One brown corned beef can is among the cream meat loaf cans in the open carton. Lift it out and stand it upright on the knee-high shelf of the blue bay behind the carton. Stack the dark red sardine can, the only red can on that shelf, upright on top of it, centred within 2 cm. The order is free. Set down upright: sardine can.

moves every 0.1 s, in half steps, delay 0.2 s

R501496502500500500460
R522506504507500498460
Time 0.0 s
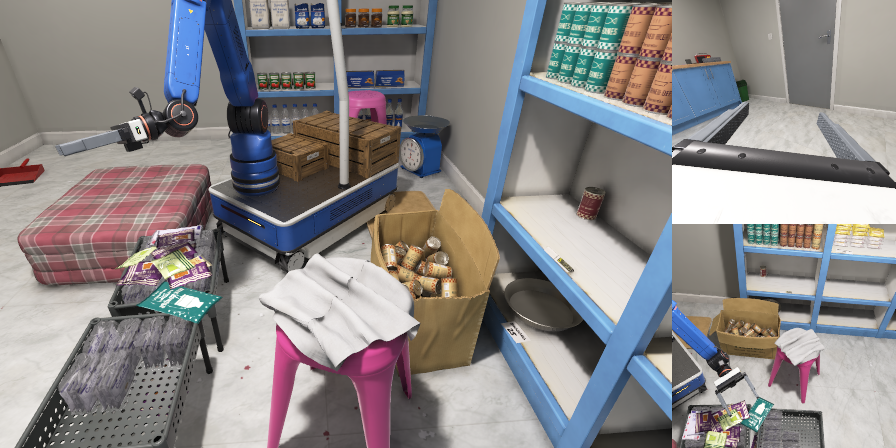C530 R342578466425507434438526574128

R552524505516500496460
R582538509522502493500
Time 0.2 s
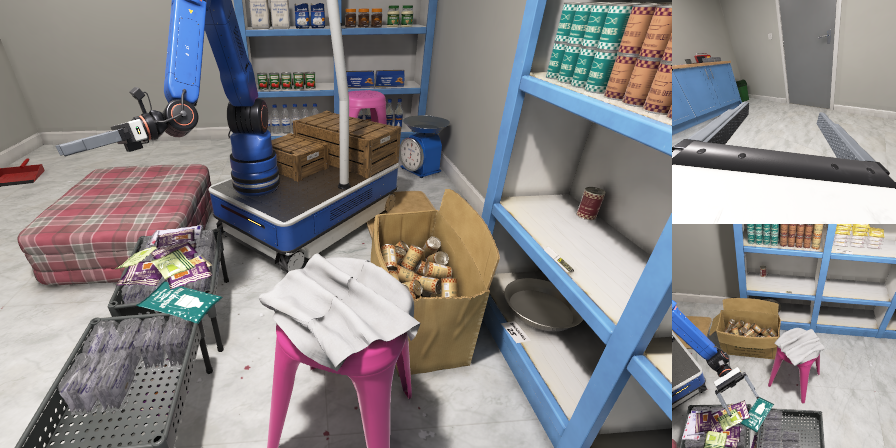C530 R342578466425507434438526574128

R598550511525502490500
R607552511528500487480
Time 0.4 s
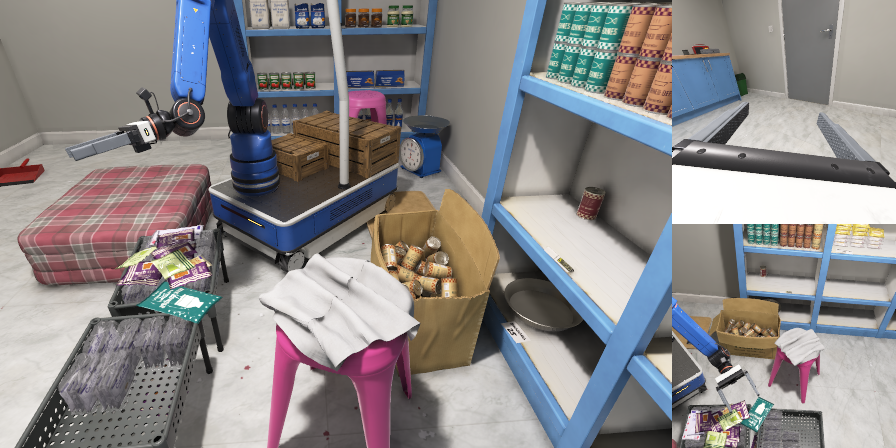C530 R349582467425513435438522576113

R607554511529498485500
R608552514527498484500
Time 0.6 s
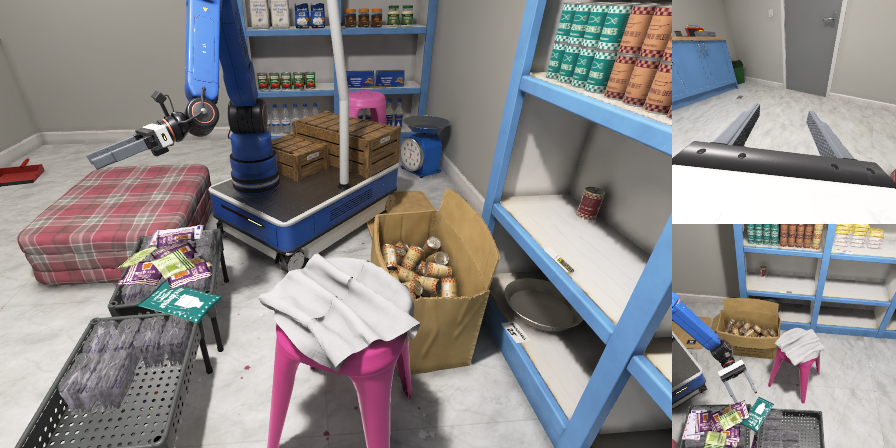C530 R359588468425521437440517578078

R608554514525500482500
R608552514524500481500
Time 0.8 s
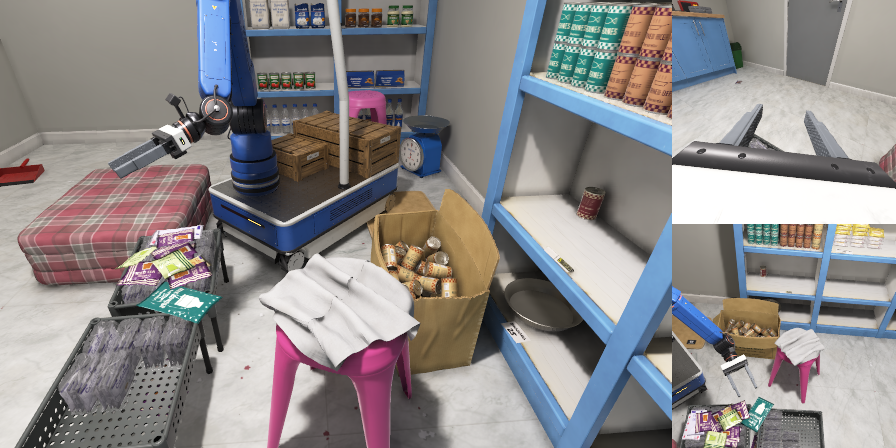C530 R370594470427531439440512579078

R606552513524498479500
R608552514522498479500
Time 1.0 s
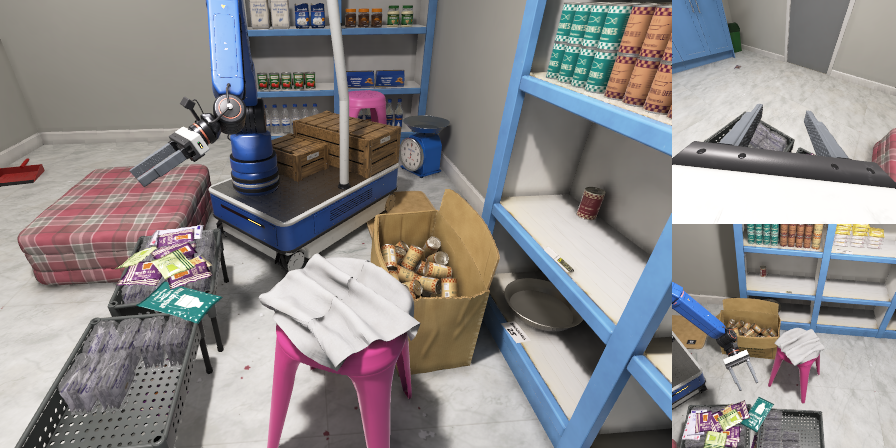C530 R382599471429541443441508580078

R608552514520500478500
R609550512518500478500
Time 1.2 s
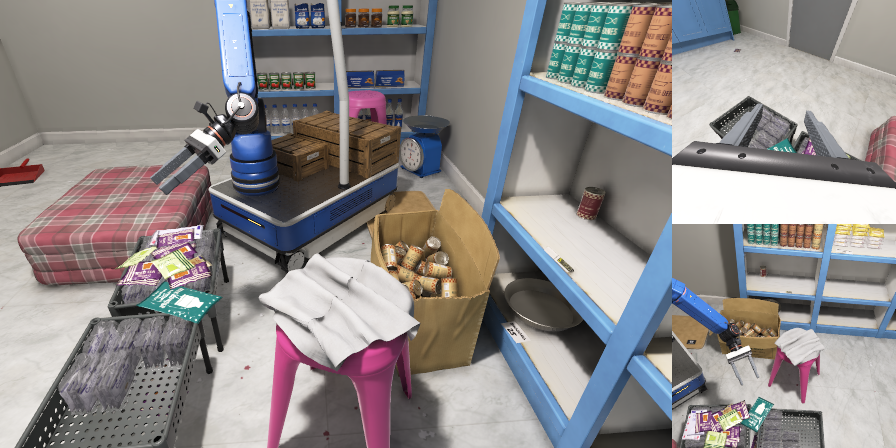C530 R393605473432550446440506580078

R608550514518502478500
R608550514516502477500
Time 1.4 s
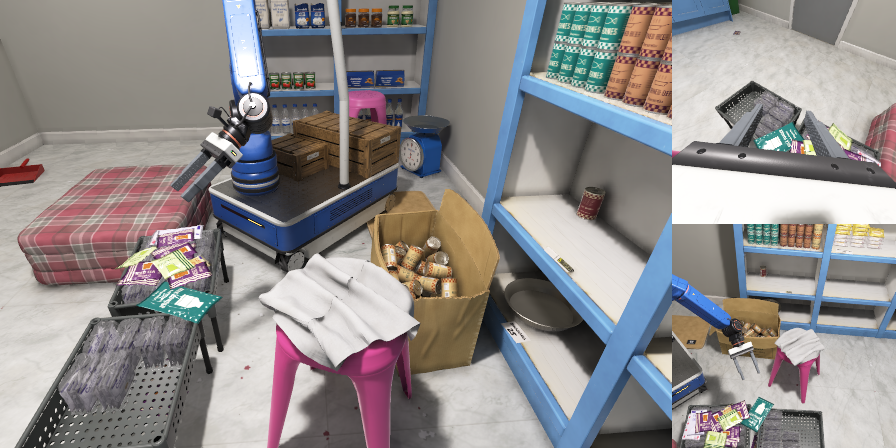C530 R404611474436559450441504581078

R608550514516502479500
R608546514513502481500
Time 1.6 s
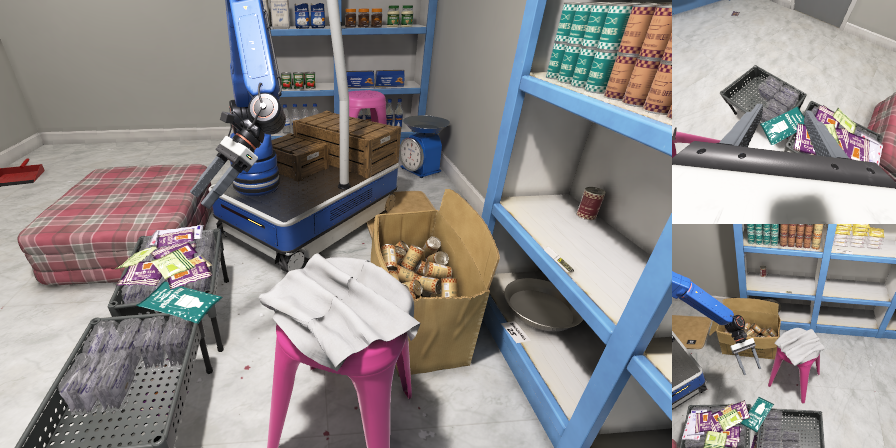C530 R416617476440566455442503581078

R608548514513504483500
R608546514510504484500
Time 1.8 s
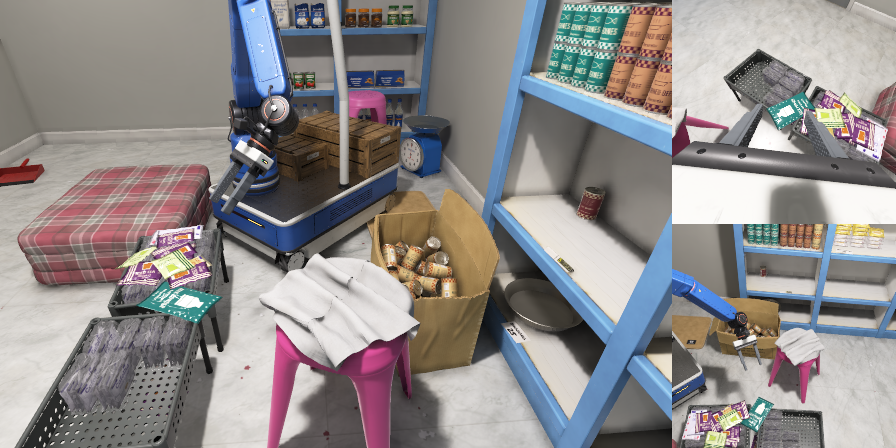C530 R427622477445572459443503582078

R609546512509506488500
R607542511508506492500
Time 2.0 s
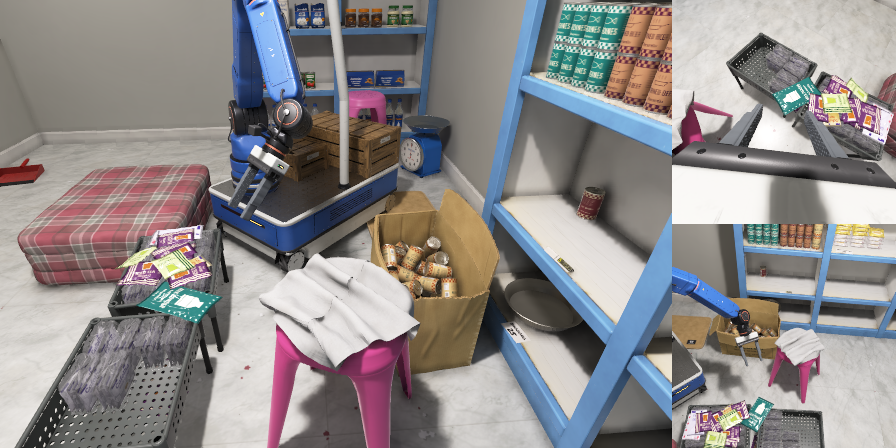C530 R438627479448577463444503583078

R607544511506506493500
R604542513505506495500
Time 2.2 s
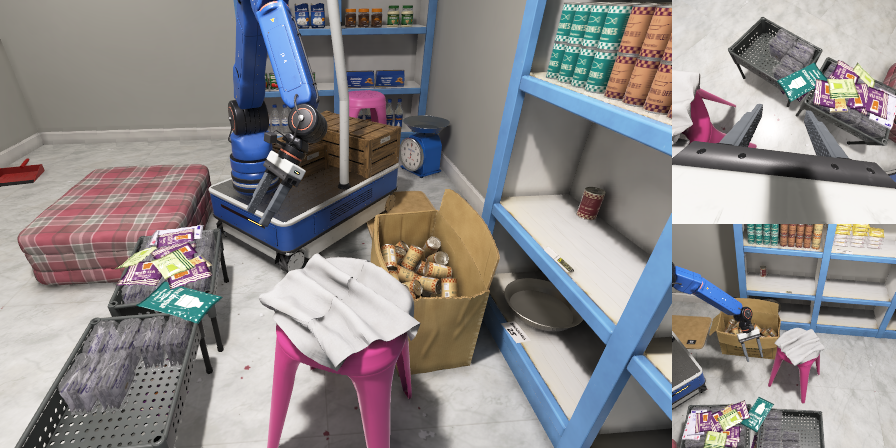C530 R450632480450580466446502584078

R604542513503506497500
R607542511502506499500
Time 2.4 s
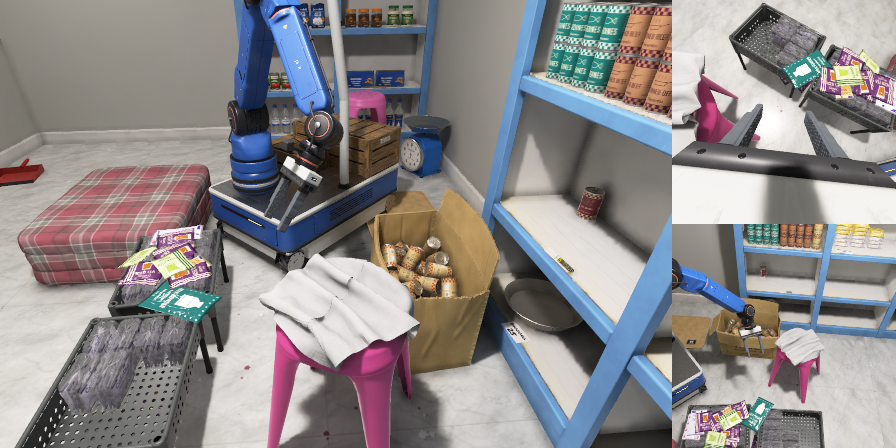C530 R461637481451581469448501585078

R607542511502506501500
R605542511502508501500
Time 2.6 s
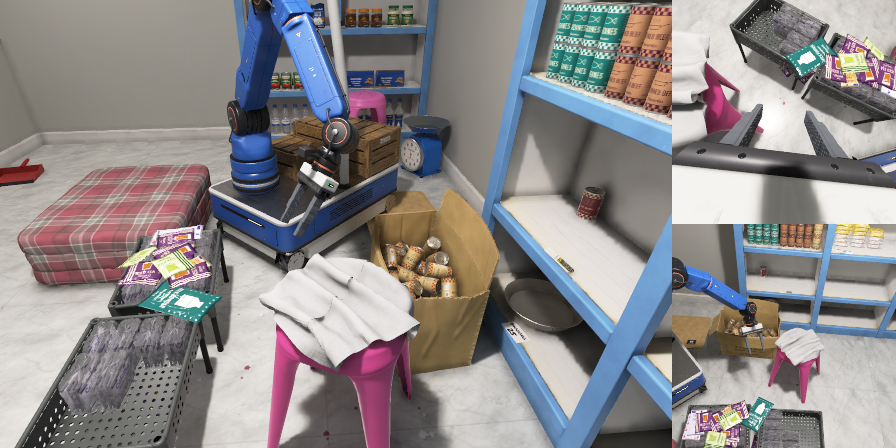C530 R472642483451582471450500587078

R605542511500508500500
R605542511500508500500
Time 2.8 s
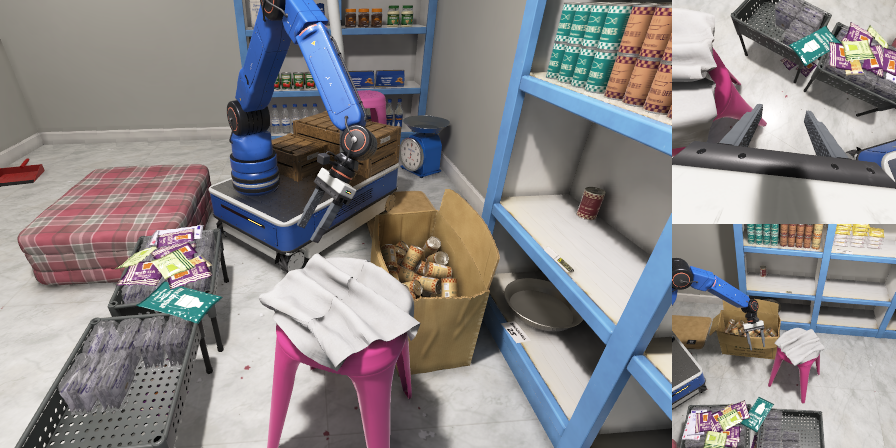C530 R483647484449582473452499588078

R607542511500506500500
R605542511500506500500
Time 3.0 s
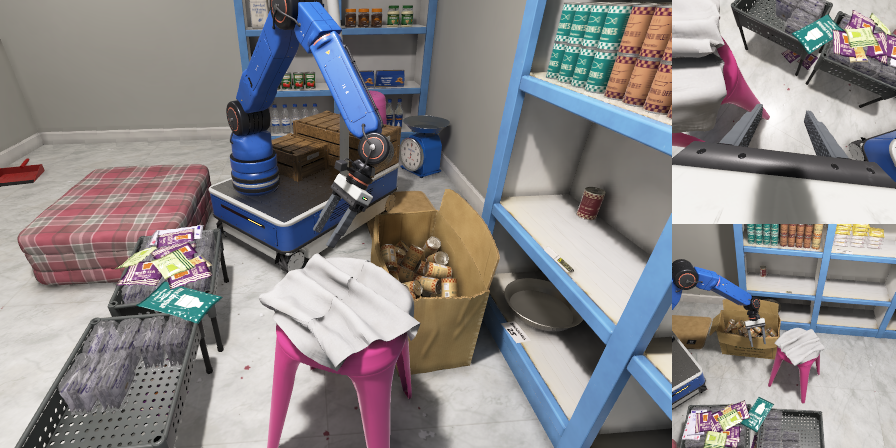C530 R494652485448582475455499589078

R605542511500506500500
R605542509500506500500
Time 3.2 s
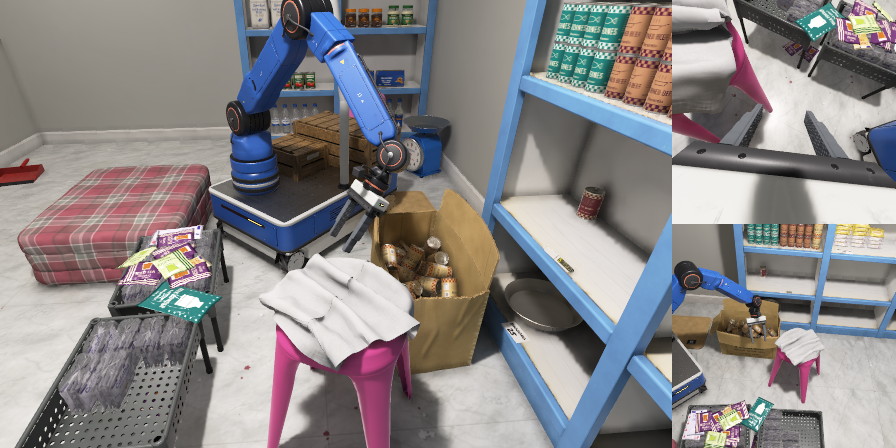C530 R505656486447582476457498590078

R607542511499506498500
R607542511499506498500
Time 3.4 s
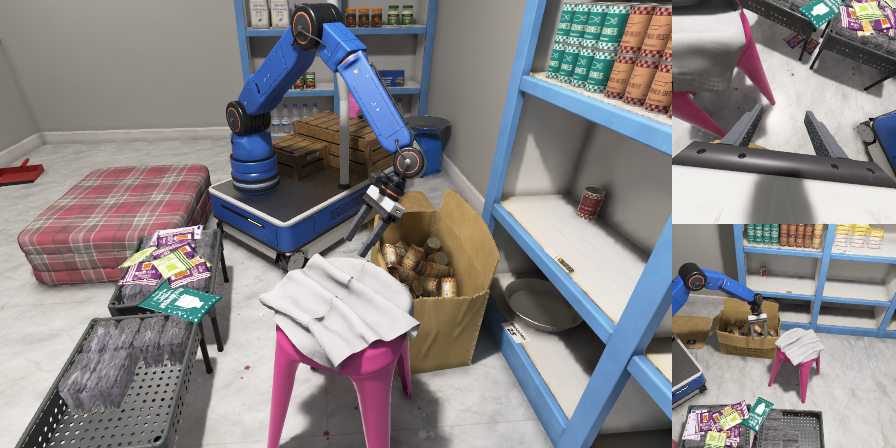C530 R516661488447582478459498591078

R605542511500506500500
R605546511500504500500
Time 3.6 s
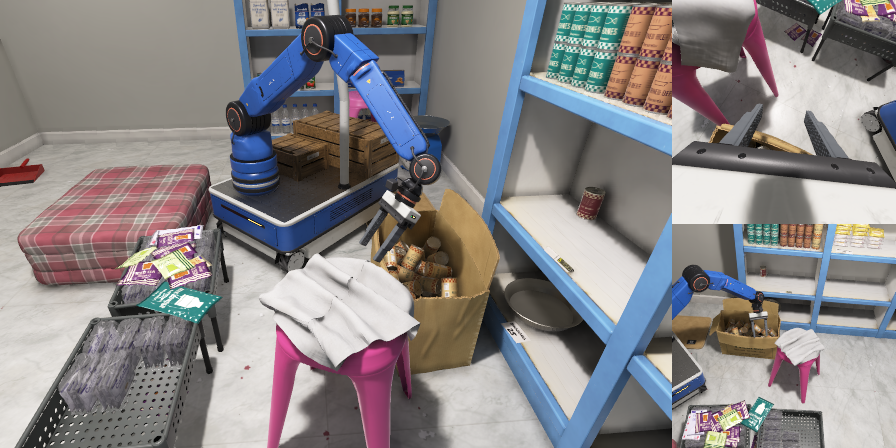C530 R527666489446582479462498592078

R603546510498504499500
R605546511498504499500
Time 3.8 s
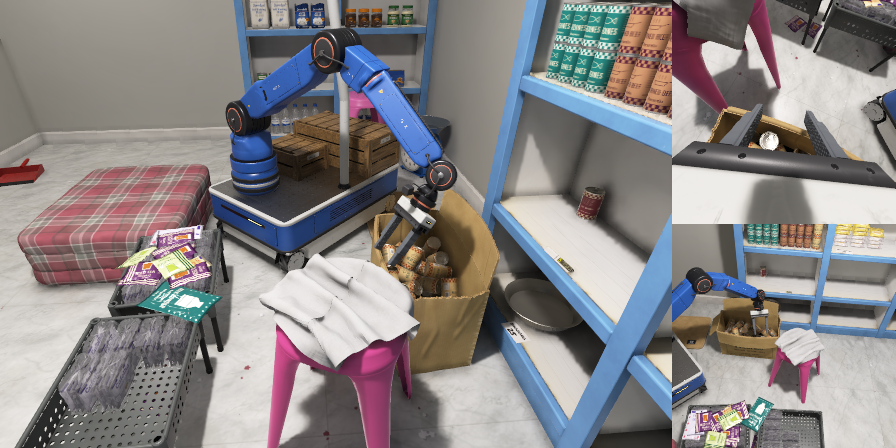C530 R538671490446582481464498593078

R605548511498504499500
R593544510497502497500
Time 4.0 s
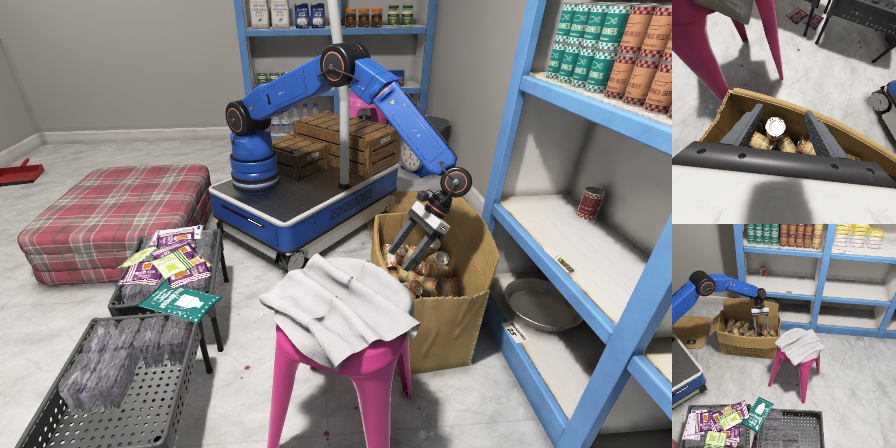C530 R549676491445582481465498594078

R576536510
R548520504
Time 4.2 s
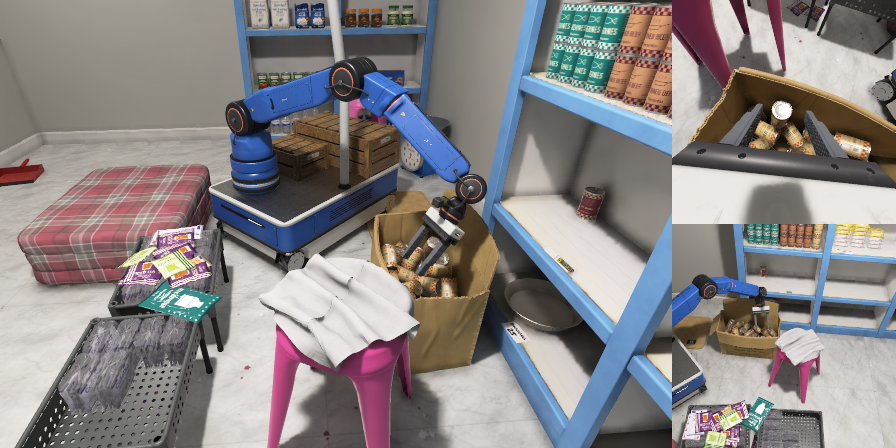C530 R559681493445581482467499594078

R520508503
R504496501
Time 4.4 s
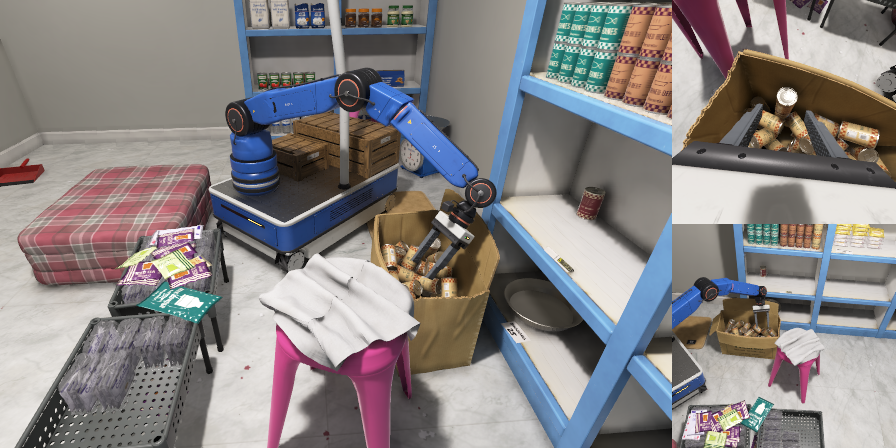C530 R566685494446582481467500594078

hold
hold
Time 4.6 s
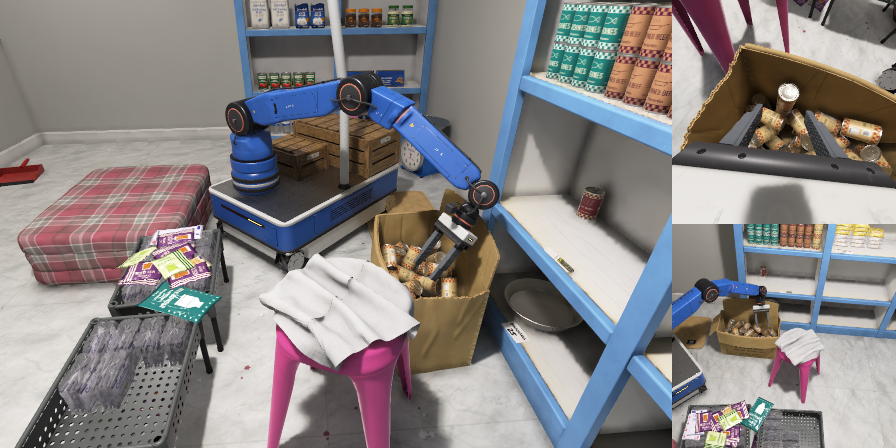C530 R568686494446582481466500594078

hold
hold
R498492499
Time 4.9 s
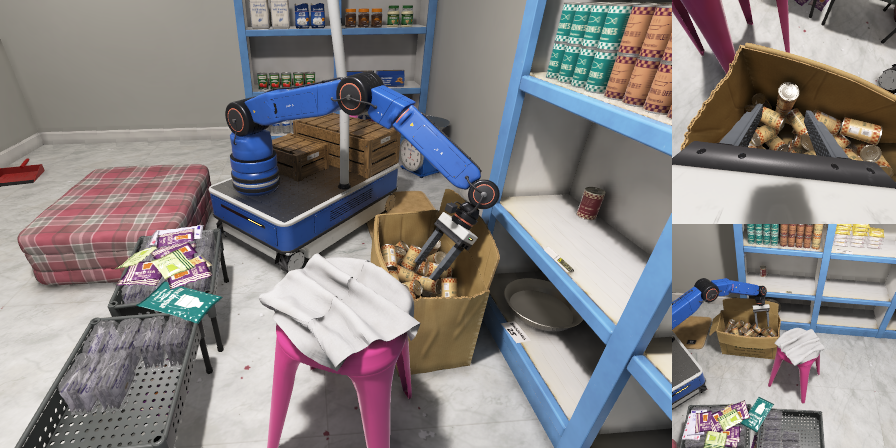C530 R568686494446582481466500594078

R498492499500502500500
hold
hold
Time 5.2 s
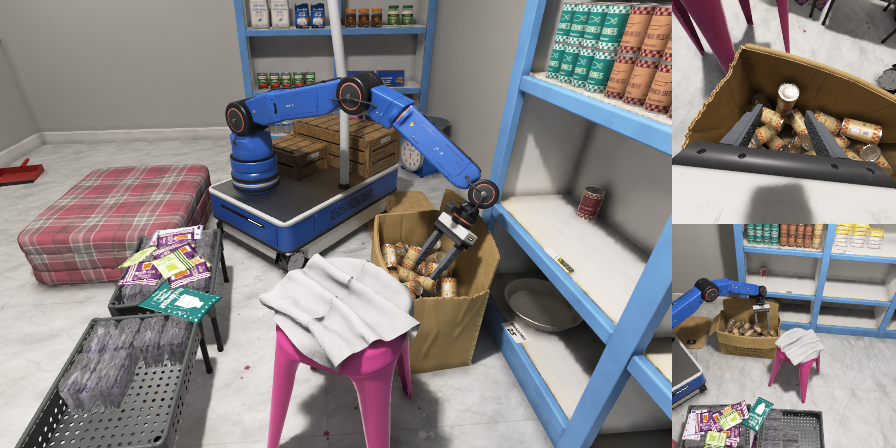C530 R568685493446582481466500594078

hold
R477522500497500497500
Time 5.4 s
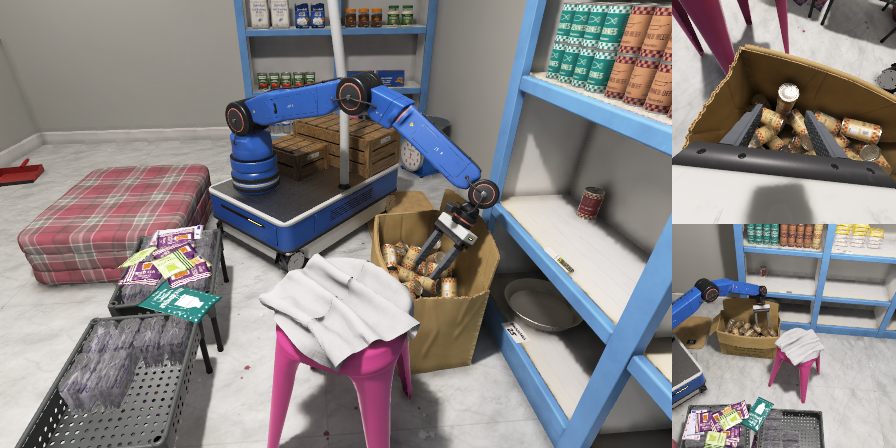C530 R568685493446582481467500594078

R455548497495500495500
R442564493497500495500
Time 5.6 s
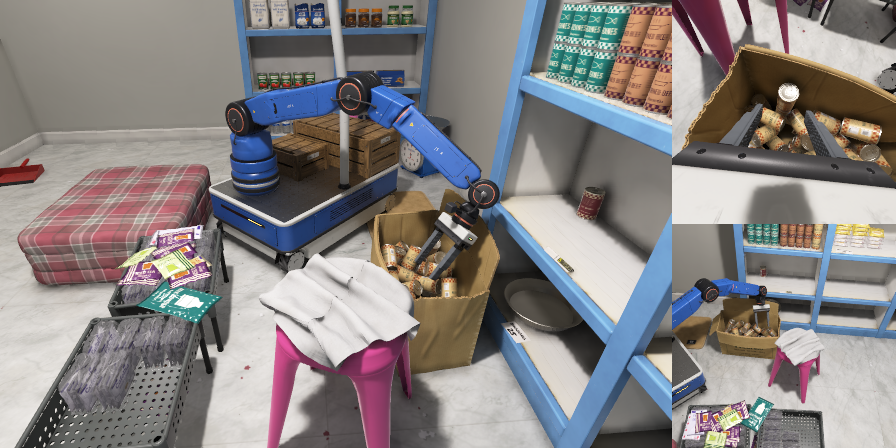C530 R567685493446582481467500594078

R444562492497500495500
R451562489
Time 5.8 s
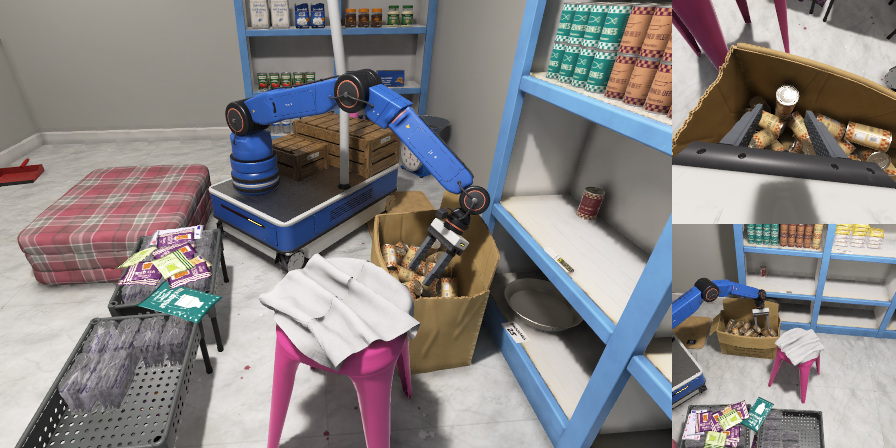C530 R562692493448583480467502594078

R459554489
R466548489
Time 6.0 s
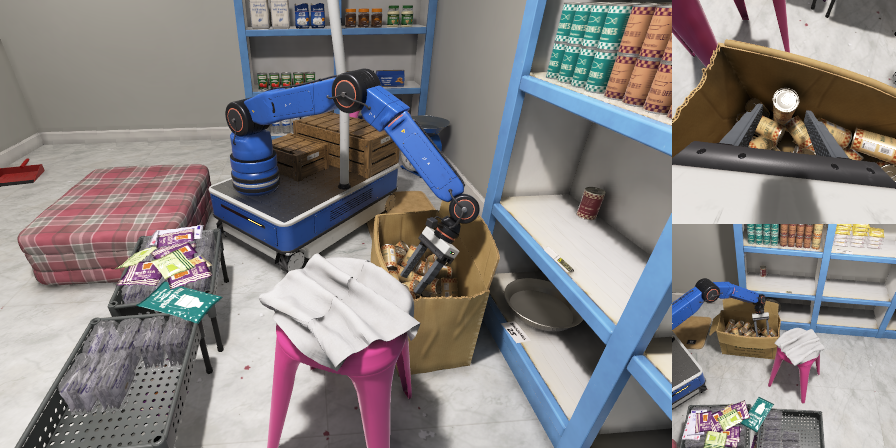C530 R556699492449583479467504594078

R473536491
R485522496
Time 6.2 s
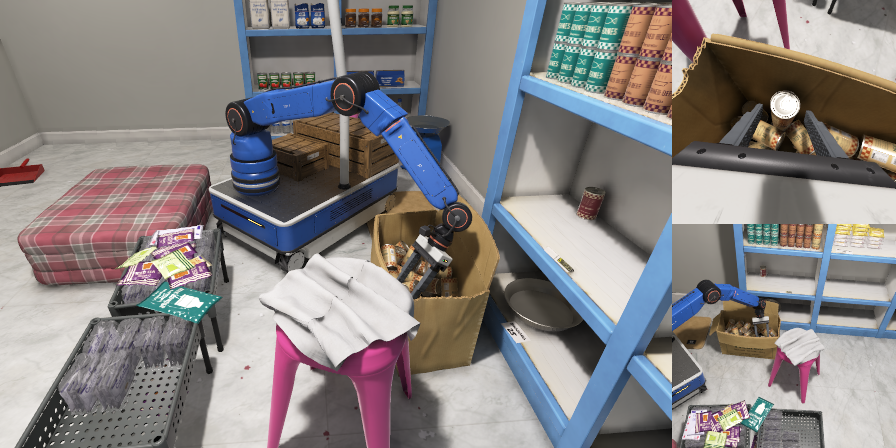C530 R552705490449583479467504594078

hold
hold
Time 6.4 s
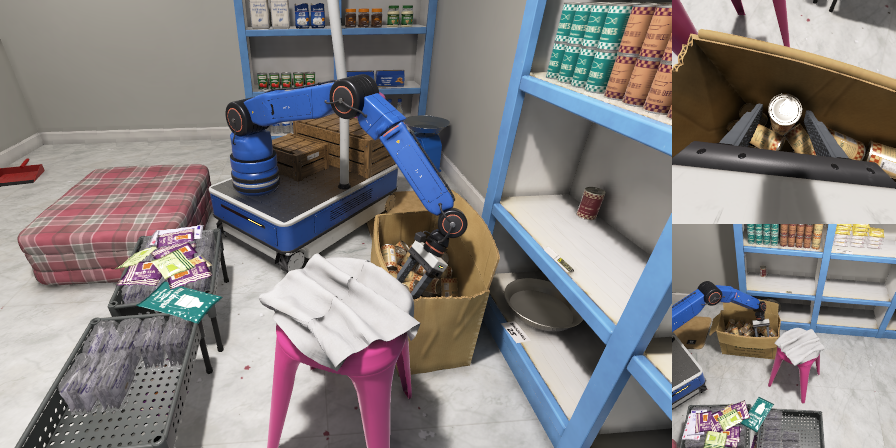C530 R550709489449583479467504594078

R502494501501498498460
R500494500501498498460
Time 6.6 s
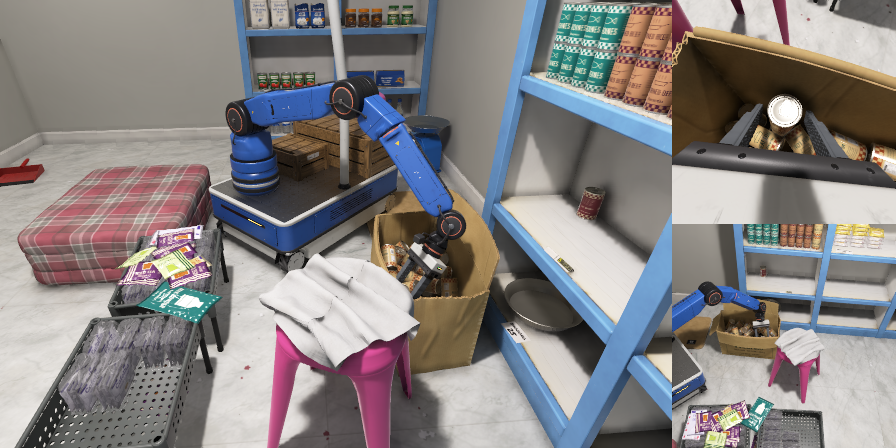C530 R549710489449583479467504594078

R500494500500500500460
hold
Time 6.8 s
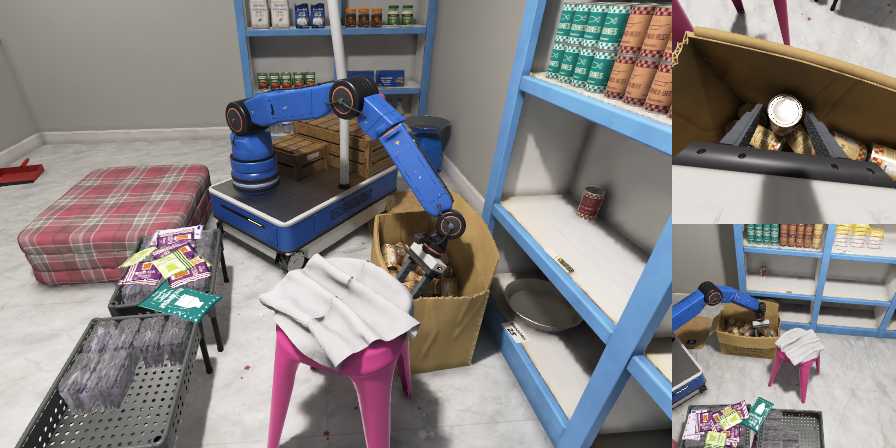C530 R549710489450584479467504594078

R499496502500500500460
R500496500498500499490
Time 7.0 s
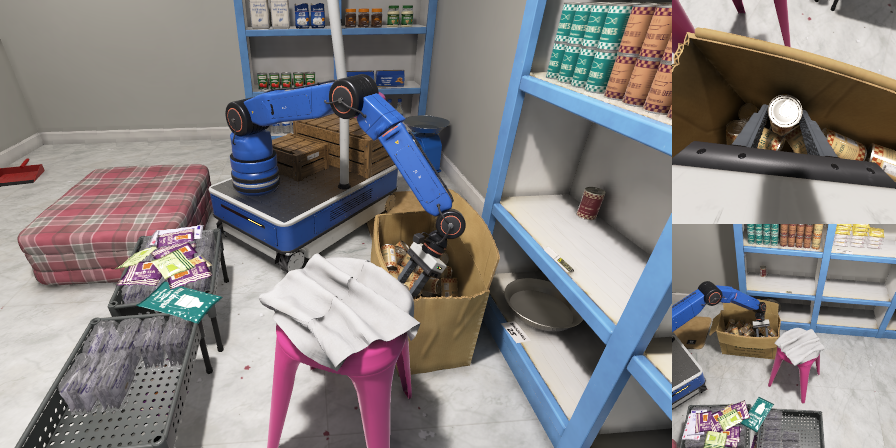C530 R549709489449584479467503594053

R500496500498500499490
R500496500500500500490
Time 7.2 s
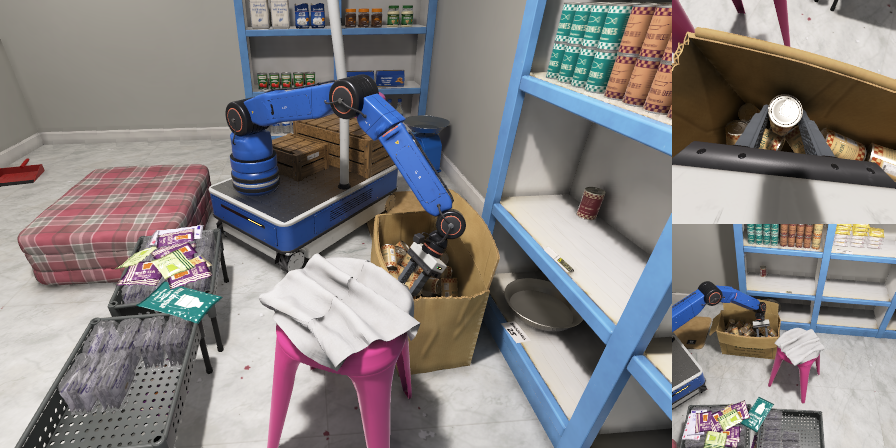C530 R549709489450584479467503594053

hold
hold
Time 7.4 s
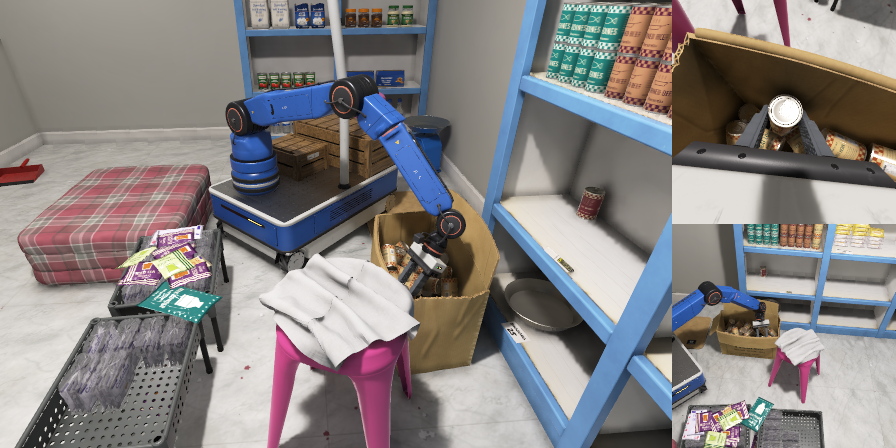C530 R549709489449584479467504594053

hold
hold
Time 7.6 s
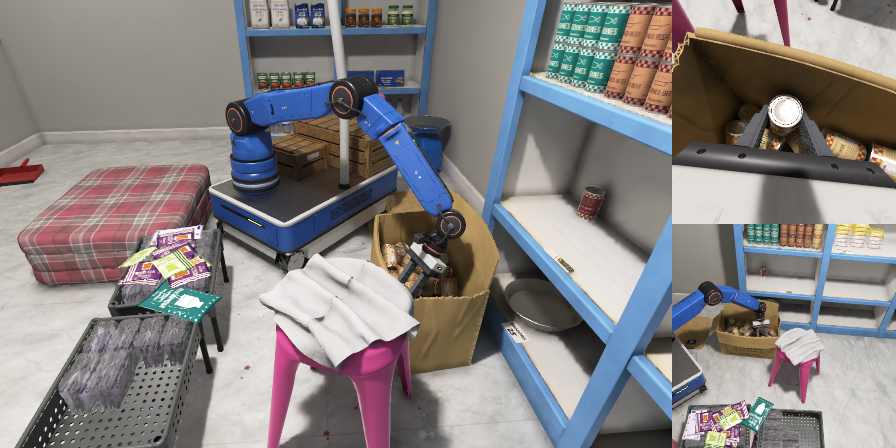C530 R549709489449584479467503594053

hold
hold
hold
R501496502
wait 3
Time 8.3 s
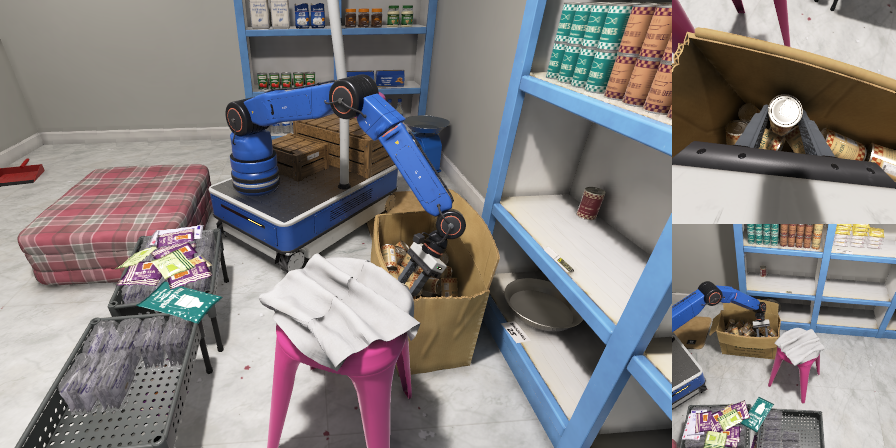C530 R549709489449584479467503594053

R510462503498498499500
R519430505498494499500
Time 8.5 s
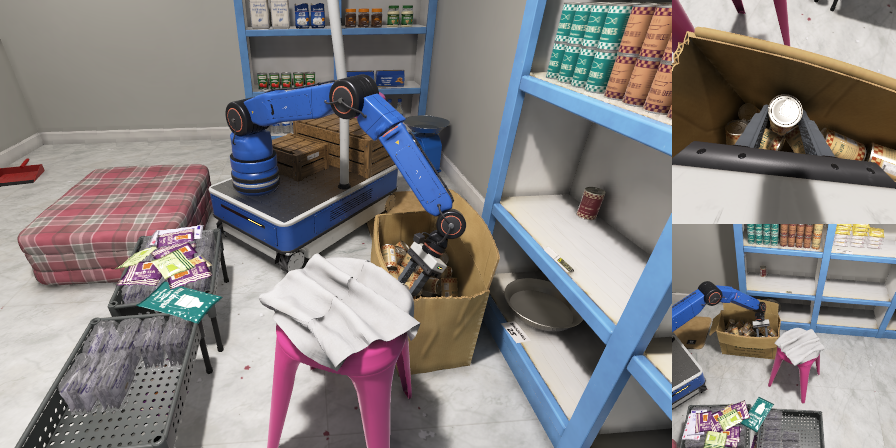C530 R550709489449584479467503594053

R524410504496480499500
R516420500492470500500
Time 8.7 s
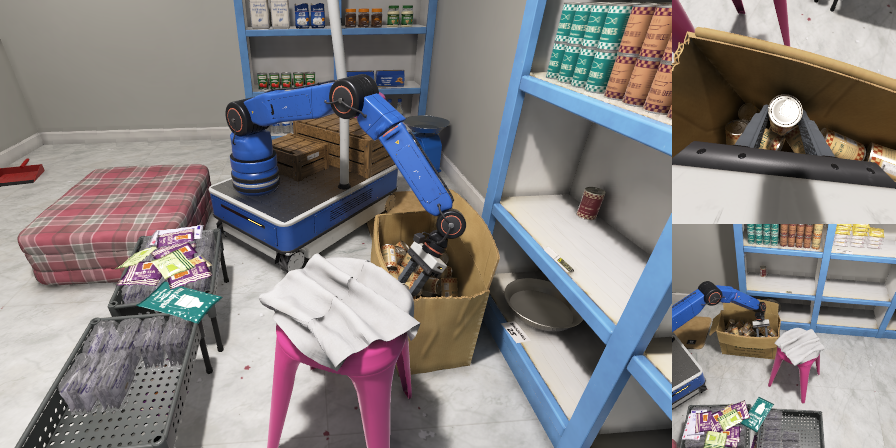C530 R550708490449584479466504594053

R517426498488464499500
R517432498488462499500
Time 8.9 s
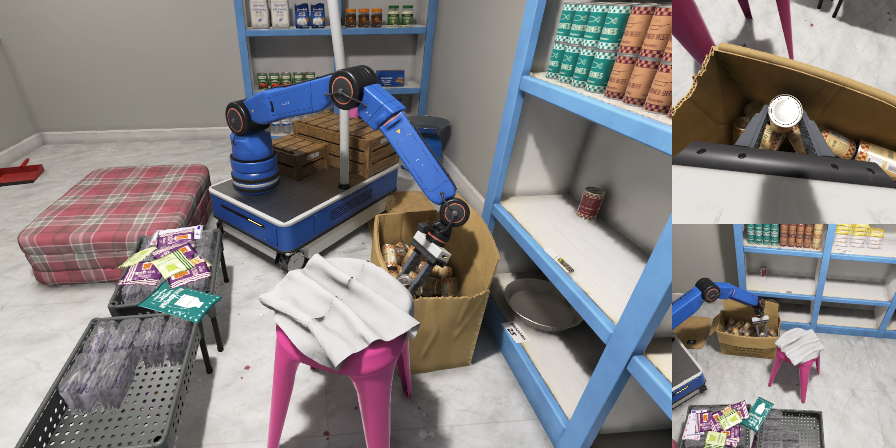C530 R553699490451584475461505592053

R516436500488460497500
R516436500489460495500
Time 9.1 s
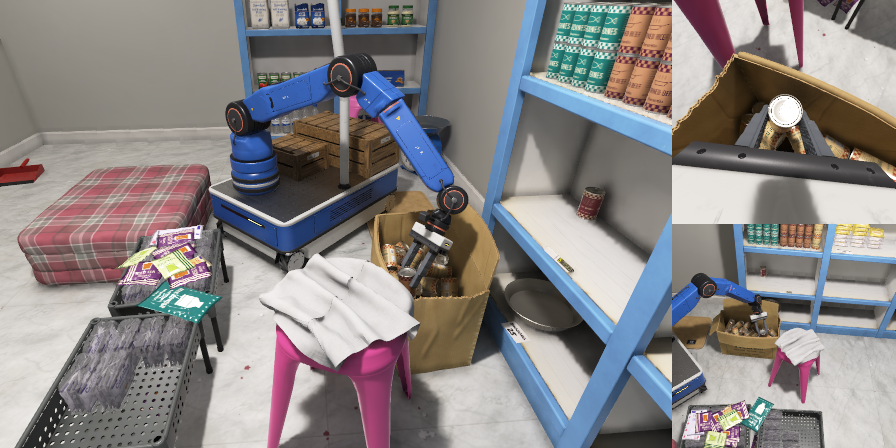C530 R554692490456583465450509586053

R516434500491462496500
R518434501491462496500
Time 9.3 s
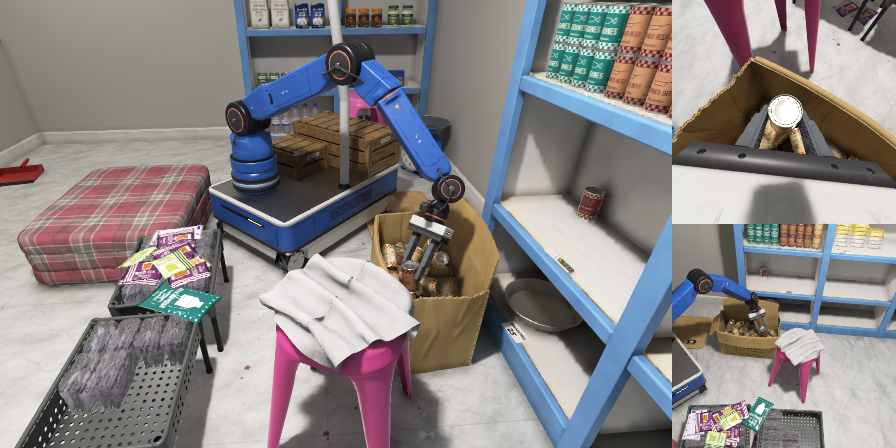C530 R556686489462581456438513577053

R520436501491462494500
R524436502494460492500
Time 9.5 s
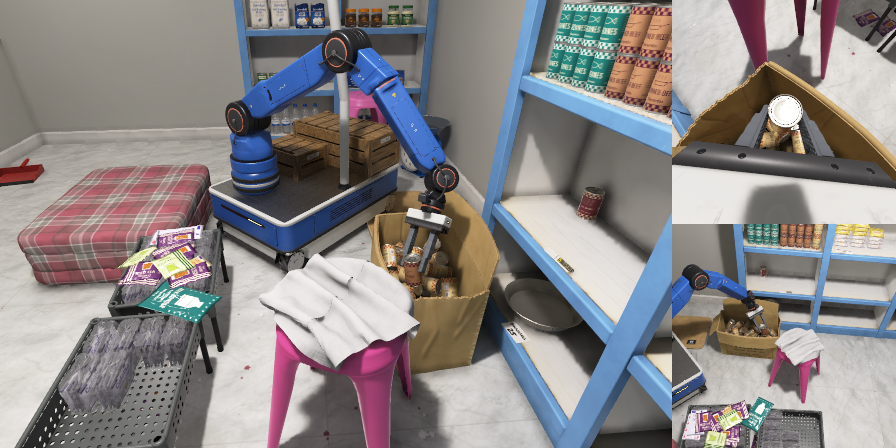C530 R558679489470580448428517567053

R527436501494460492500
R529436499494462492500
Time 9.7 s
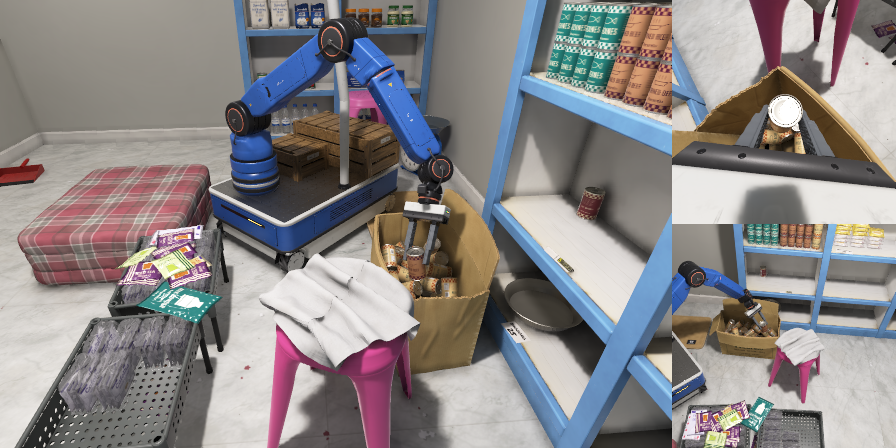C530 R560673489480579442420520556053

R533438498494462492500
R538438496494460492500
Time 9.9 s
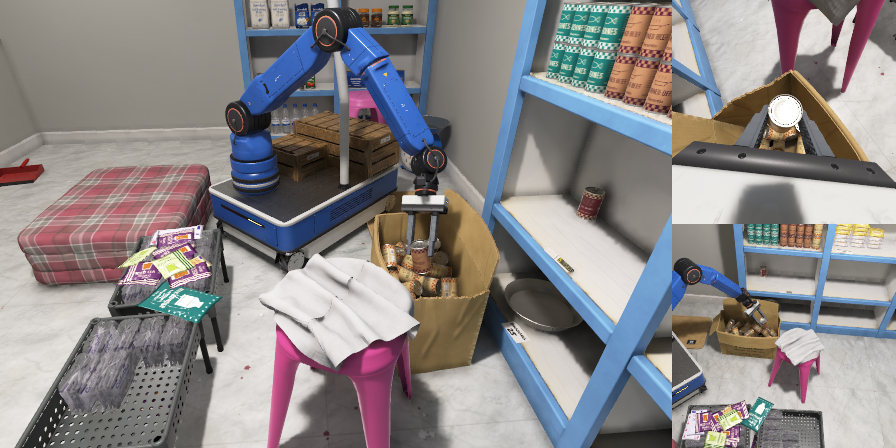C530 R562667489491578438413524543053

R543440495496460493500
R545444495496460493500
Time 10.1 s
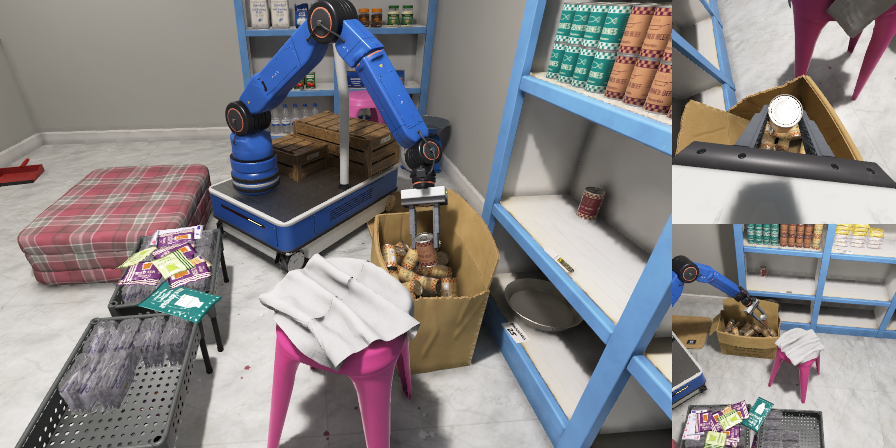C530 R566661489501577436409527531053

R549448494496460493500
R553450493494460492500
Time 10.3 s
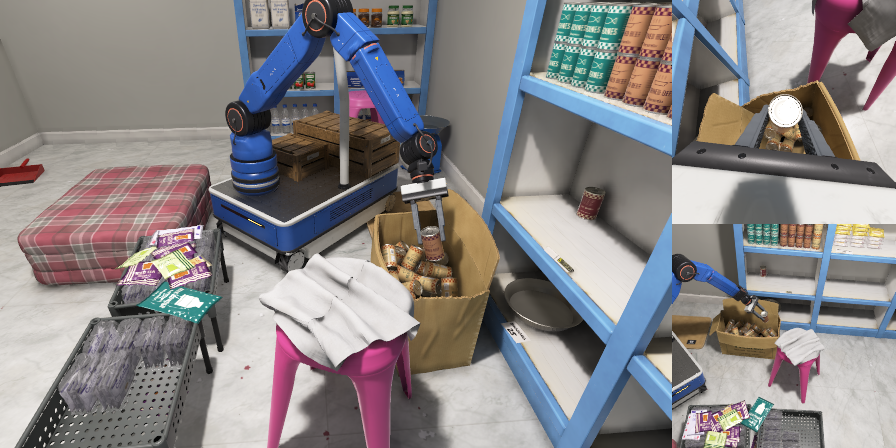C530 R570655489513576436406530517053

R558452490496460493500
R559458489495460495500
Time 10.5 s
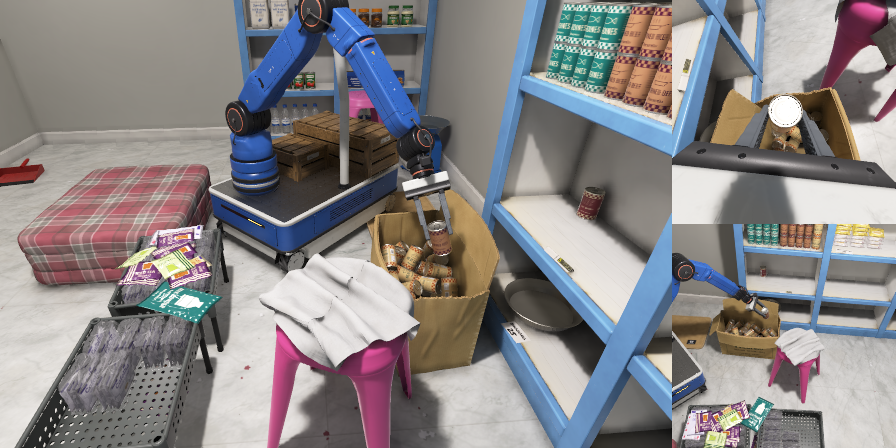C530 R575651488523574437405532503053

R561460487495460497500
R563464488495460497500
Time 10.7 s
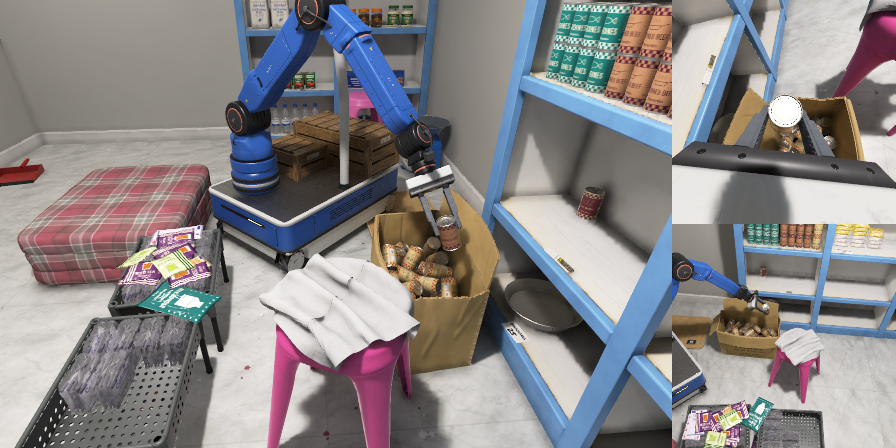C530 R581646487534573440407534488053

R564466484495460497500
R564468484494460498500
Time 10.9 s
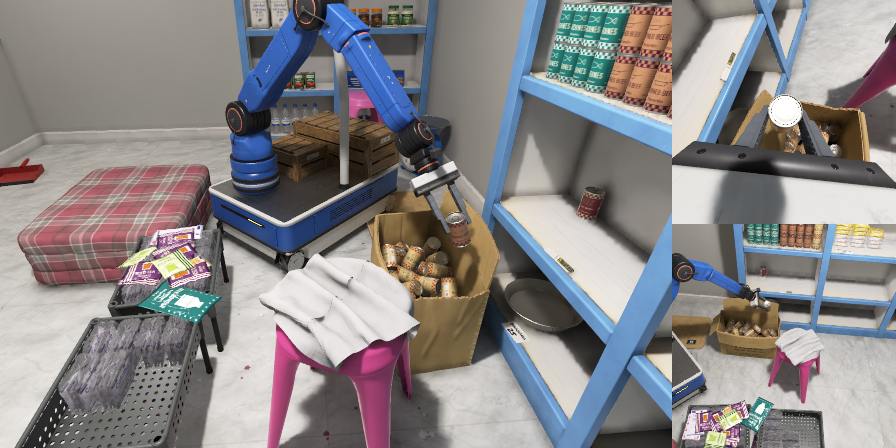C530 R587643486543571445410535475053

R566468486494460500500
R566468486493460502500
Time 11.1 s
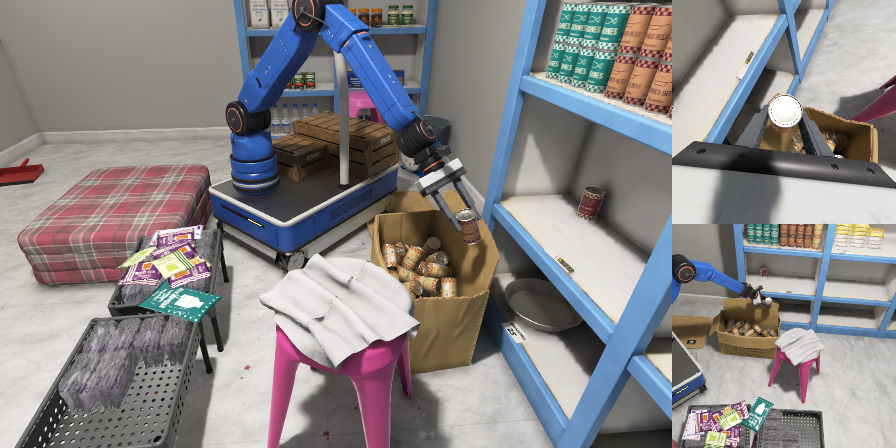C530 R594640485551570450415535461053

R565472488493460504500
R565474490490460506500
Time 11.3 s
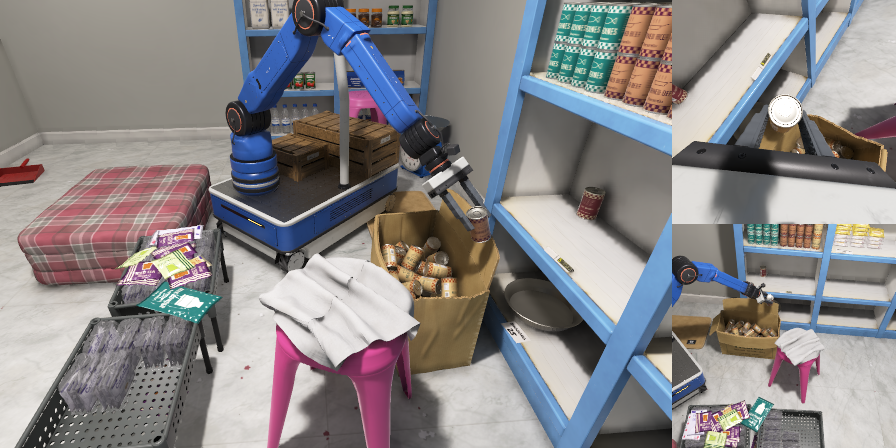C530 R601637484558569456421534449053

R564476492490462506500
R563482496490462508500
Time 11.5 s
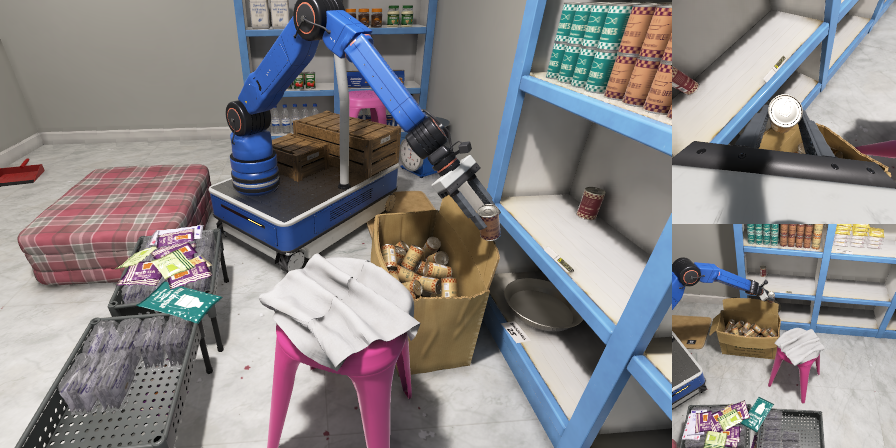C530 R607635482562569464429531437053

R563484498490462508500
R562486500487462509500
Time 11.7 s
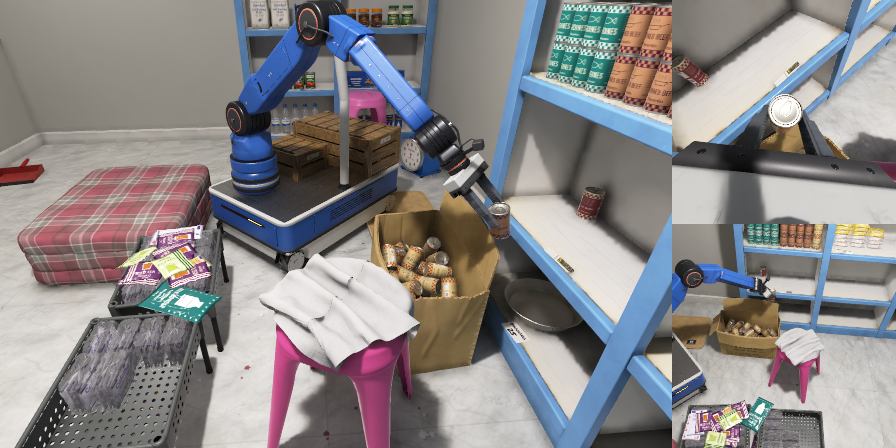C530 R614633482565570470438527427053

R560488501487464511500
R561490504486466513500
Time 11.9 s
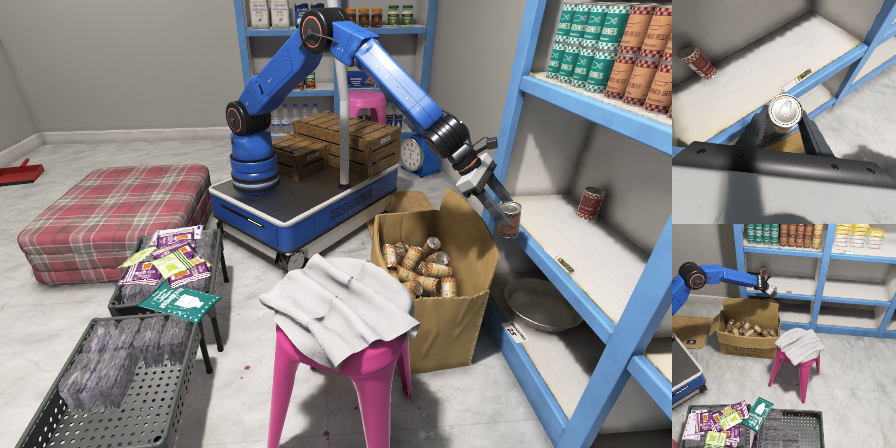C530 R620632481567571477448522418053

R559492503484468512500
R557496505484468512500
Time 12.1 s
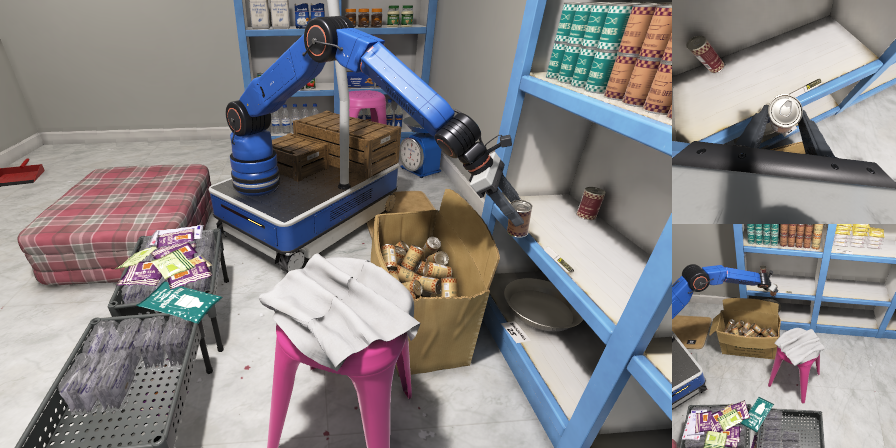C530 R627631482566573482458516411053

R548496504487474511500
R534498505489482510500
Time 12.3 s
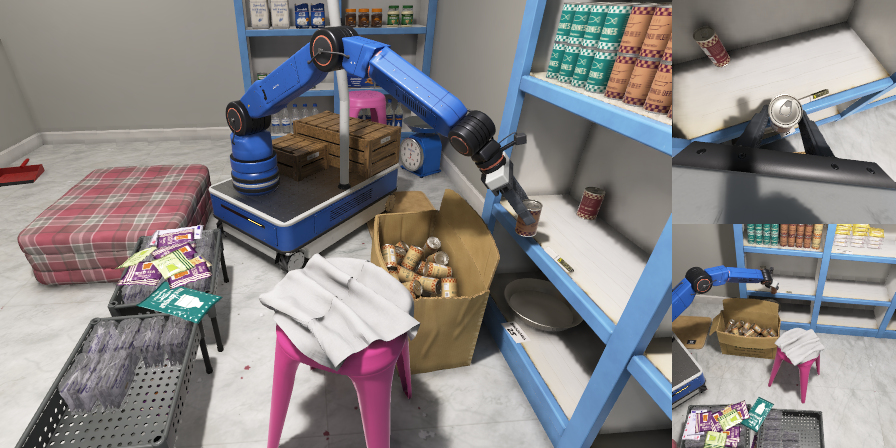C530 R633631482564575486469509406053

R518496503493492504500
hold
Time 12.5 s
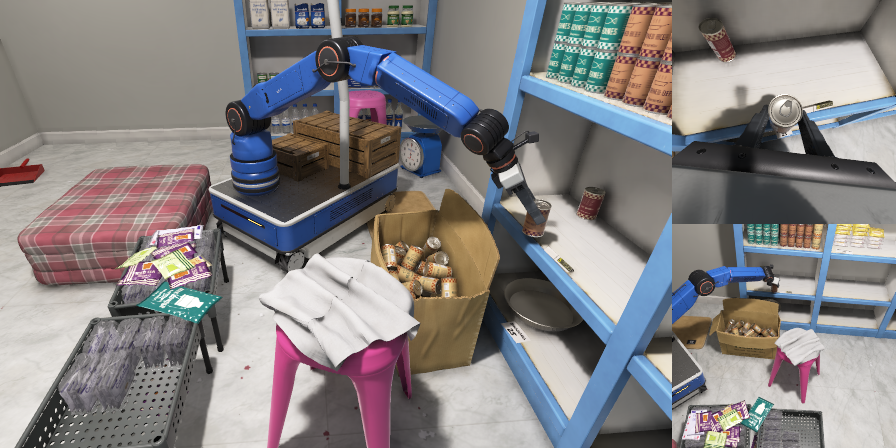C530 R638631482562578489478504402053

hold
hold
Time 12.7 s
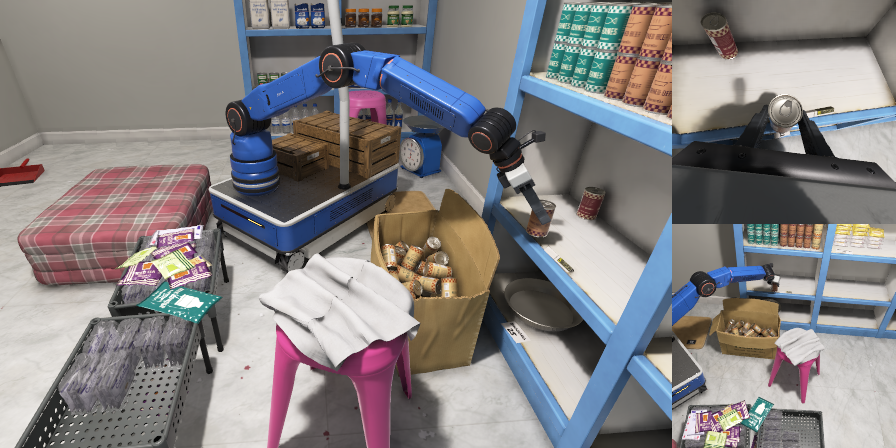C530 R640631483561579489482500402053

R526502496
R552508493
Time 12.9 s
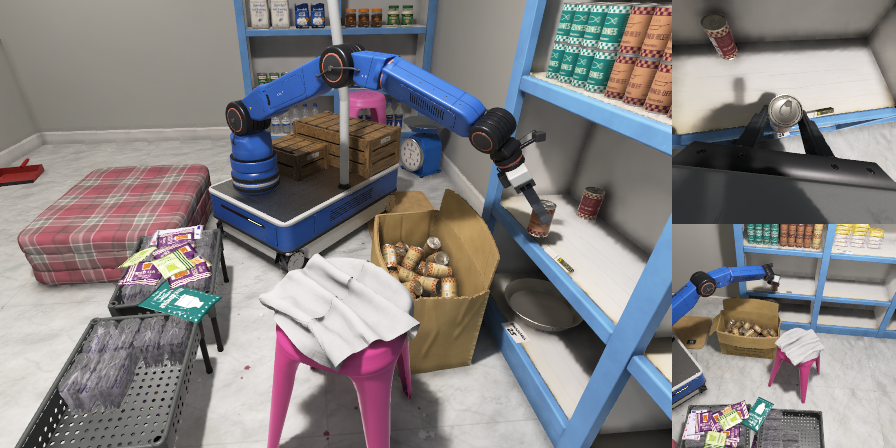C530 R640631483561579489482500402053

R569520491
R565518490
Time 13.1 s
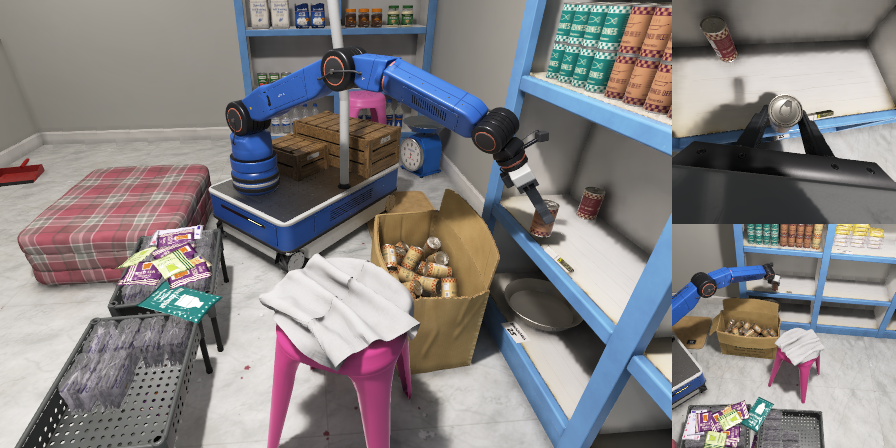C530 R644632482560579489482500402053

R545526495
R521526497499498498531
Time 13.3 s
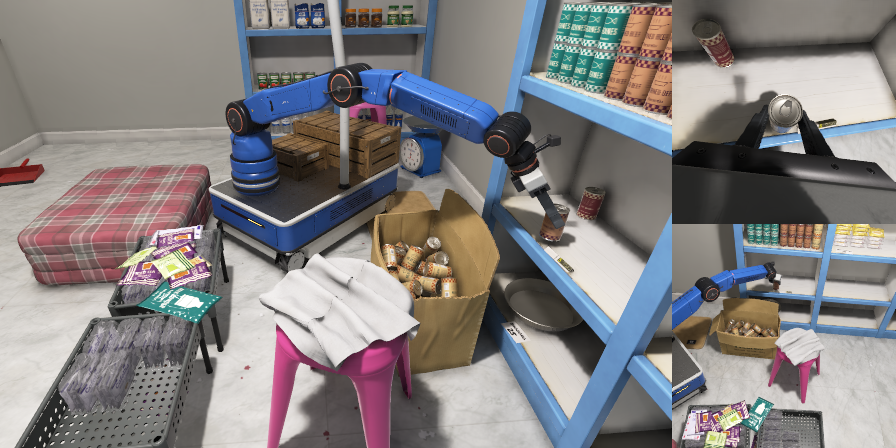C530 R651634481560579489482500402053

R506512500
hold
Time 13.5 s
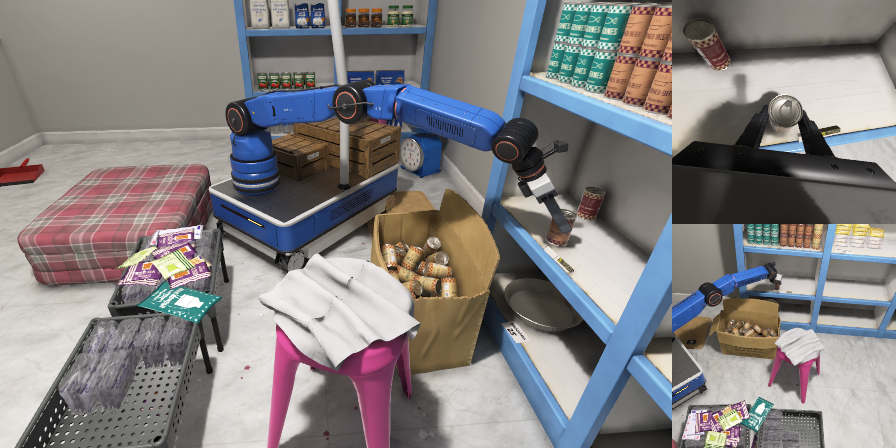C530 R655638481560579489482500402053

hold
hold
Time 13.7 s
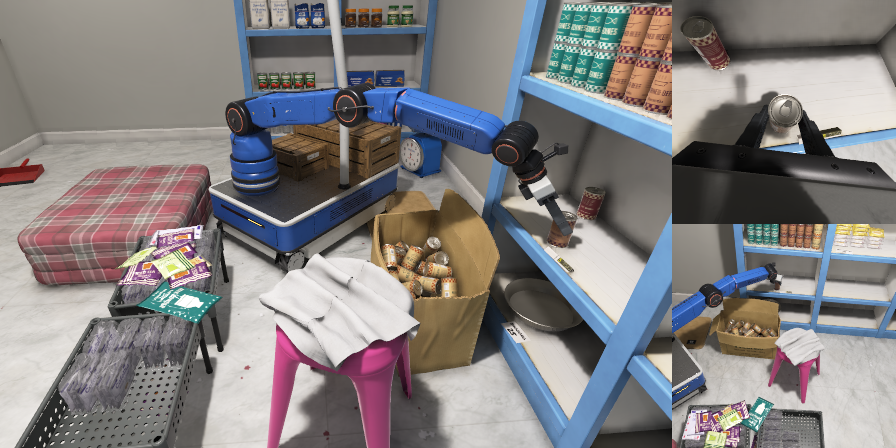C530 R655639480561579489483500402053

hold
R499494502
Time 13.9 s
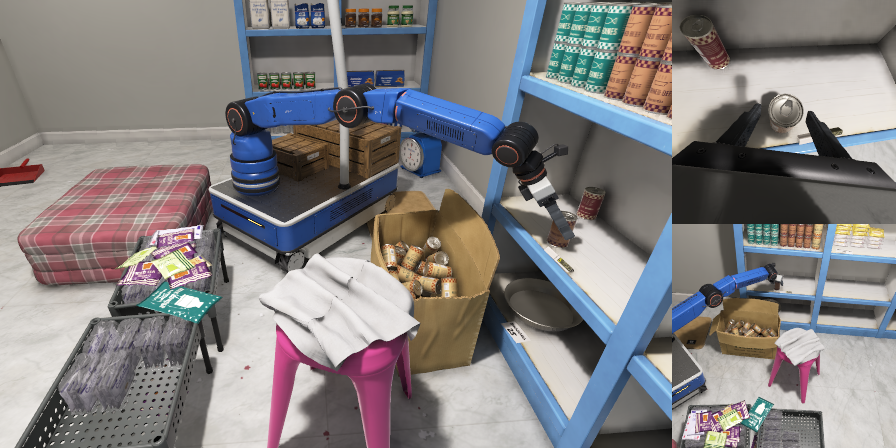C530 R655640481561579489483500402084

hold
hold
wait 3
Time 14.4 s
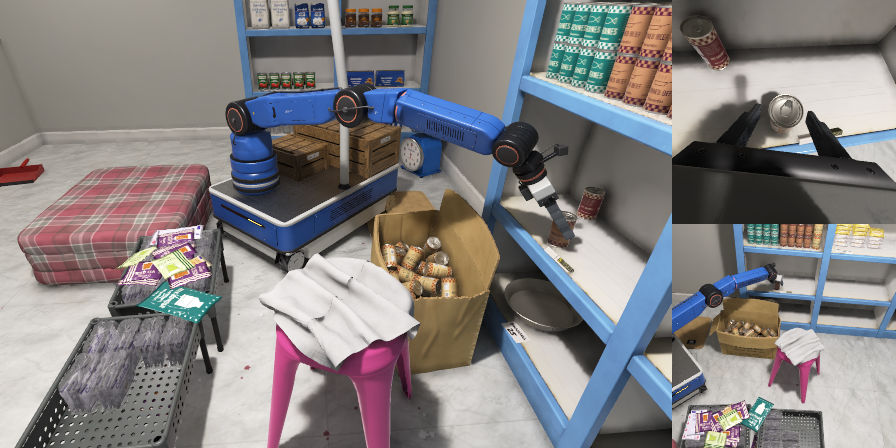C530 R655639480561579489483500402084

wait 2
R478468507
R455438513501500498500
R442406518505494487500
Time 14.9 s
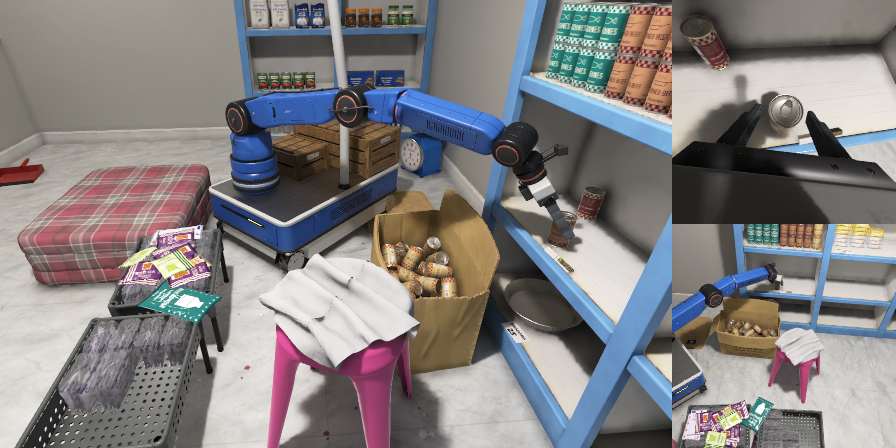C530 R655640481561579489483500402084

R443414527509486480500
R470434550509480473500
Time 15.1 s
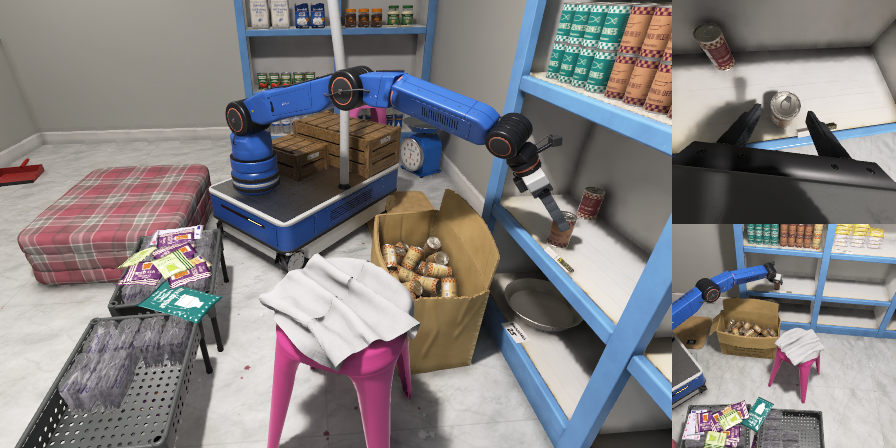C530 R650631482562577490483501401084

R506460578508480471500
R540494593506482470500
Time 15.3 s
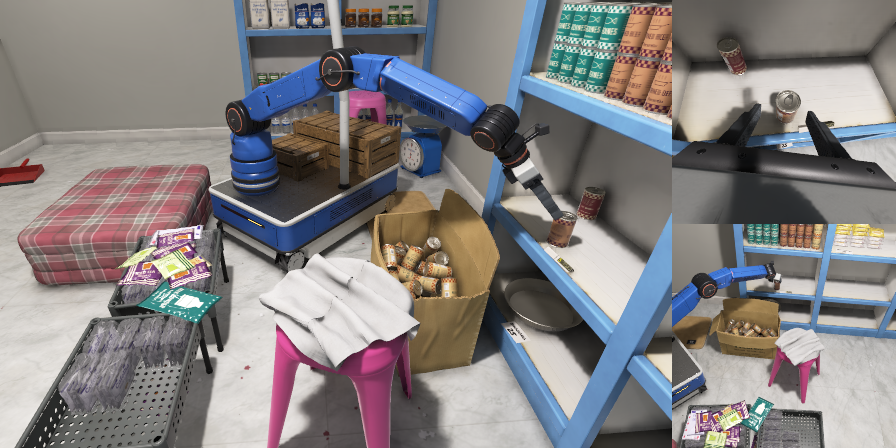C530 R644623485569572496489505401084

R558512594501484471500
R565524590499488471500
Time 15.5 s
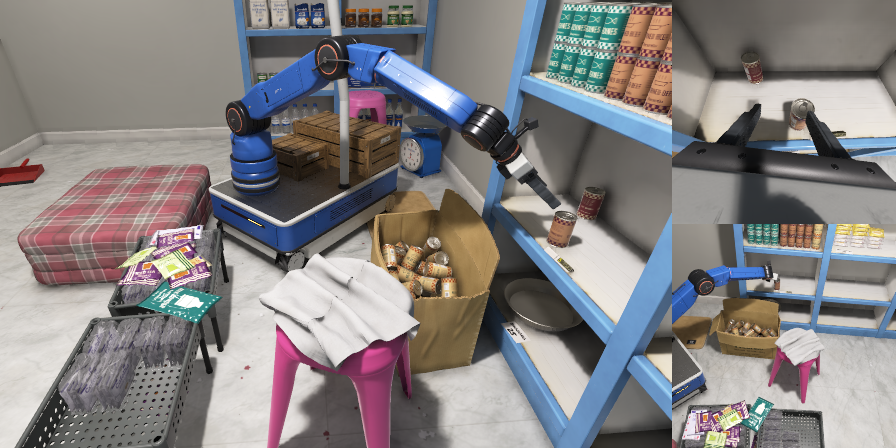C530 R646621493577564503496509400084

R568528586497492470500
R578528574493496471500
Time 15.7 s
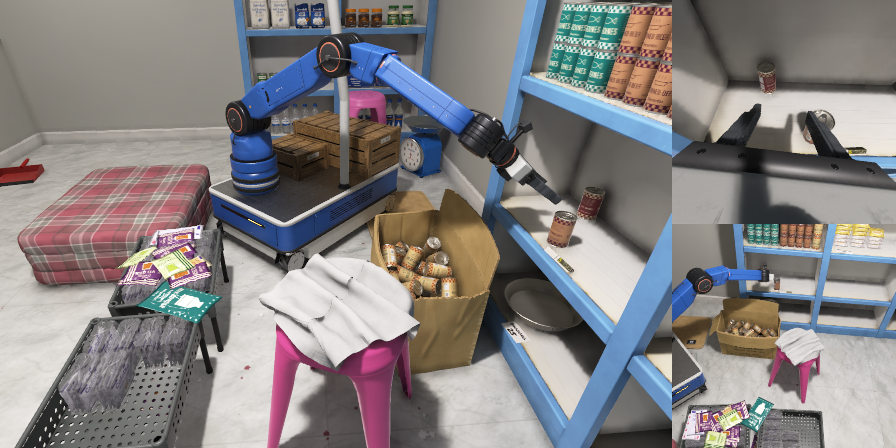C530 R652623503582556507502509400084

R584526557491498473500
R574520532490502477500
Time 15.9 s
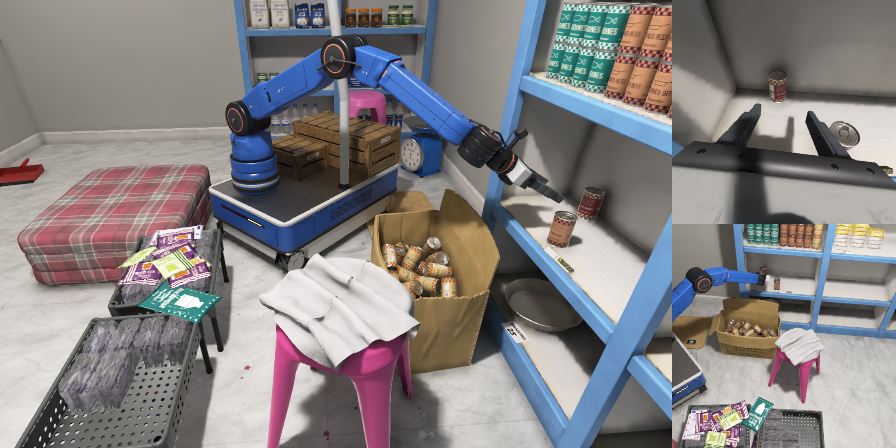C530 R659627511587548508505507400084

R556512515491504481500
R530504504
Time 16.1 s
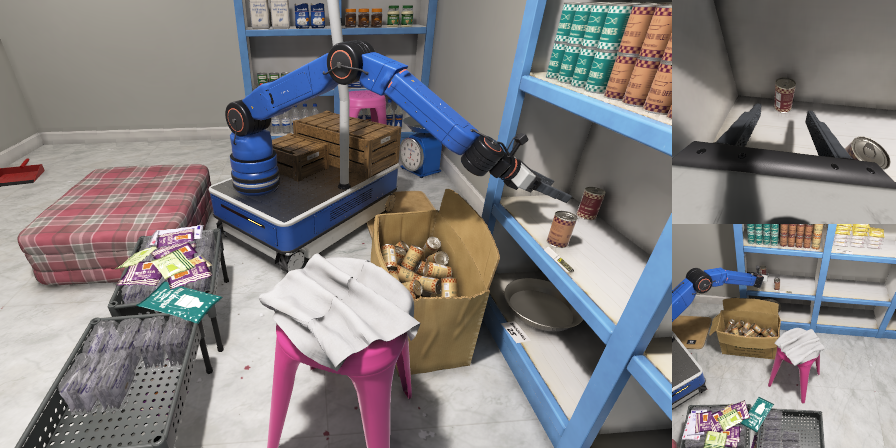C530 R668630516591540507506503400084

R510498501
hold
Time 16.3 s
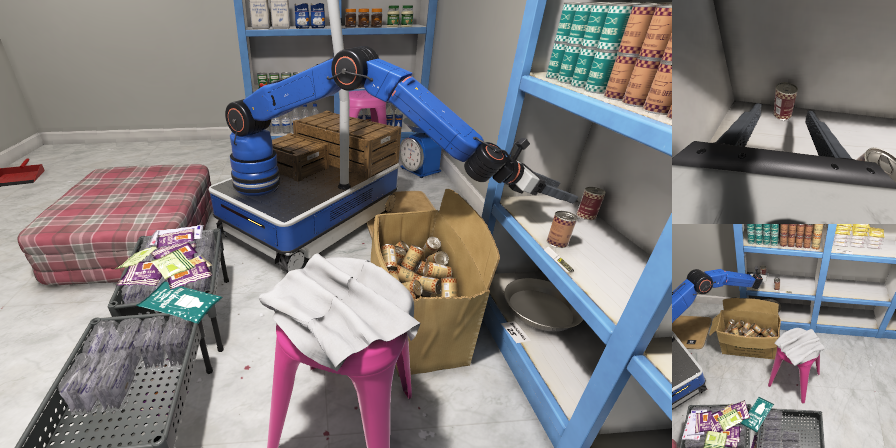C530 R673631517594535504505500400084

hold
R528510503500500492500
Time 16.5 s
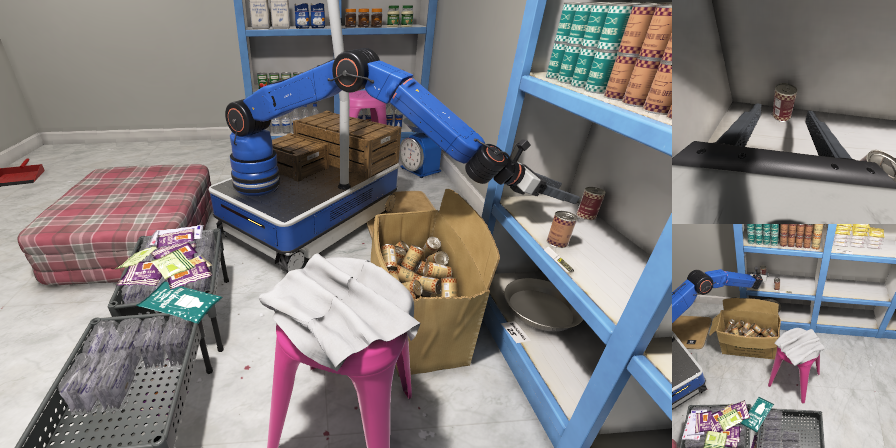C530 R673631517594534504505500400084

R555524504500500485500
R571536506500500485500
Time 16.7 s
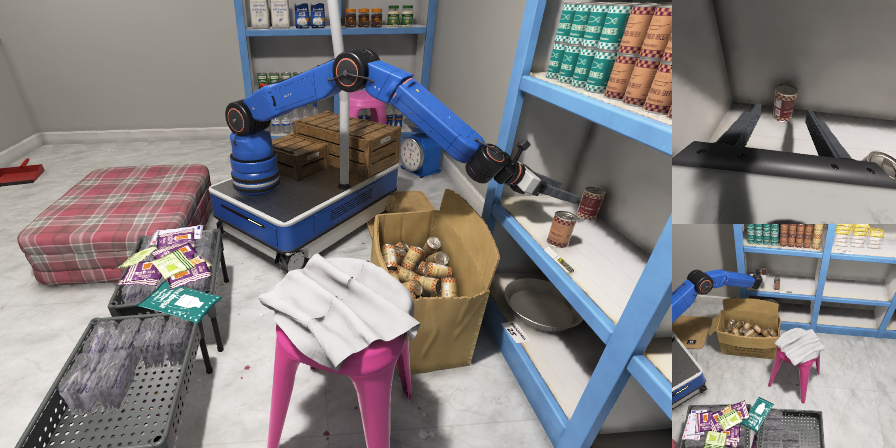C530 R674631517594534504505500400084

R571522504499500487500
R569518504500500492500
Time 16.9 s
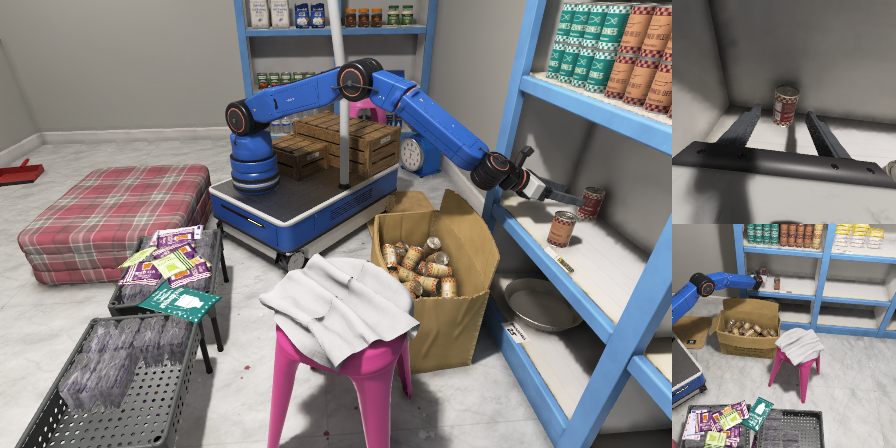C530 R681635518596529505505500400084

R564514502
R557510503
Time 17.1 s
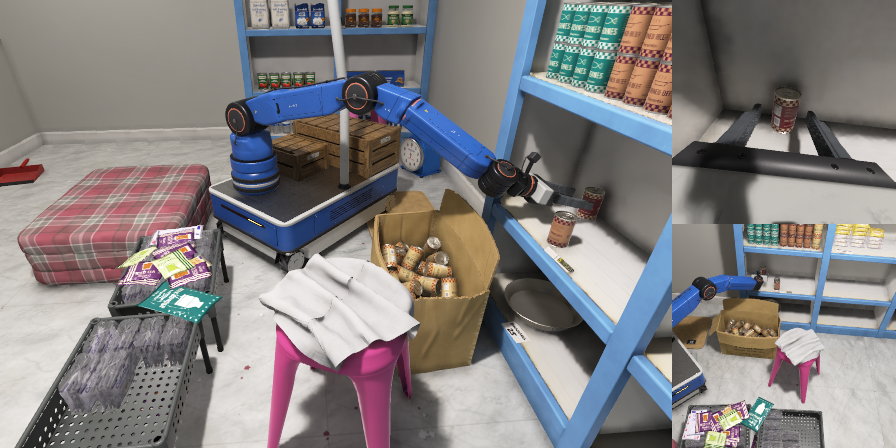C530 R688638518597526505505500400084

R547506504
R527504501
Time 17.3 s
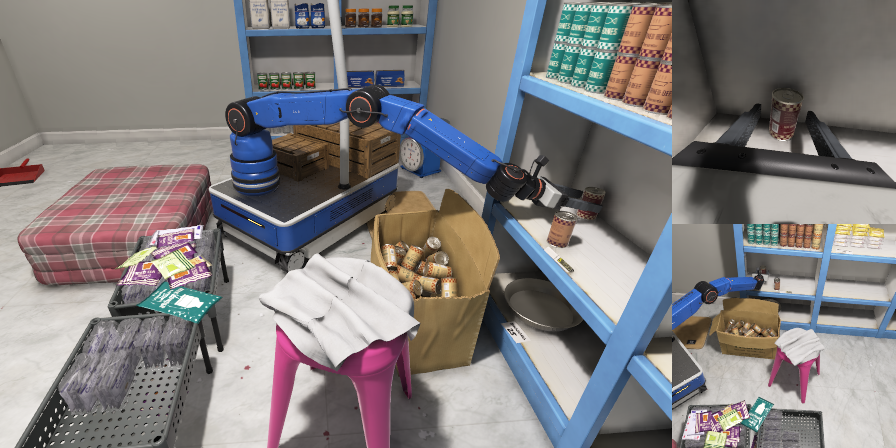C530 R695639519597525505505500400084

R508498500
hold
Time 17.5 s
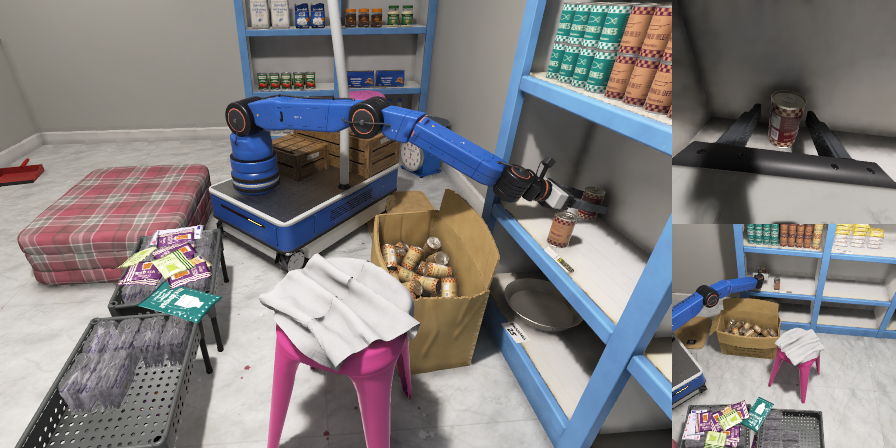C530 R699640519597525505505500400084

R498492501501500498460
R499496502500500500460
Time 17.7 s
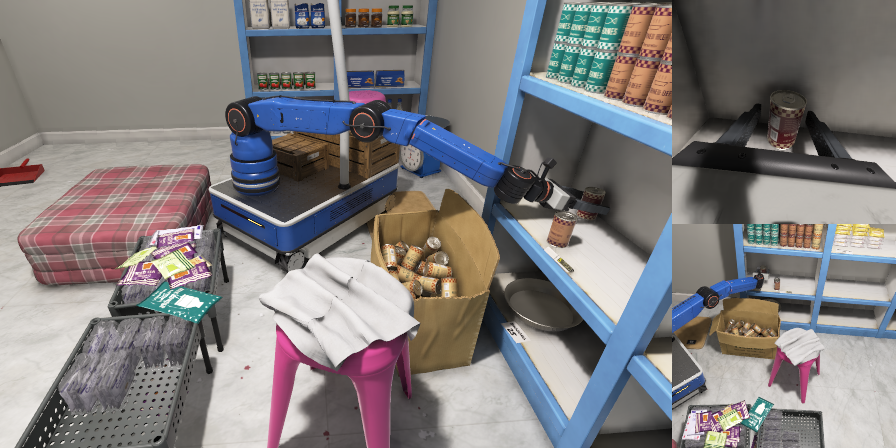C530 R699641519597525505505500400084

R500496500500500500460
hold
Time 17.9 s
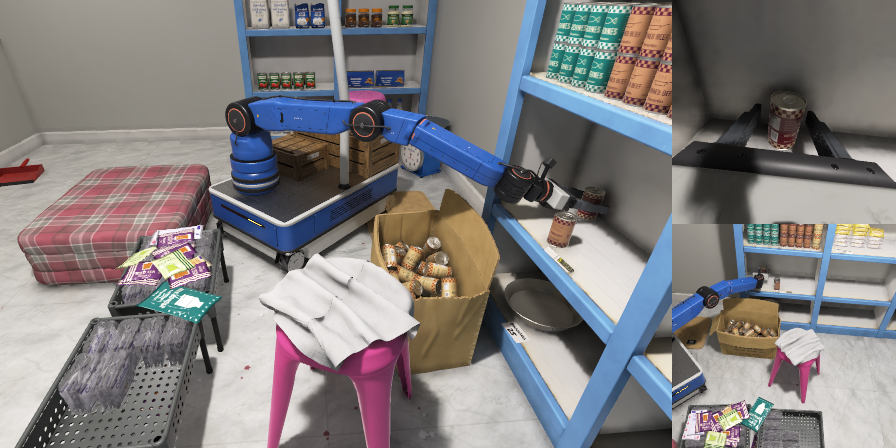C530 R699640519597524505505500400084

R498496501500500500460
R499496502498500499460
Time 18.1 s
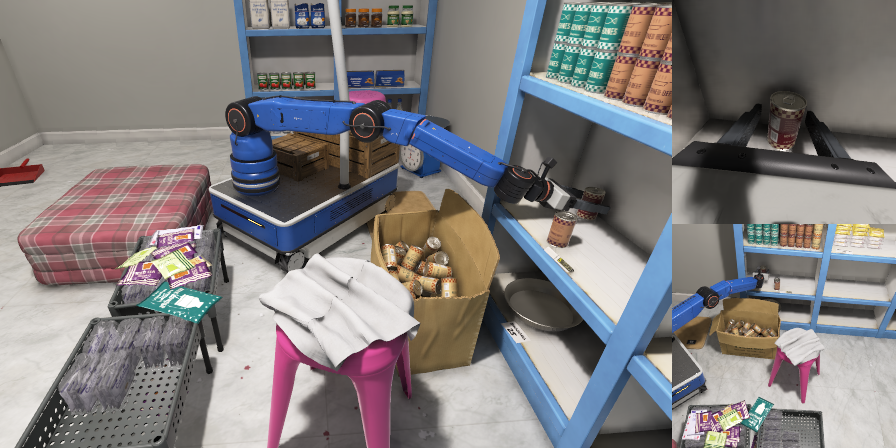C530 R700641519597524505505500400066

R499494502498500499490
R499496502500500500490
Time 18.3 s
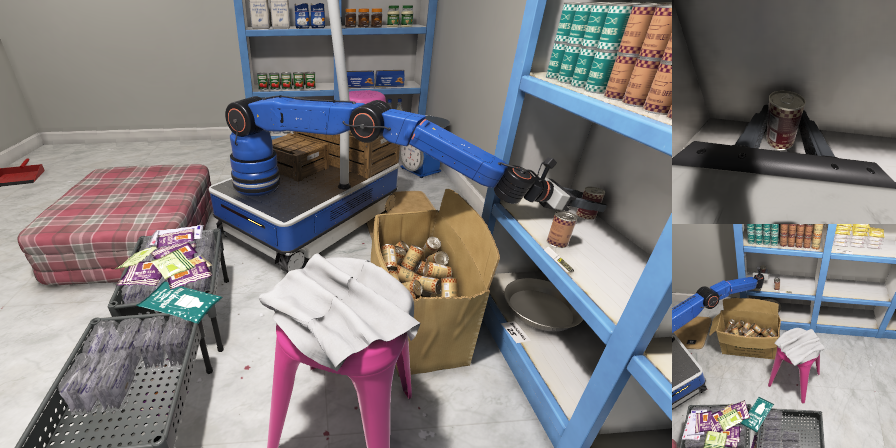C530 R699641519597524505505500400053

R498496501500500500490
hold
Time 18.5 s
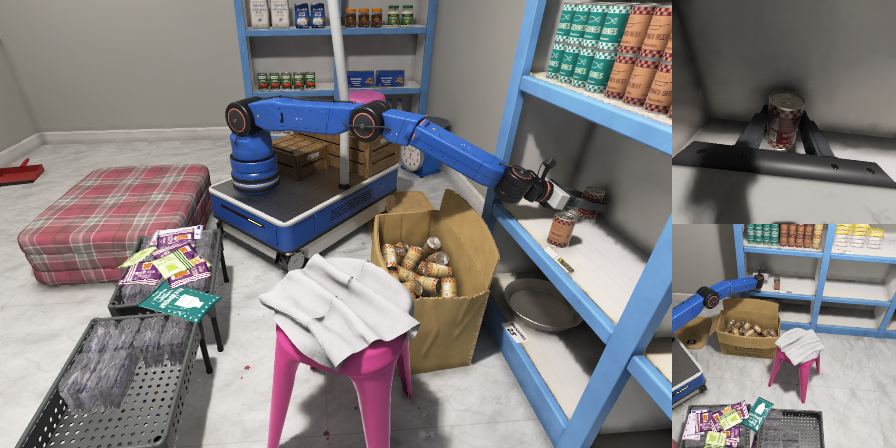C530 R699641519597524505505500400053

hold
hold
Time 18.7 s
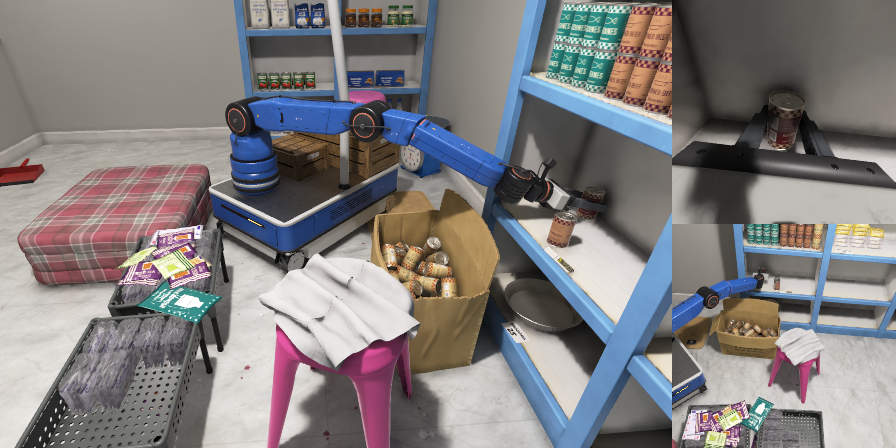C530 R699641519597524505505500400053

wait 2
R498460501499500498500
R493424496497498497500
R476404481497496497500
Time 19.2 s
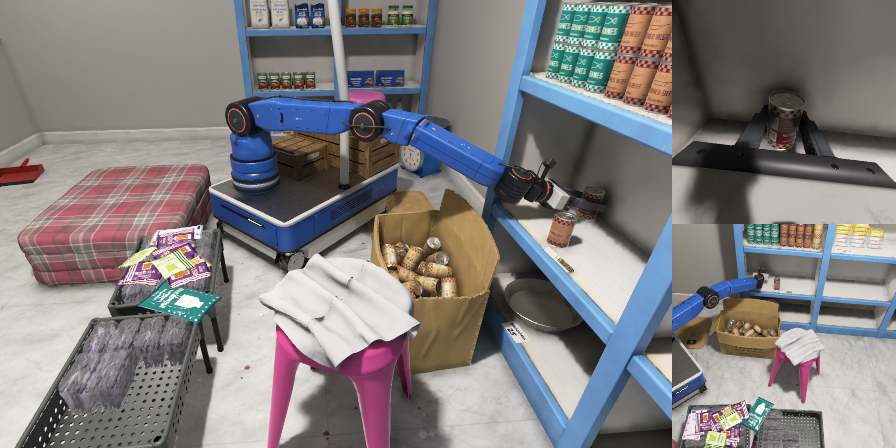C530 R699641519597524505505500400053

R456416464498494499500
R438434446500496500500
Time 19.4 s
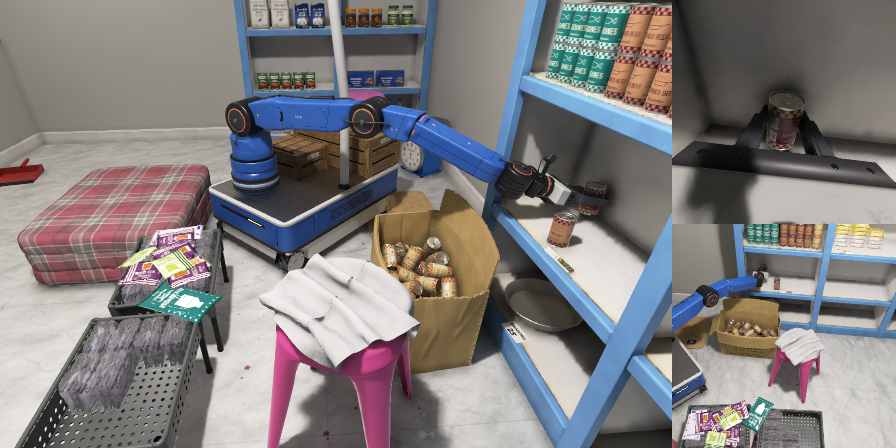C530 R699634518597523505505499400053

R426450437501498502500
R421460432
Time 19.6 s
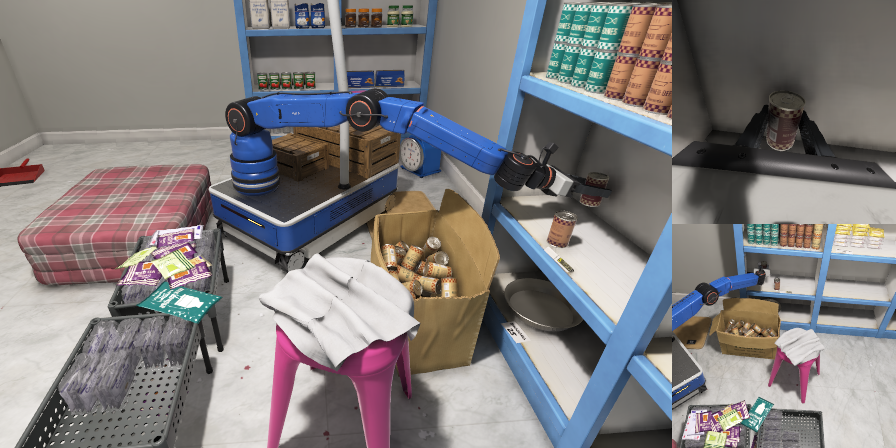C530 R695625514597522507507498400053

R421462432
R424472435
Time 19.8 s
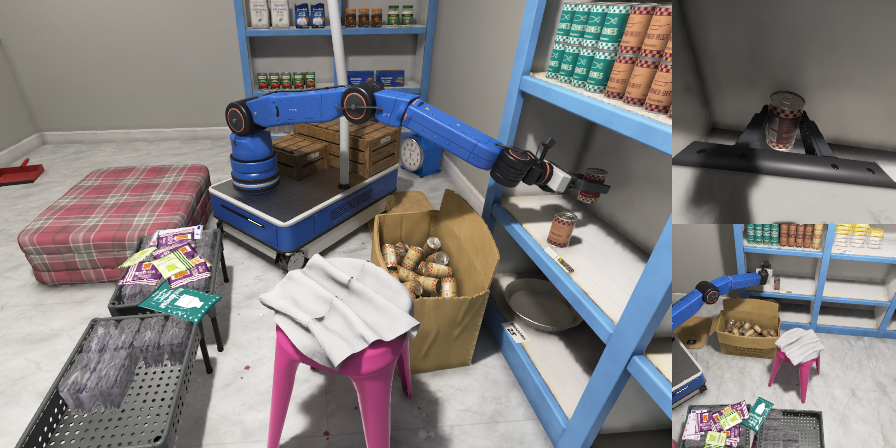C530 R688620508597523507508499400053

R425478433
R429488438501498502500
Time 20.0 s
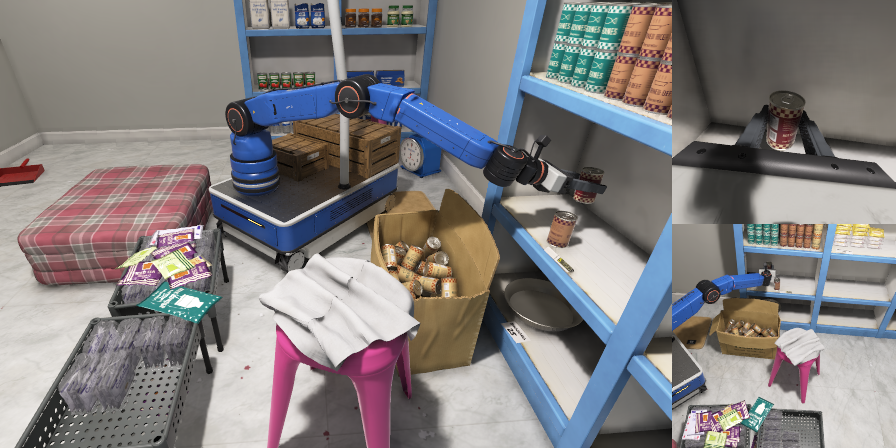C530 R680617501597523508508499400053

R435492442
R446498453
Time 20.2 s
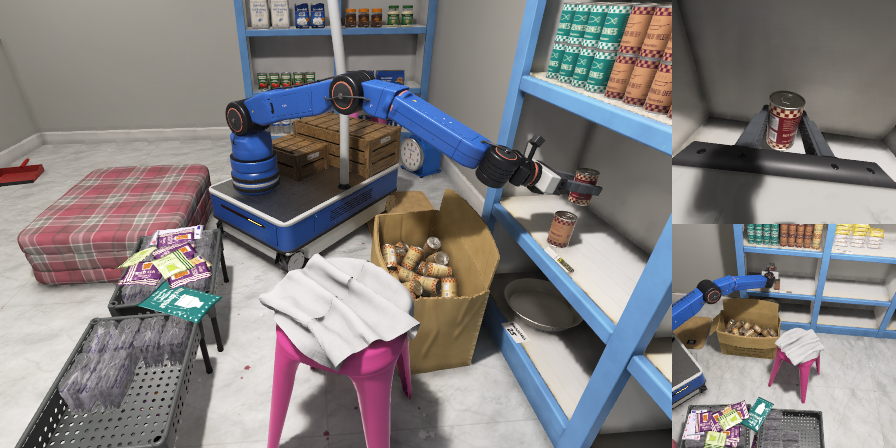C530 R672615493597523508508499400053

R458500464
R476498479
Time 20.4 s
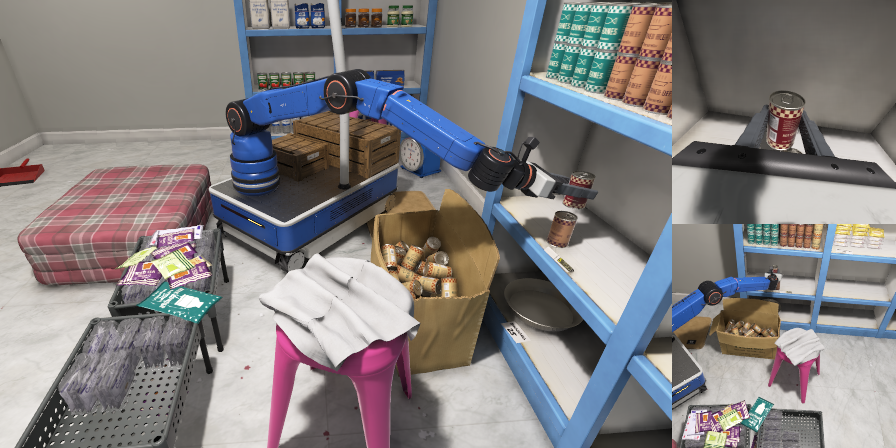C530 R665615487597524508509500400053

R491496494
hold
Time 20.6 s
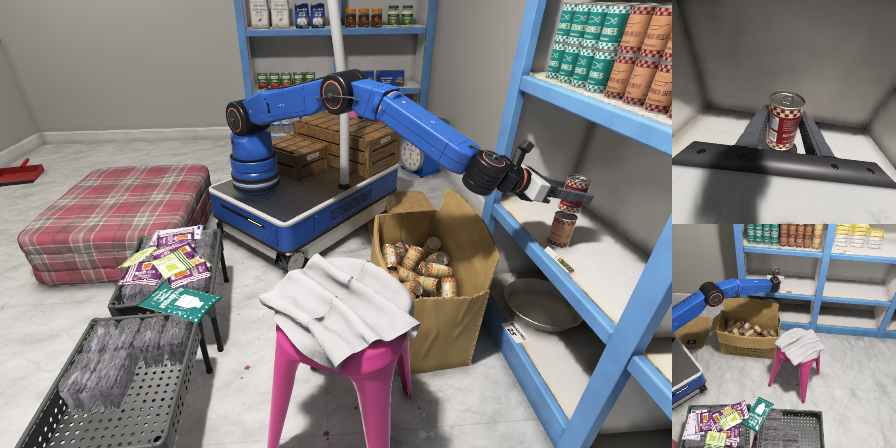C530 R660615482597524509509500400053

hold
R499502502
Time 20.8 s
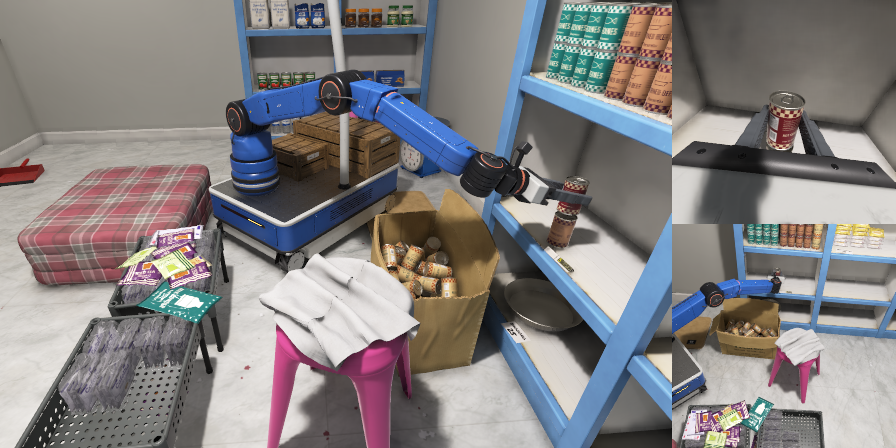C530 R659615481597524509509500400053

R499508502
R499512502
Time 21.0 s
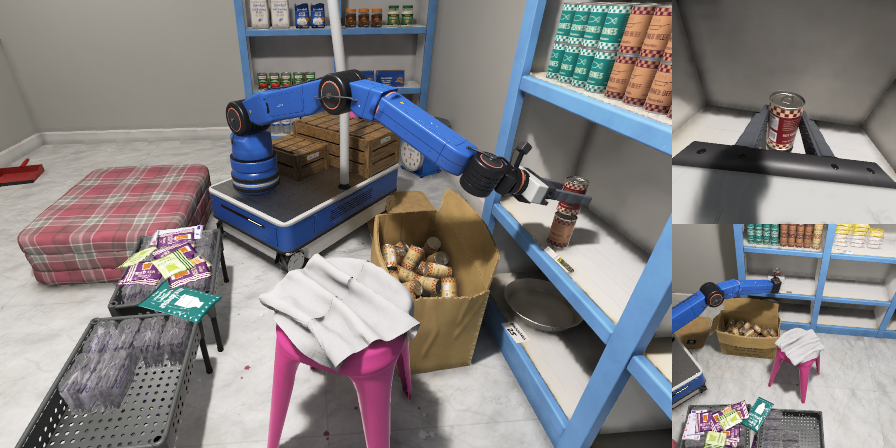C530 R659615481597524508509500400053

R499508502500502500537
R499502502
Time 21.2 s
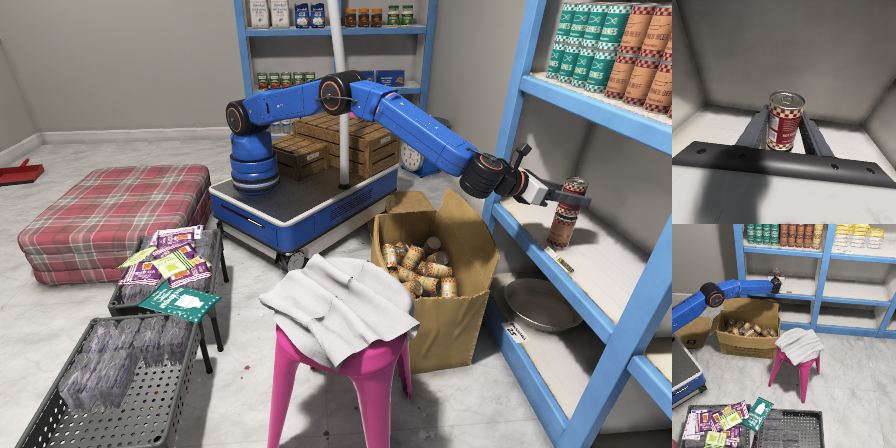C530 R659617481597524508509500400053

R499496504500500500500
hold
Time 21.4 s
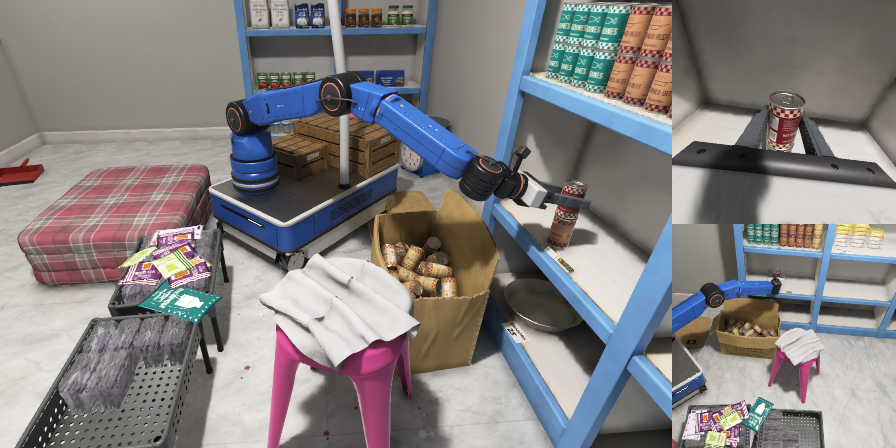C530 R659618481597524508508500400053

R499496502
hold
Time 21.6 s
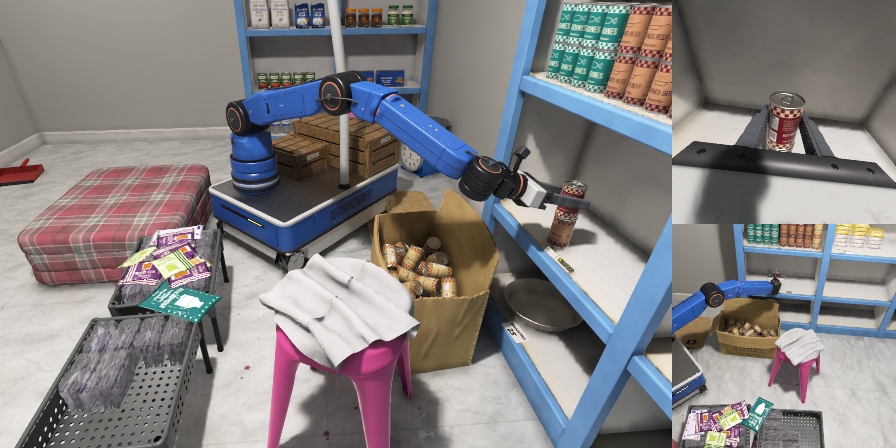C530 R659618481597524508508500400053

hold
hold
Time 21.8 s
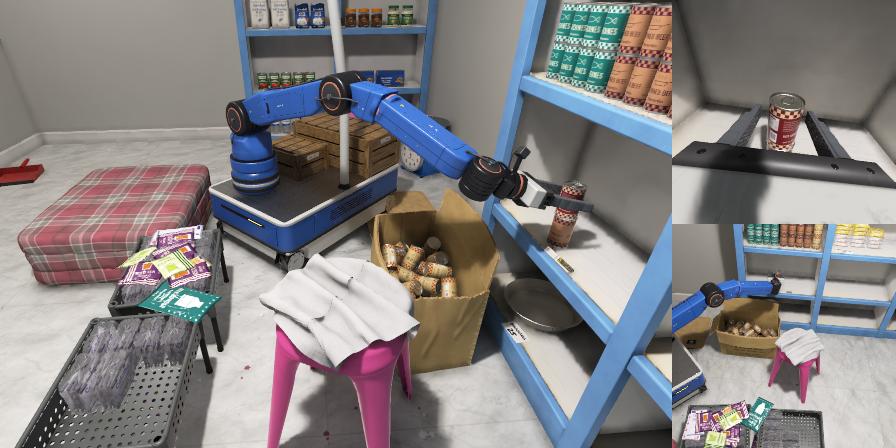C530 R659618481597524508508500400090

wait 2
R467490500
R433484497
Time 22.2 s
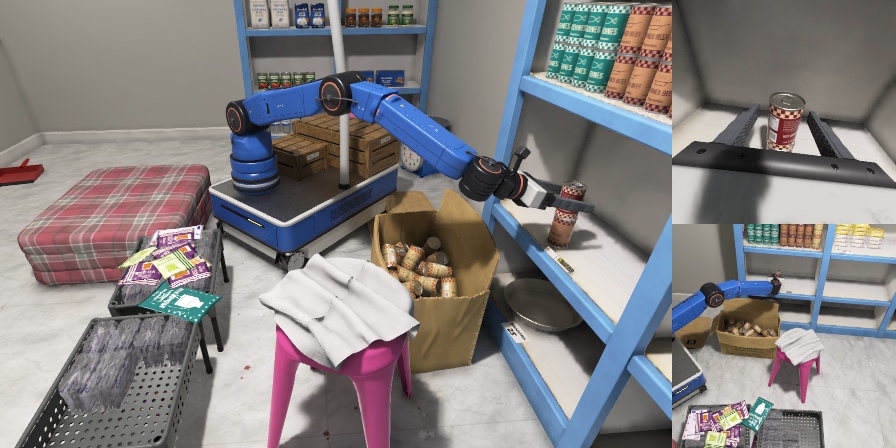C530 R659618481597524508508500400090

R405474494
R400478496
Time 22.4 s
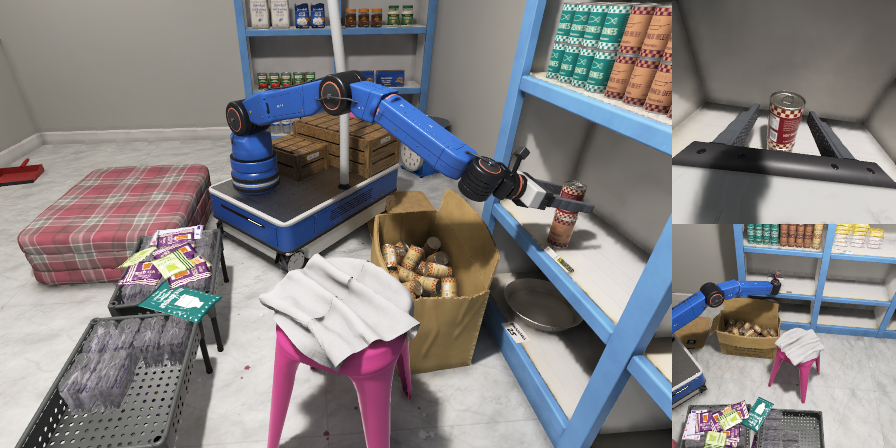C530 R657619481597525508508500400090

R398478496
R402480495
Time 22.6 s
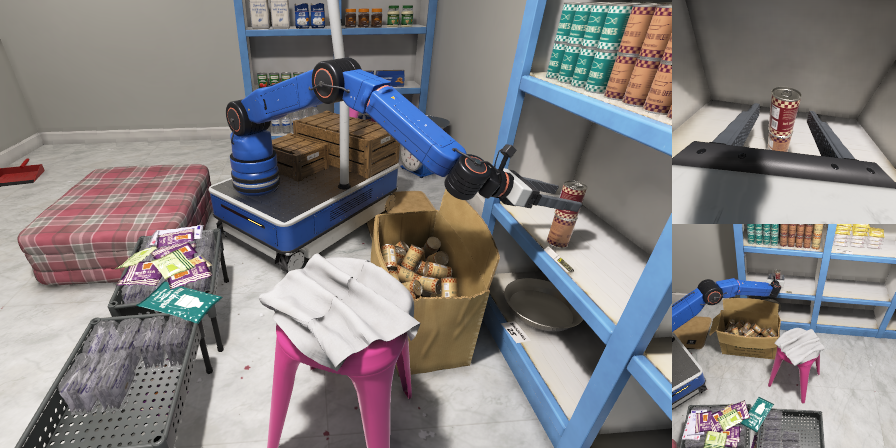C530 R648616480597524508508500400090

R420482498
R443486497
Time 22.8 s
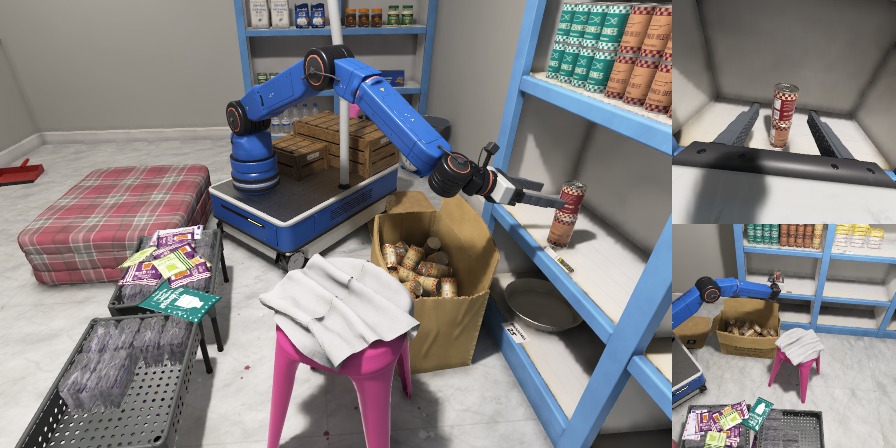C530 R637614480597524508508500400090

R471490501
hold
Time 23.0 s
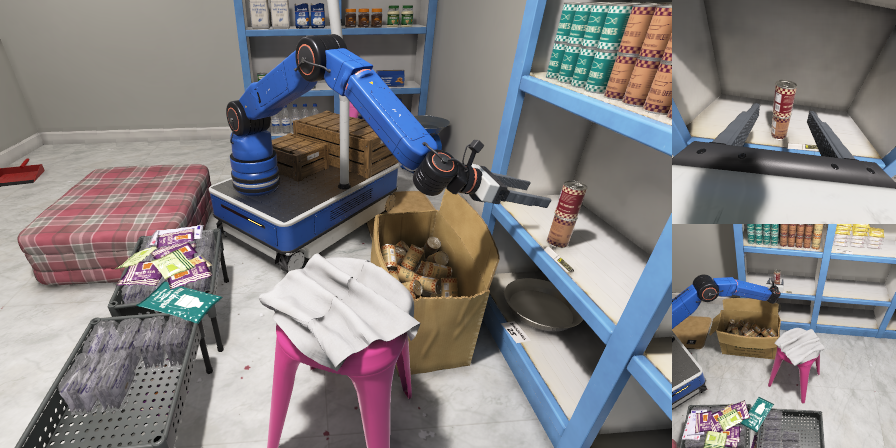C530 R628613479597524508508500400090

hold
hold
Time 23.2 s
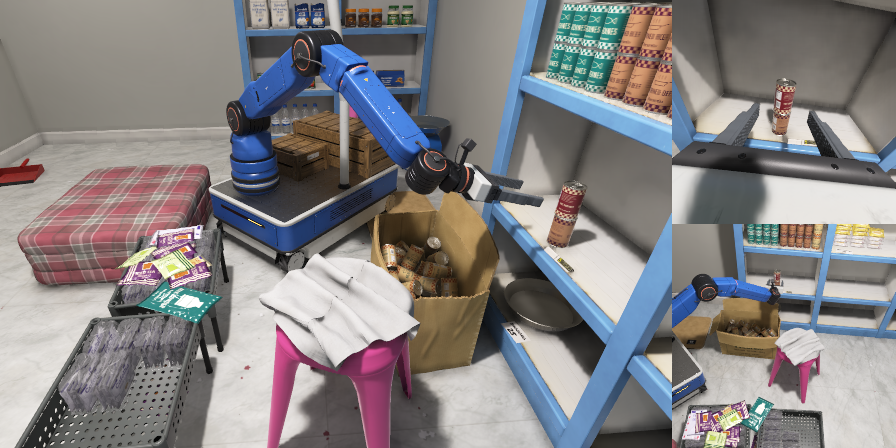C530 R624612478597524508508500400090

R499496502
hold
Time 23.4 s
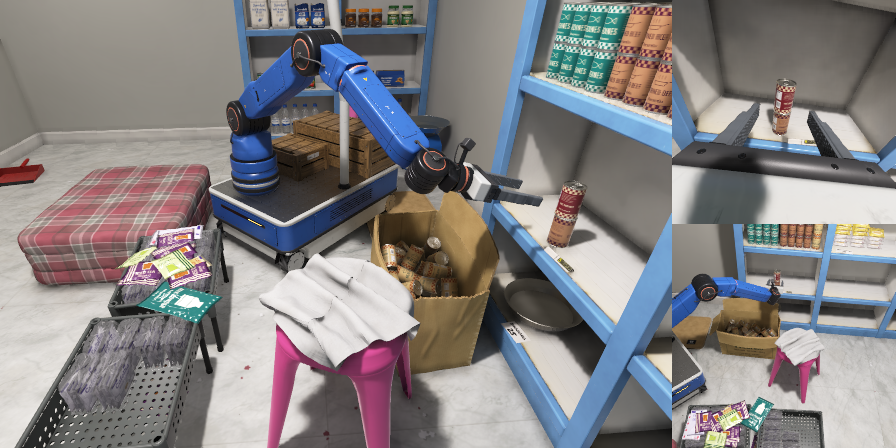C530 R624612478597524508508500400090

hold
hold
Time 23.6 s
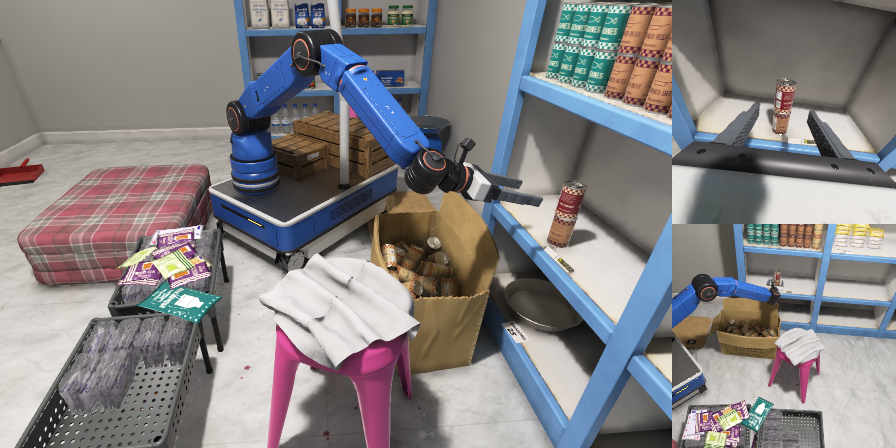C530 R624612478597525508508500400090

hold
hold
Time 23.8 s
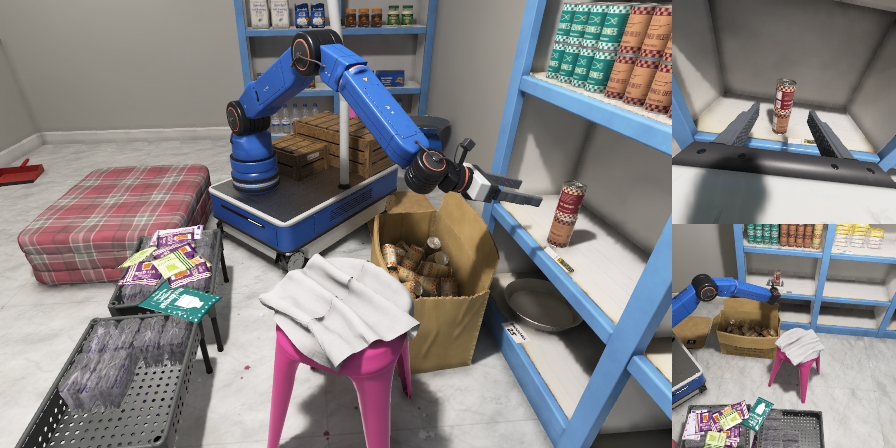C530 R624612478597525508508500400090

hold
hold
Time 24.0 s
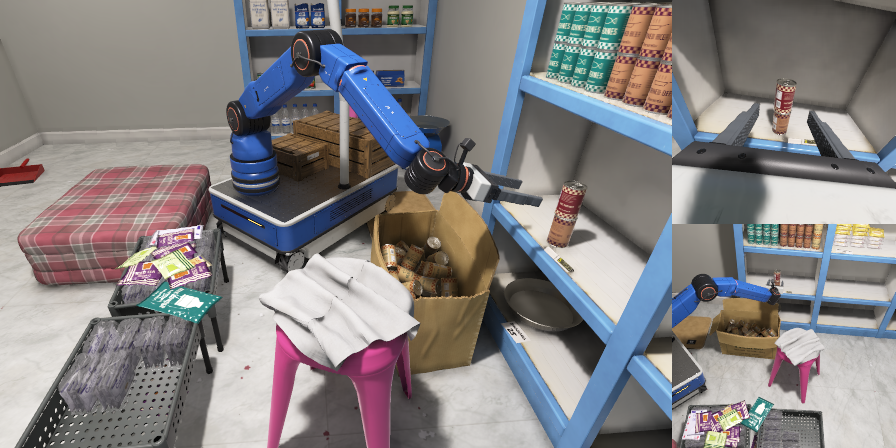C530 R624612478597525508508500400090

hold
hold
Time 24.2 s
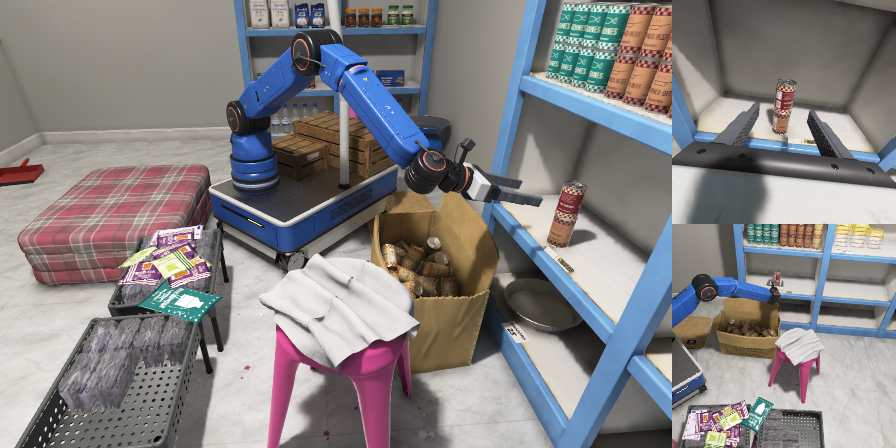C530 R624612478597525508508500400090

done
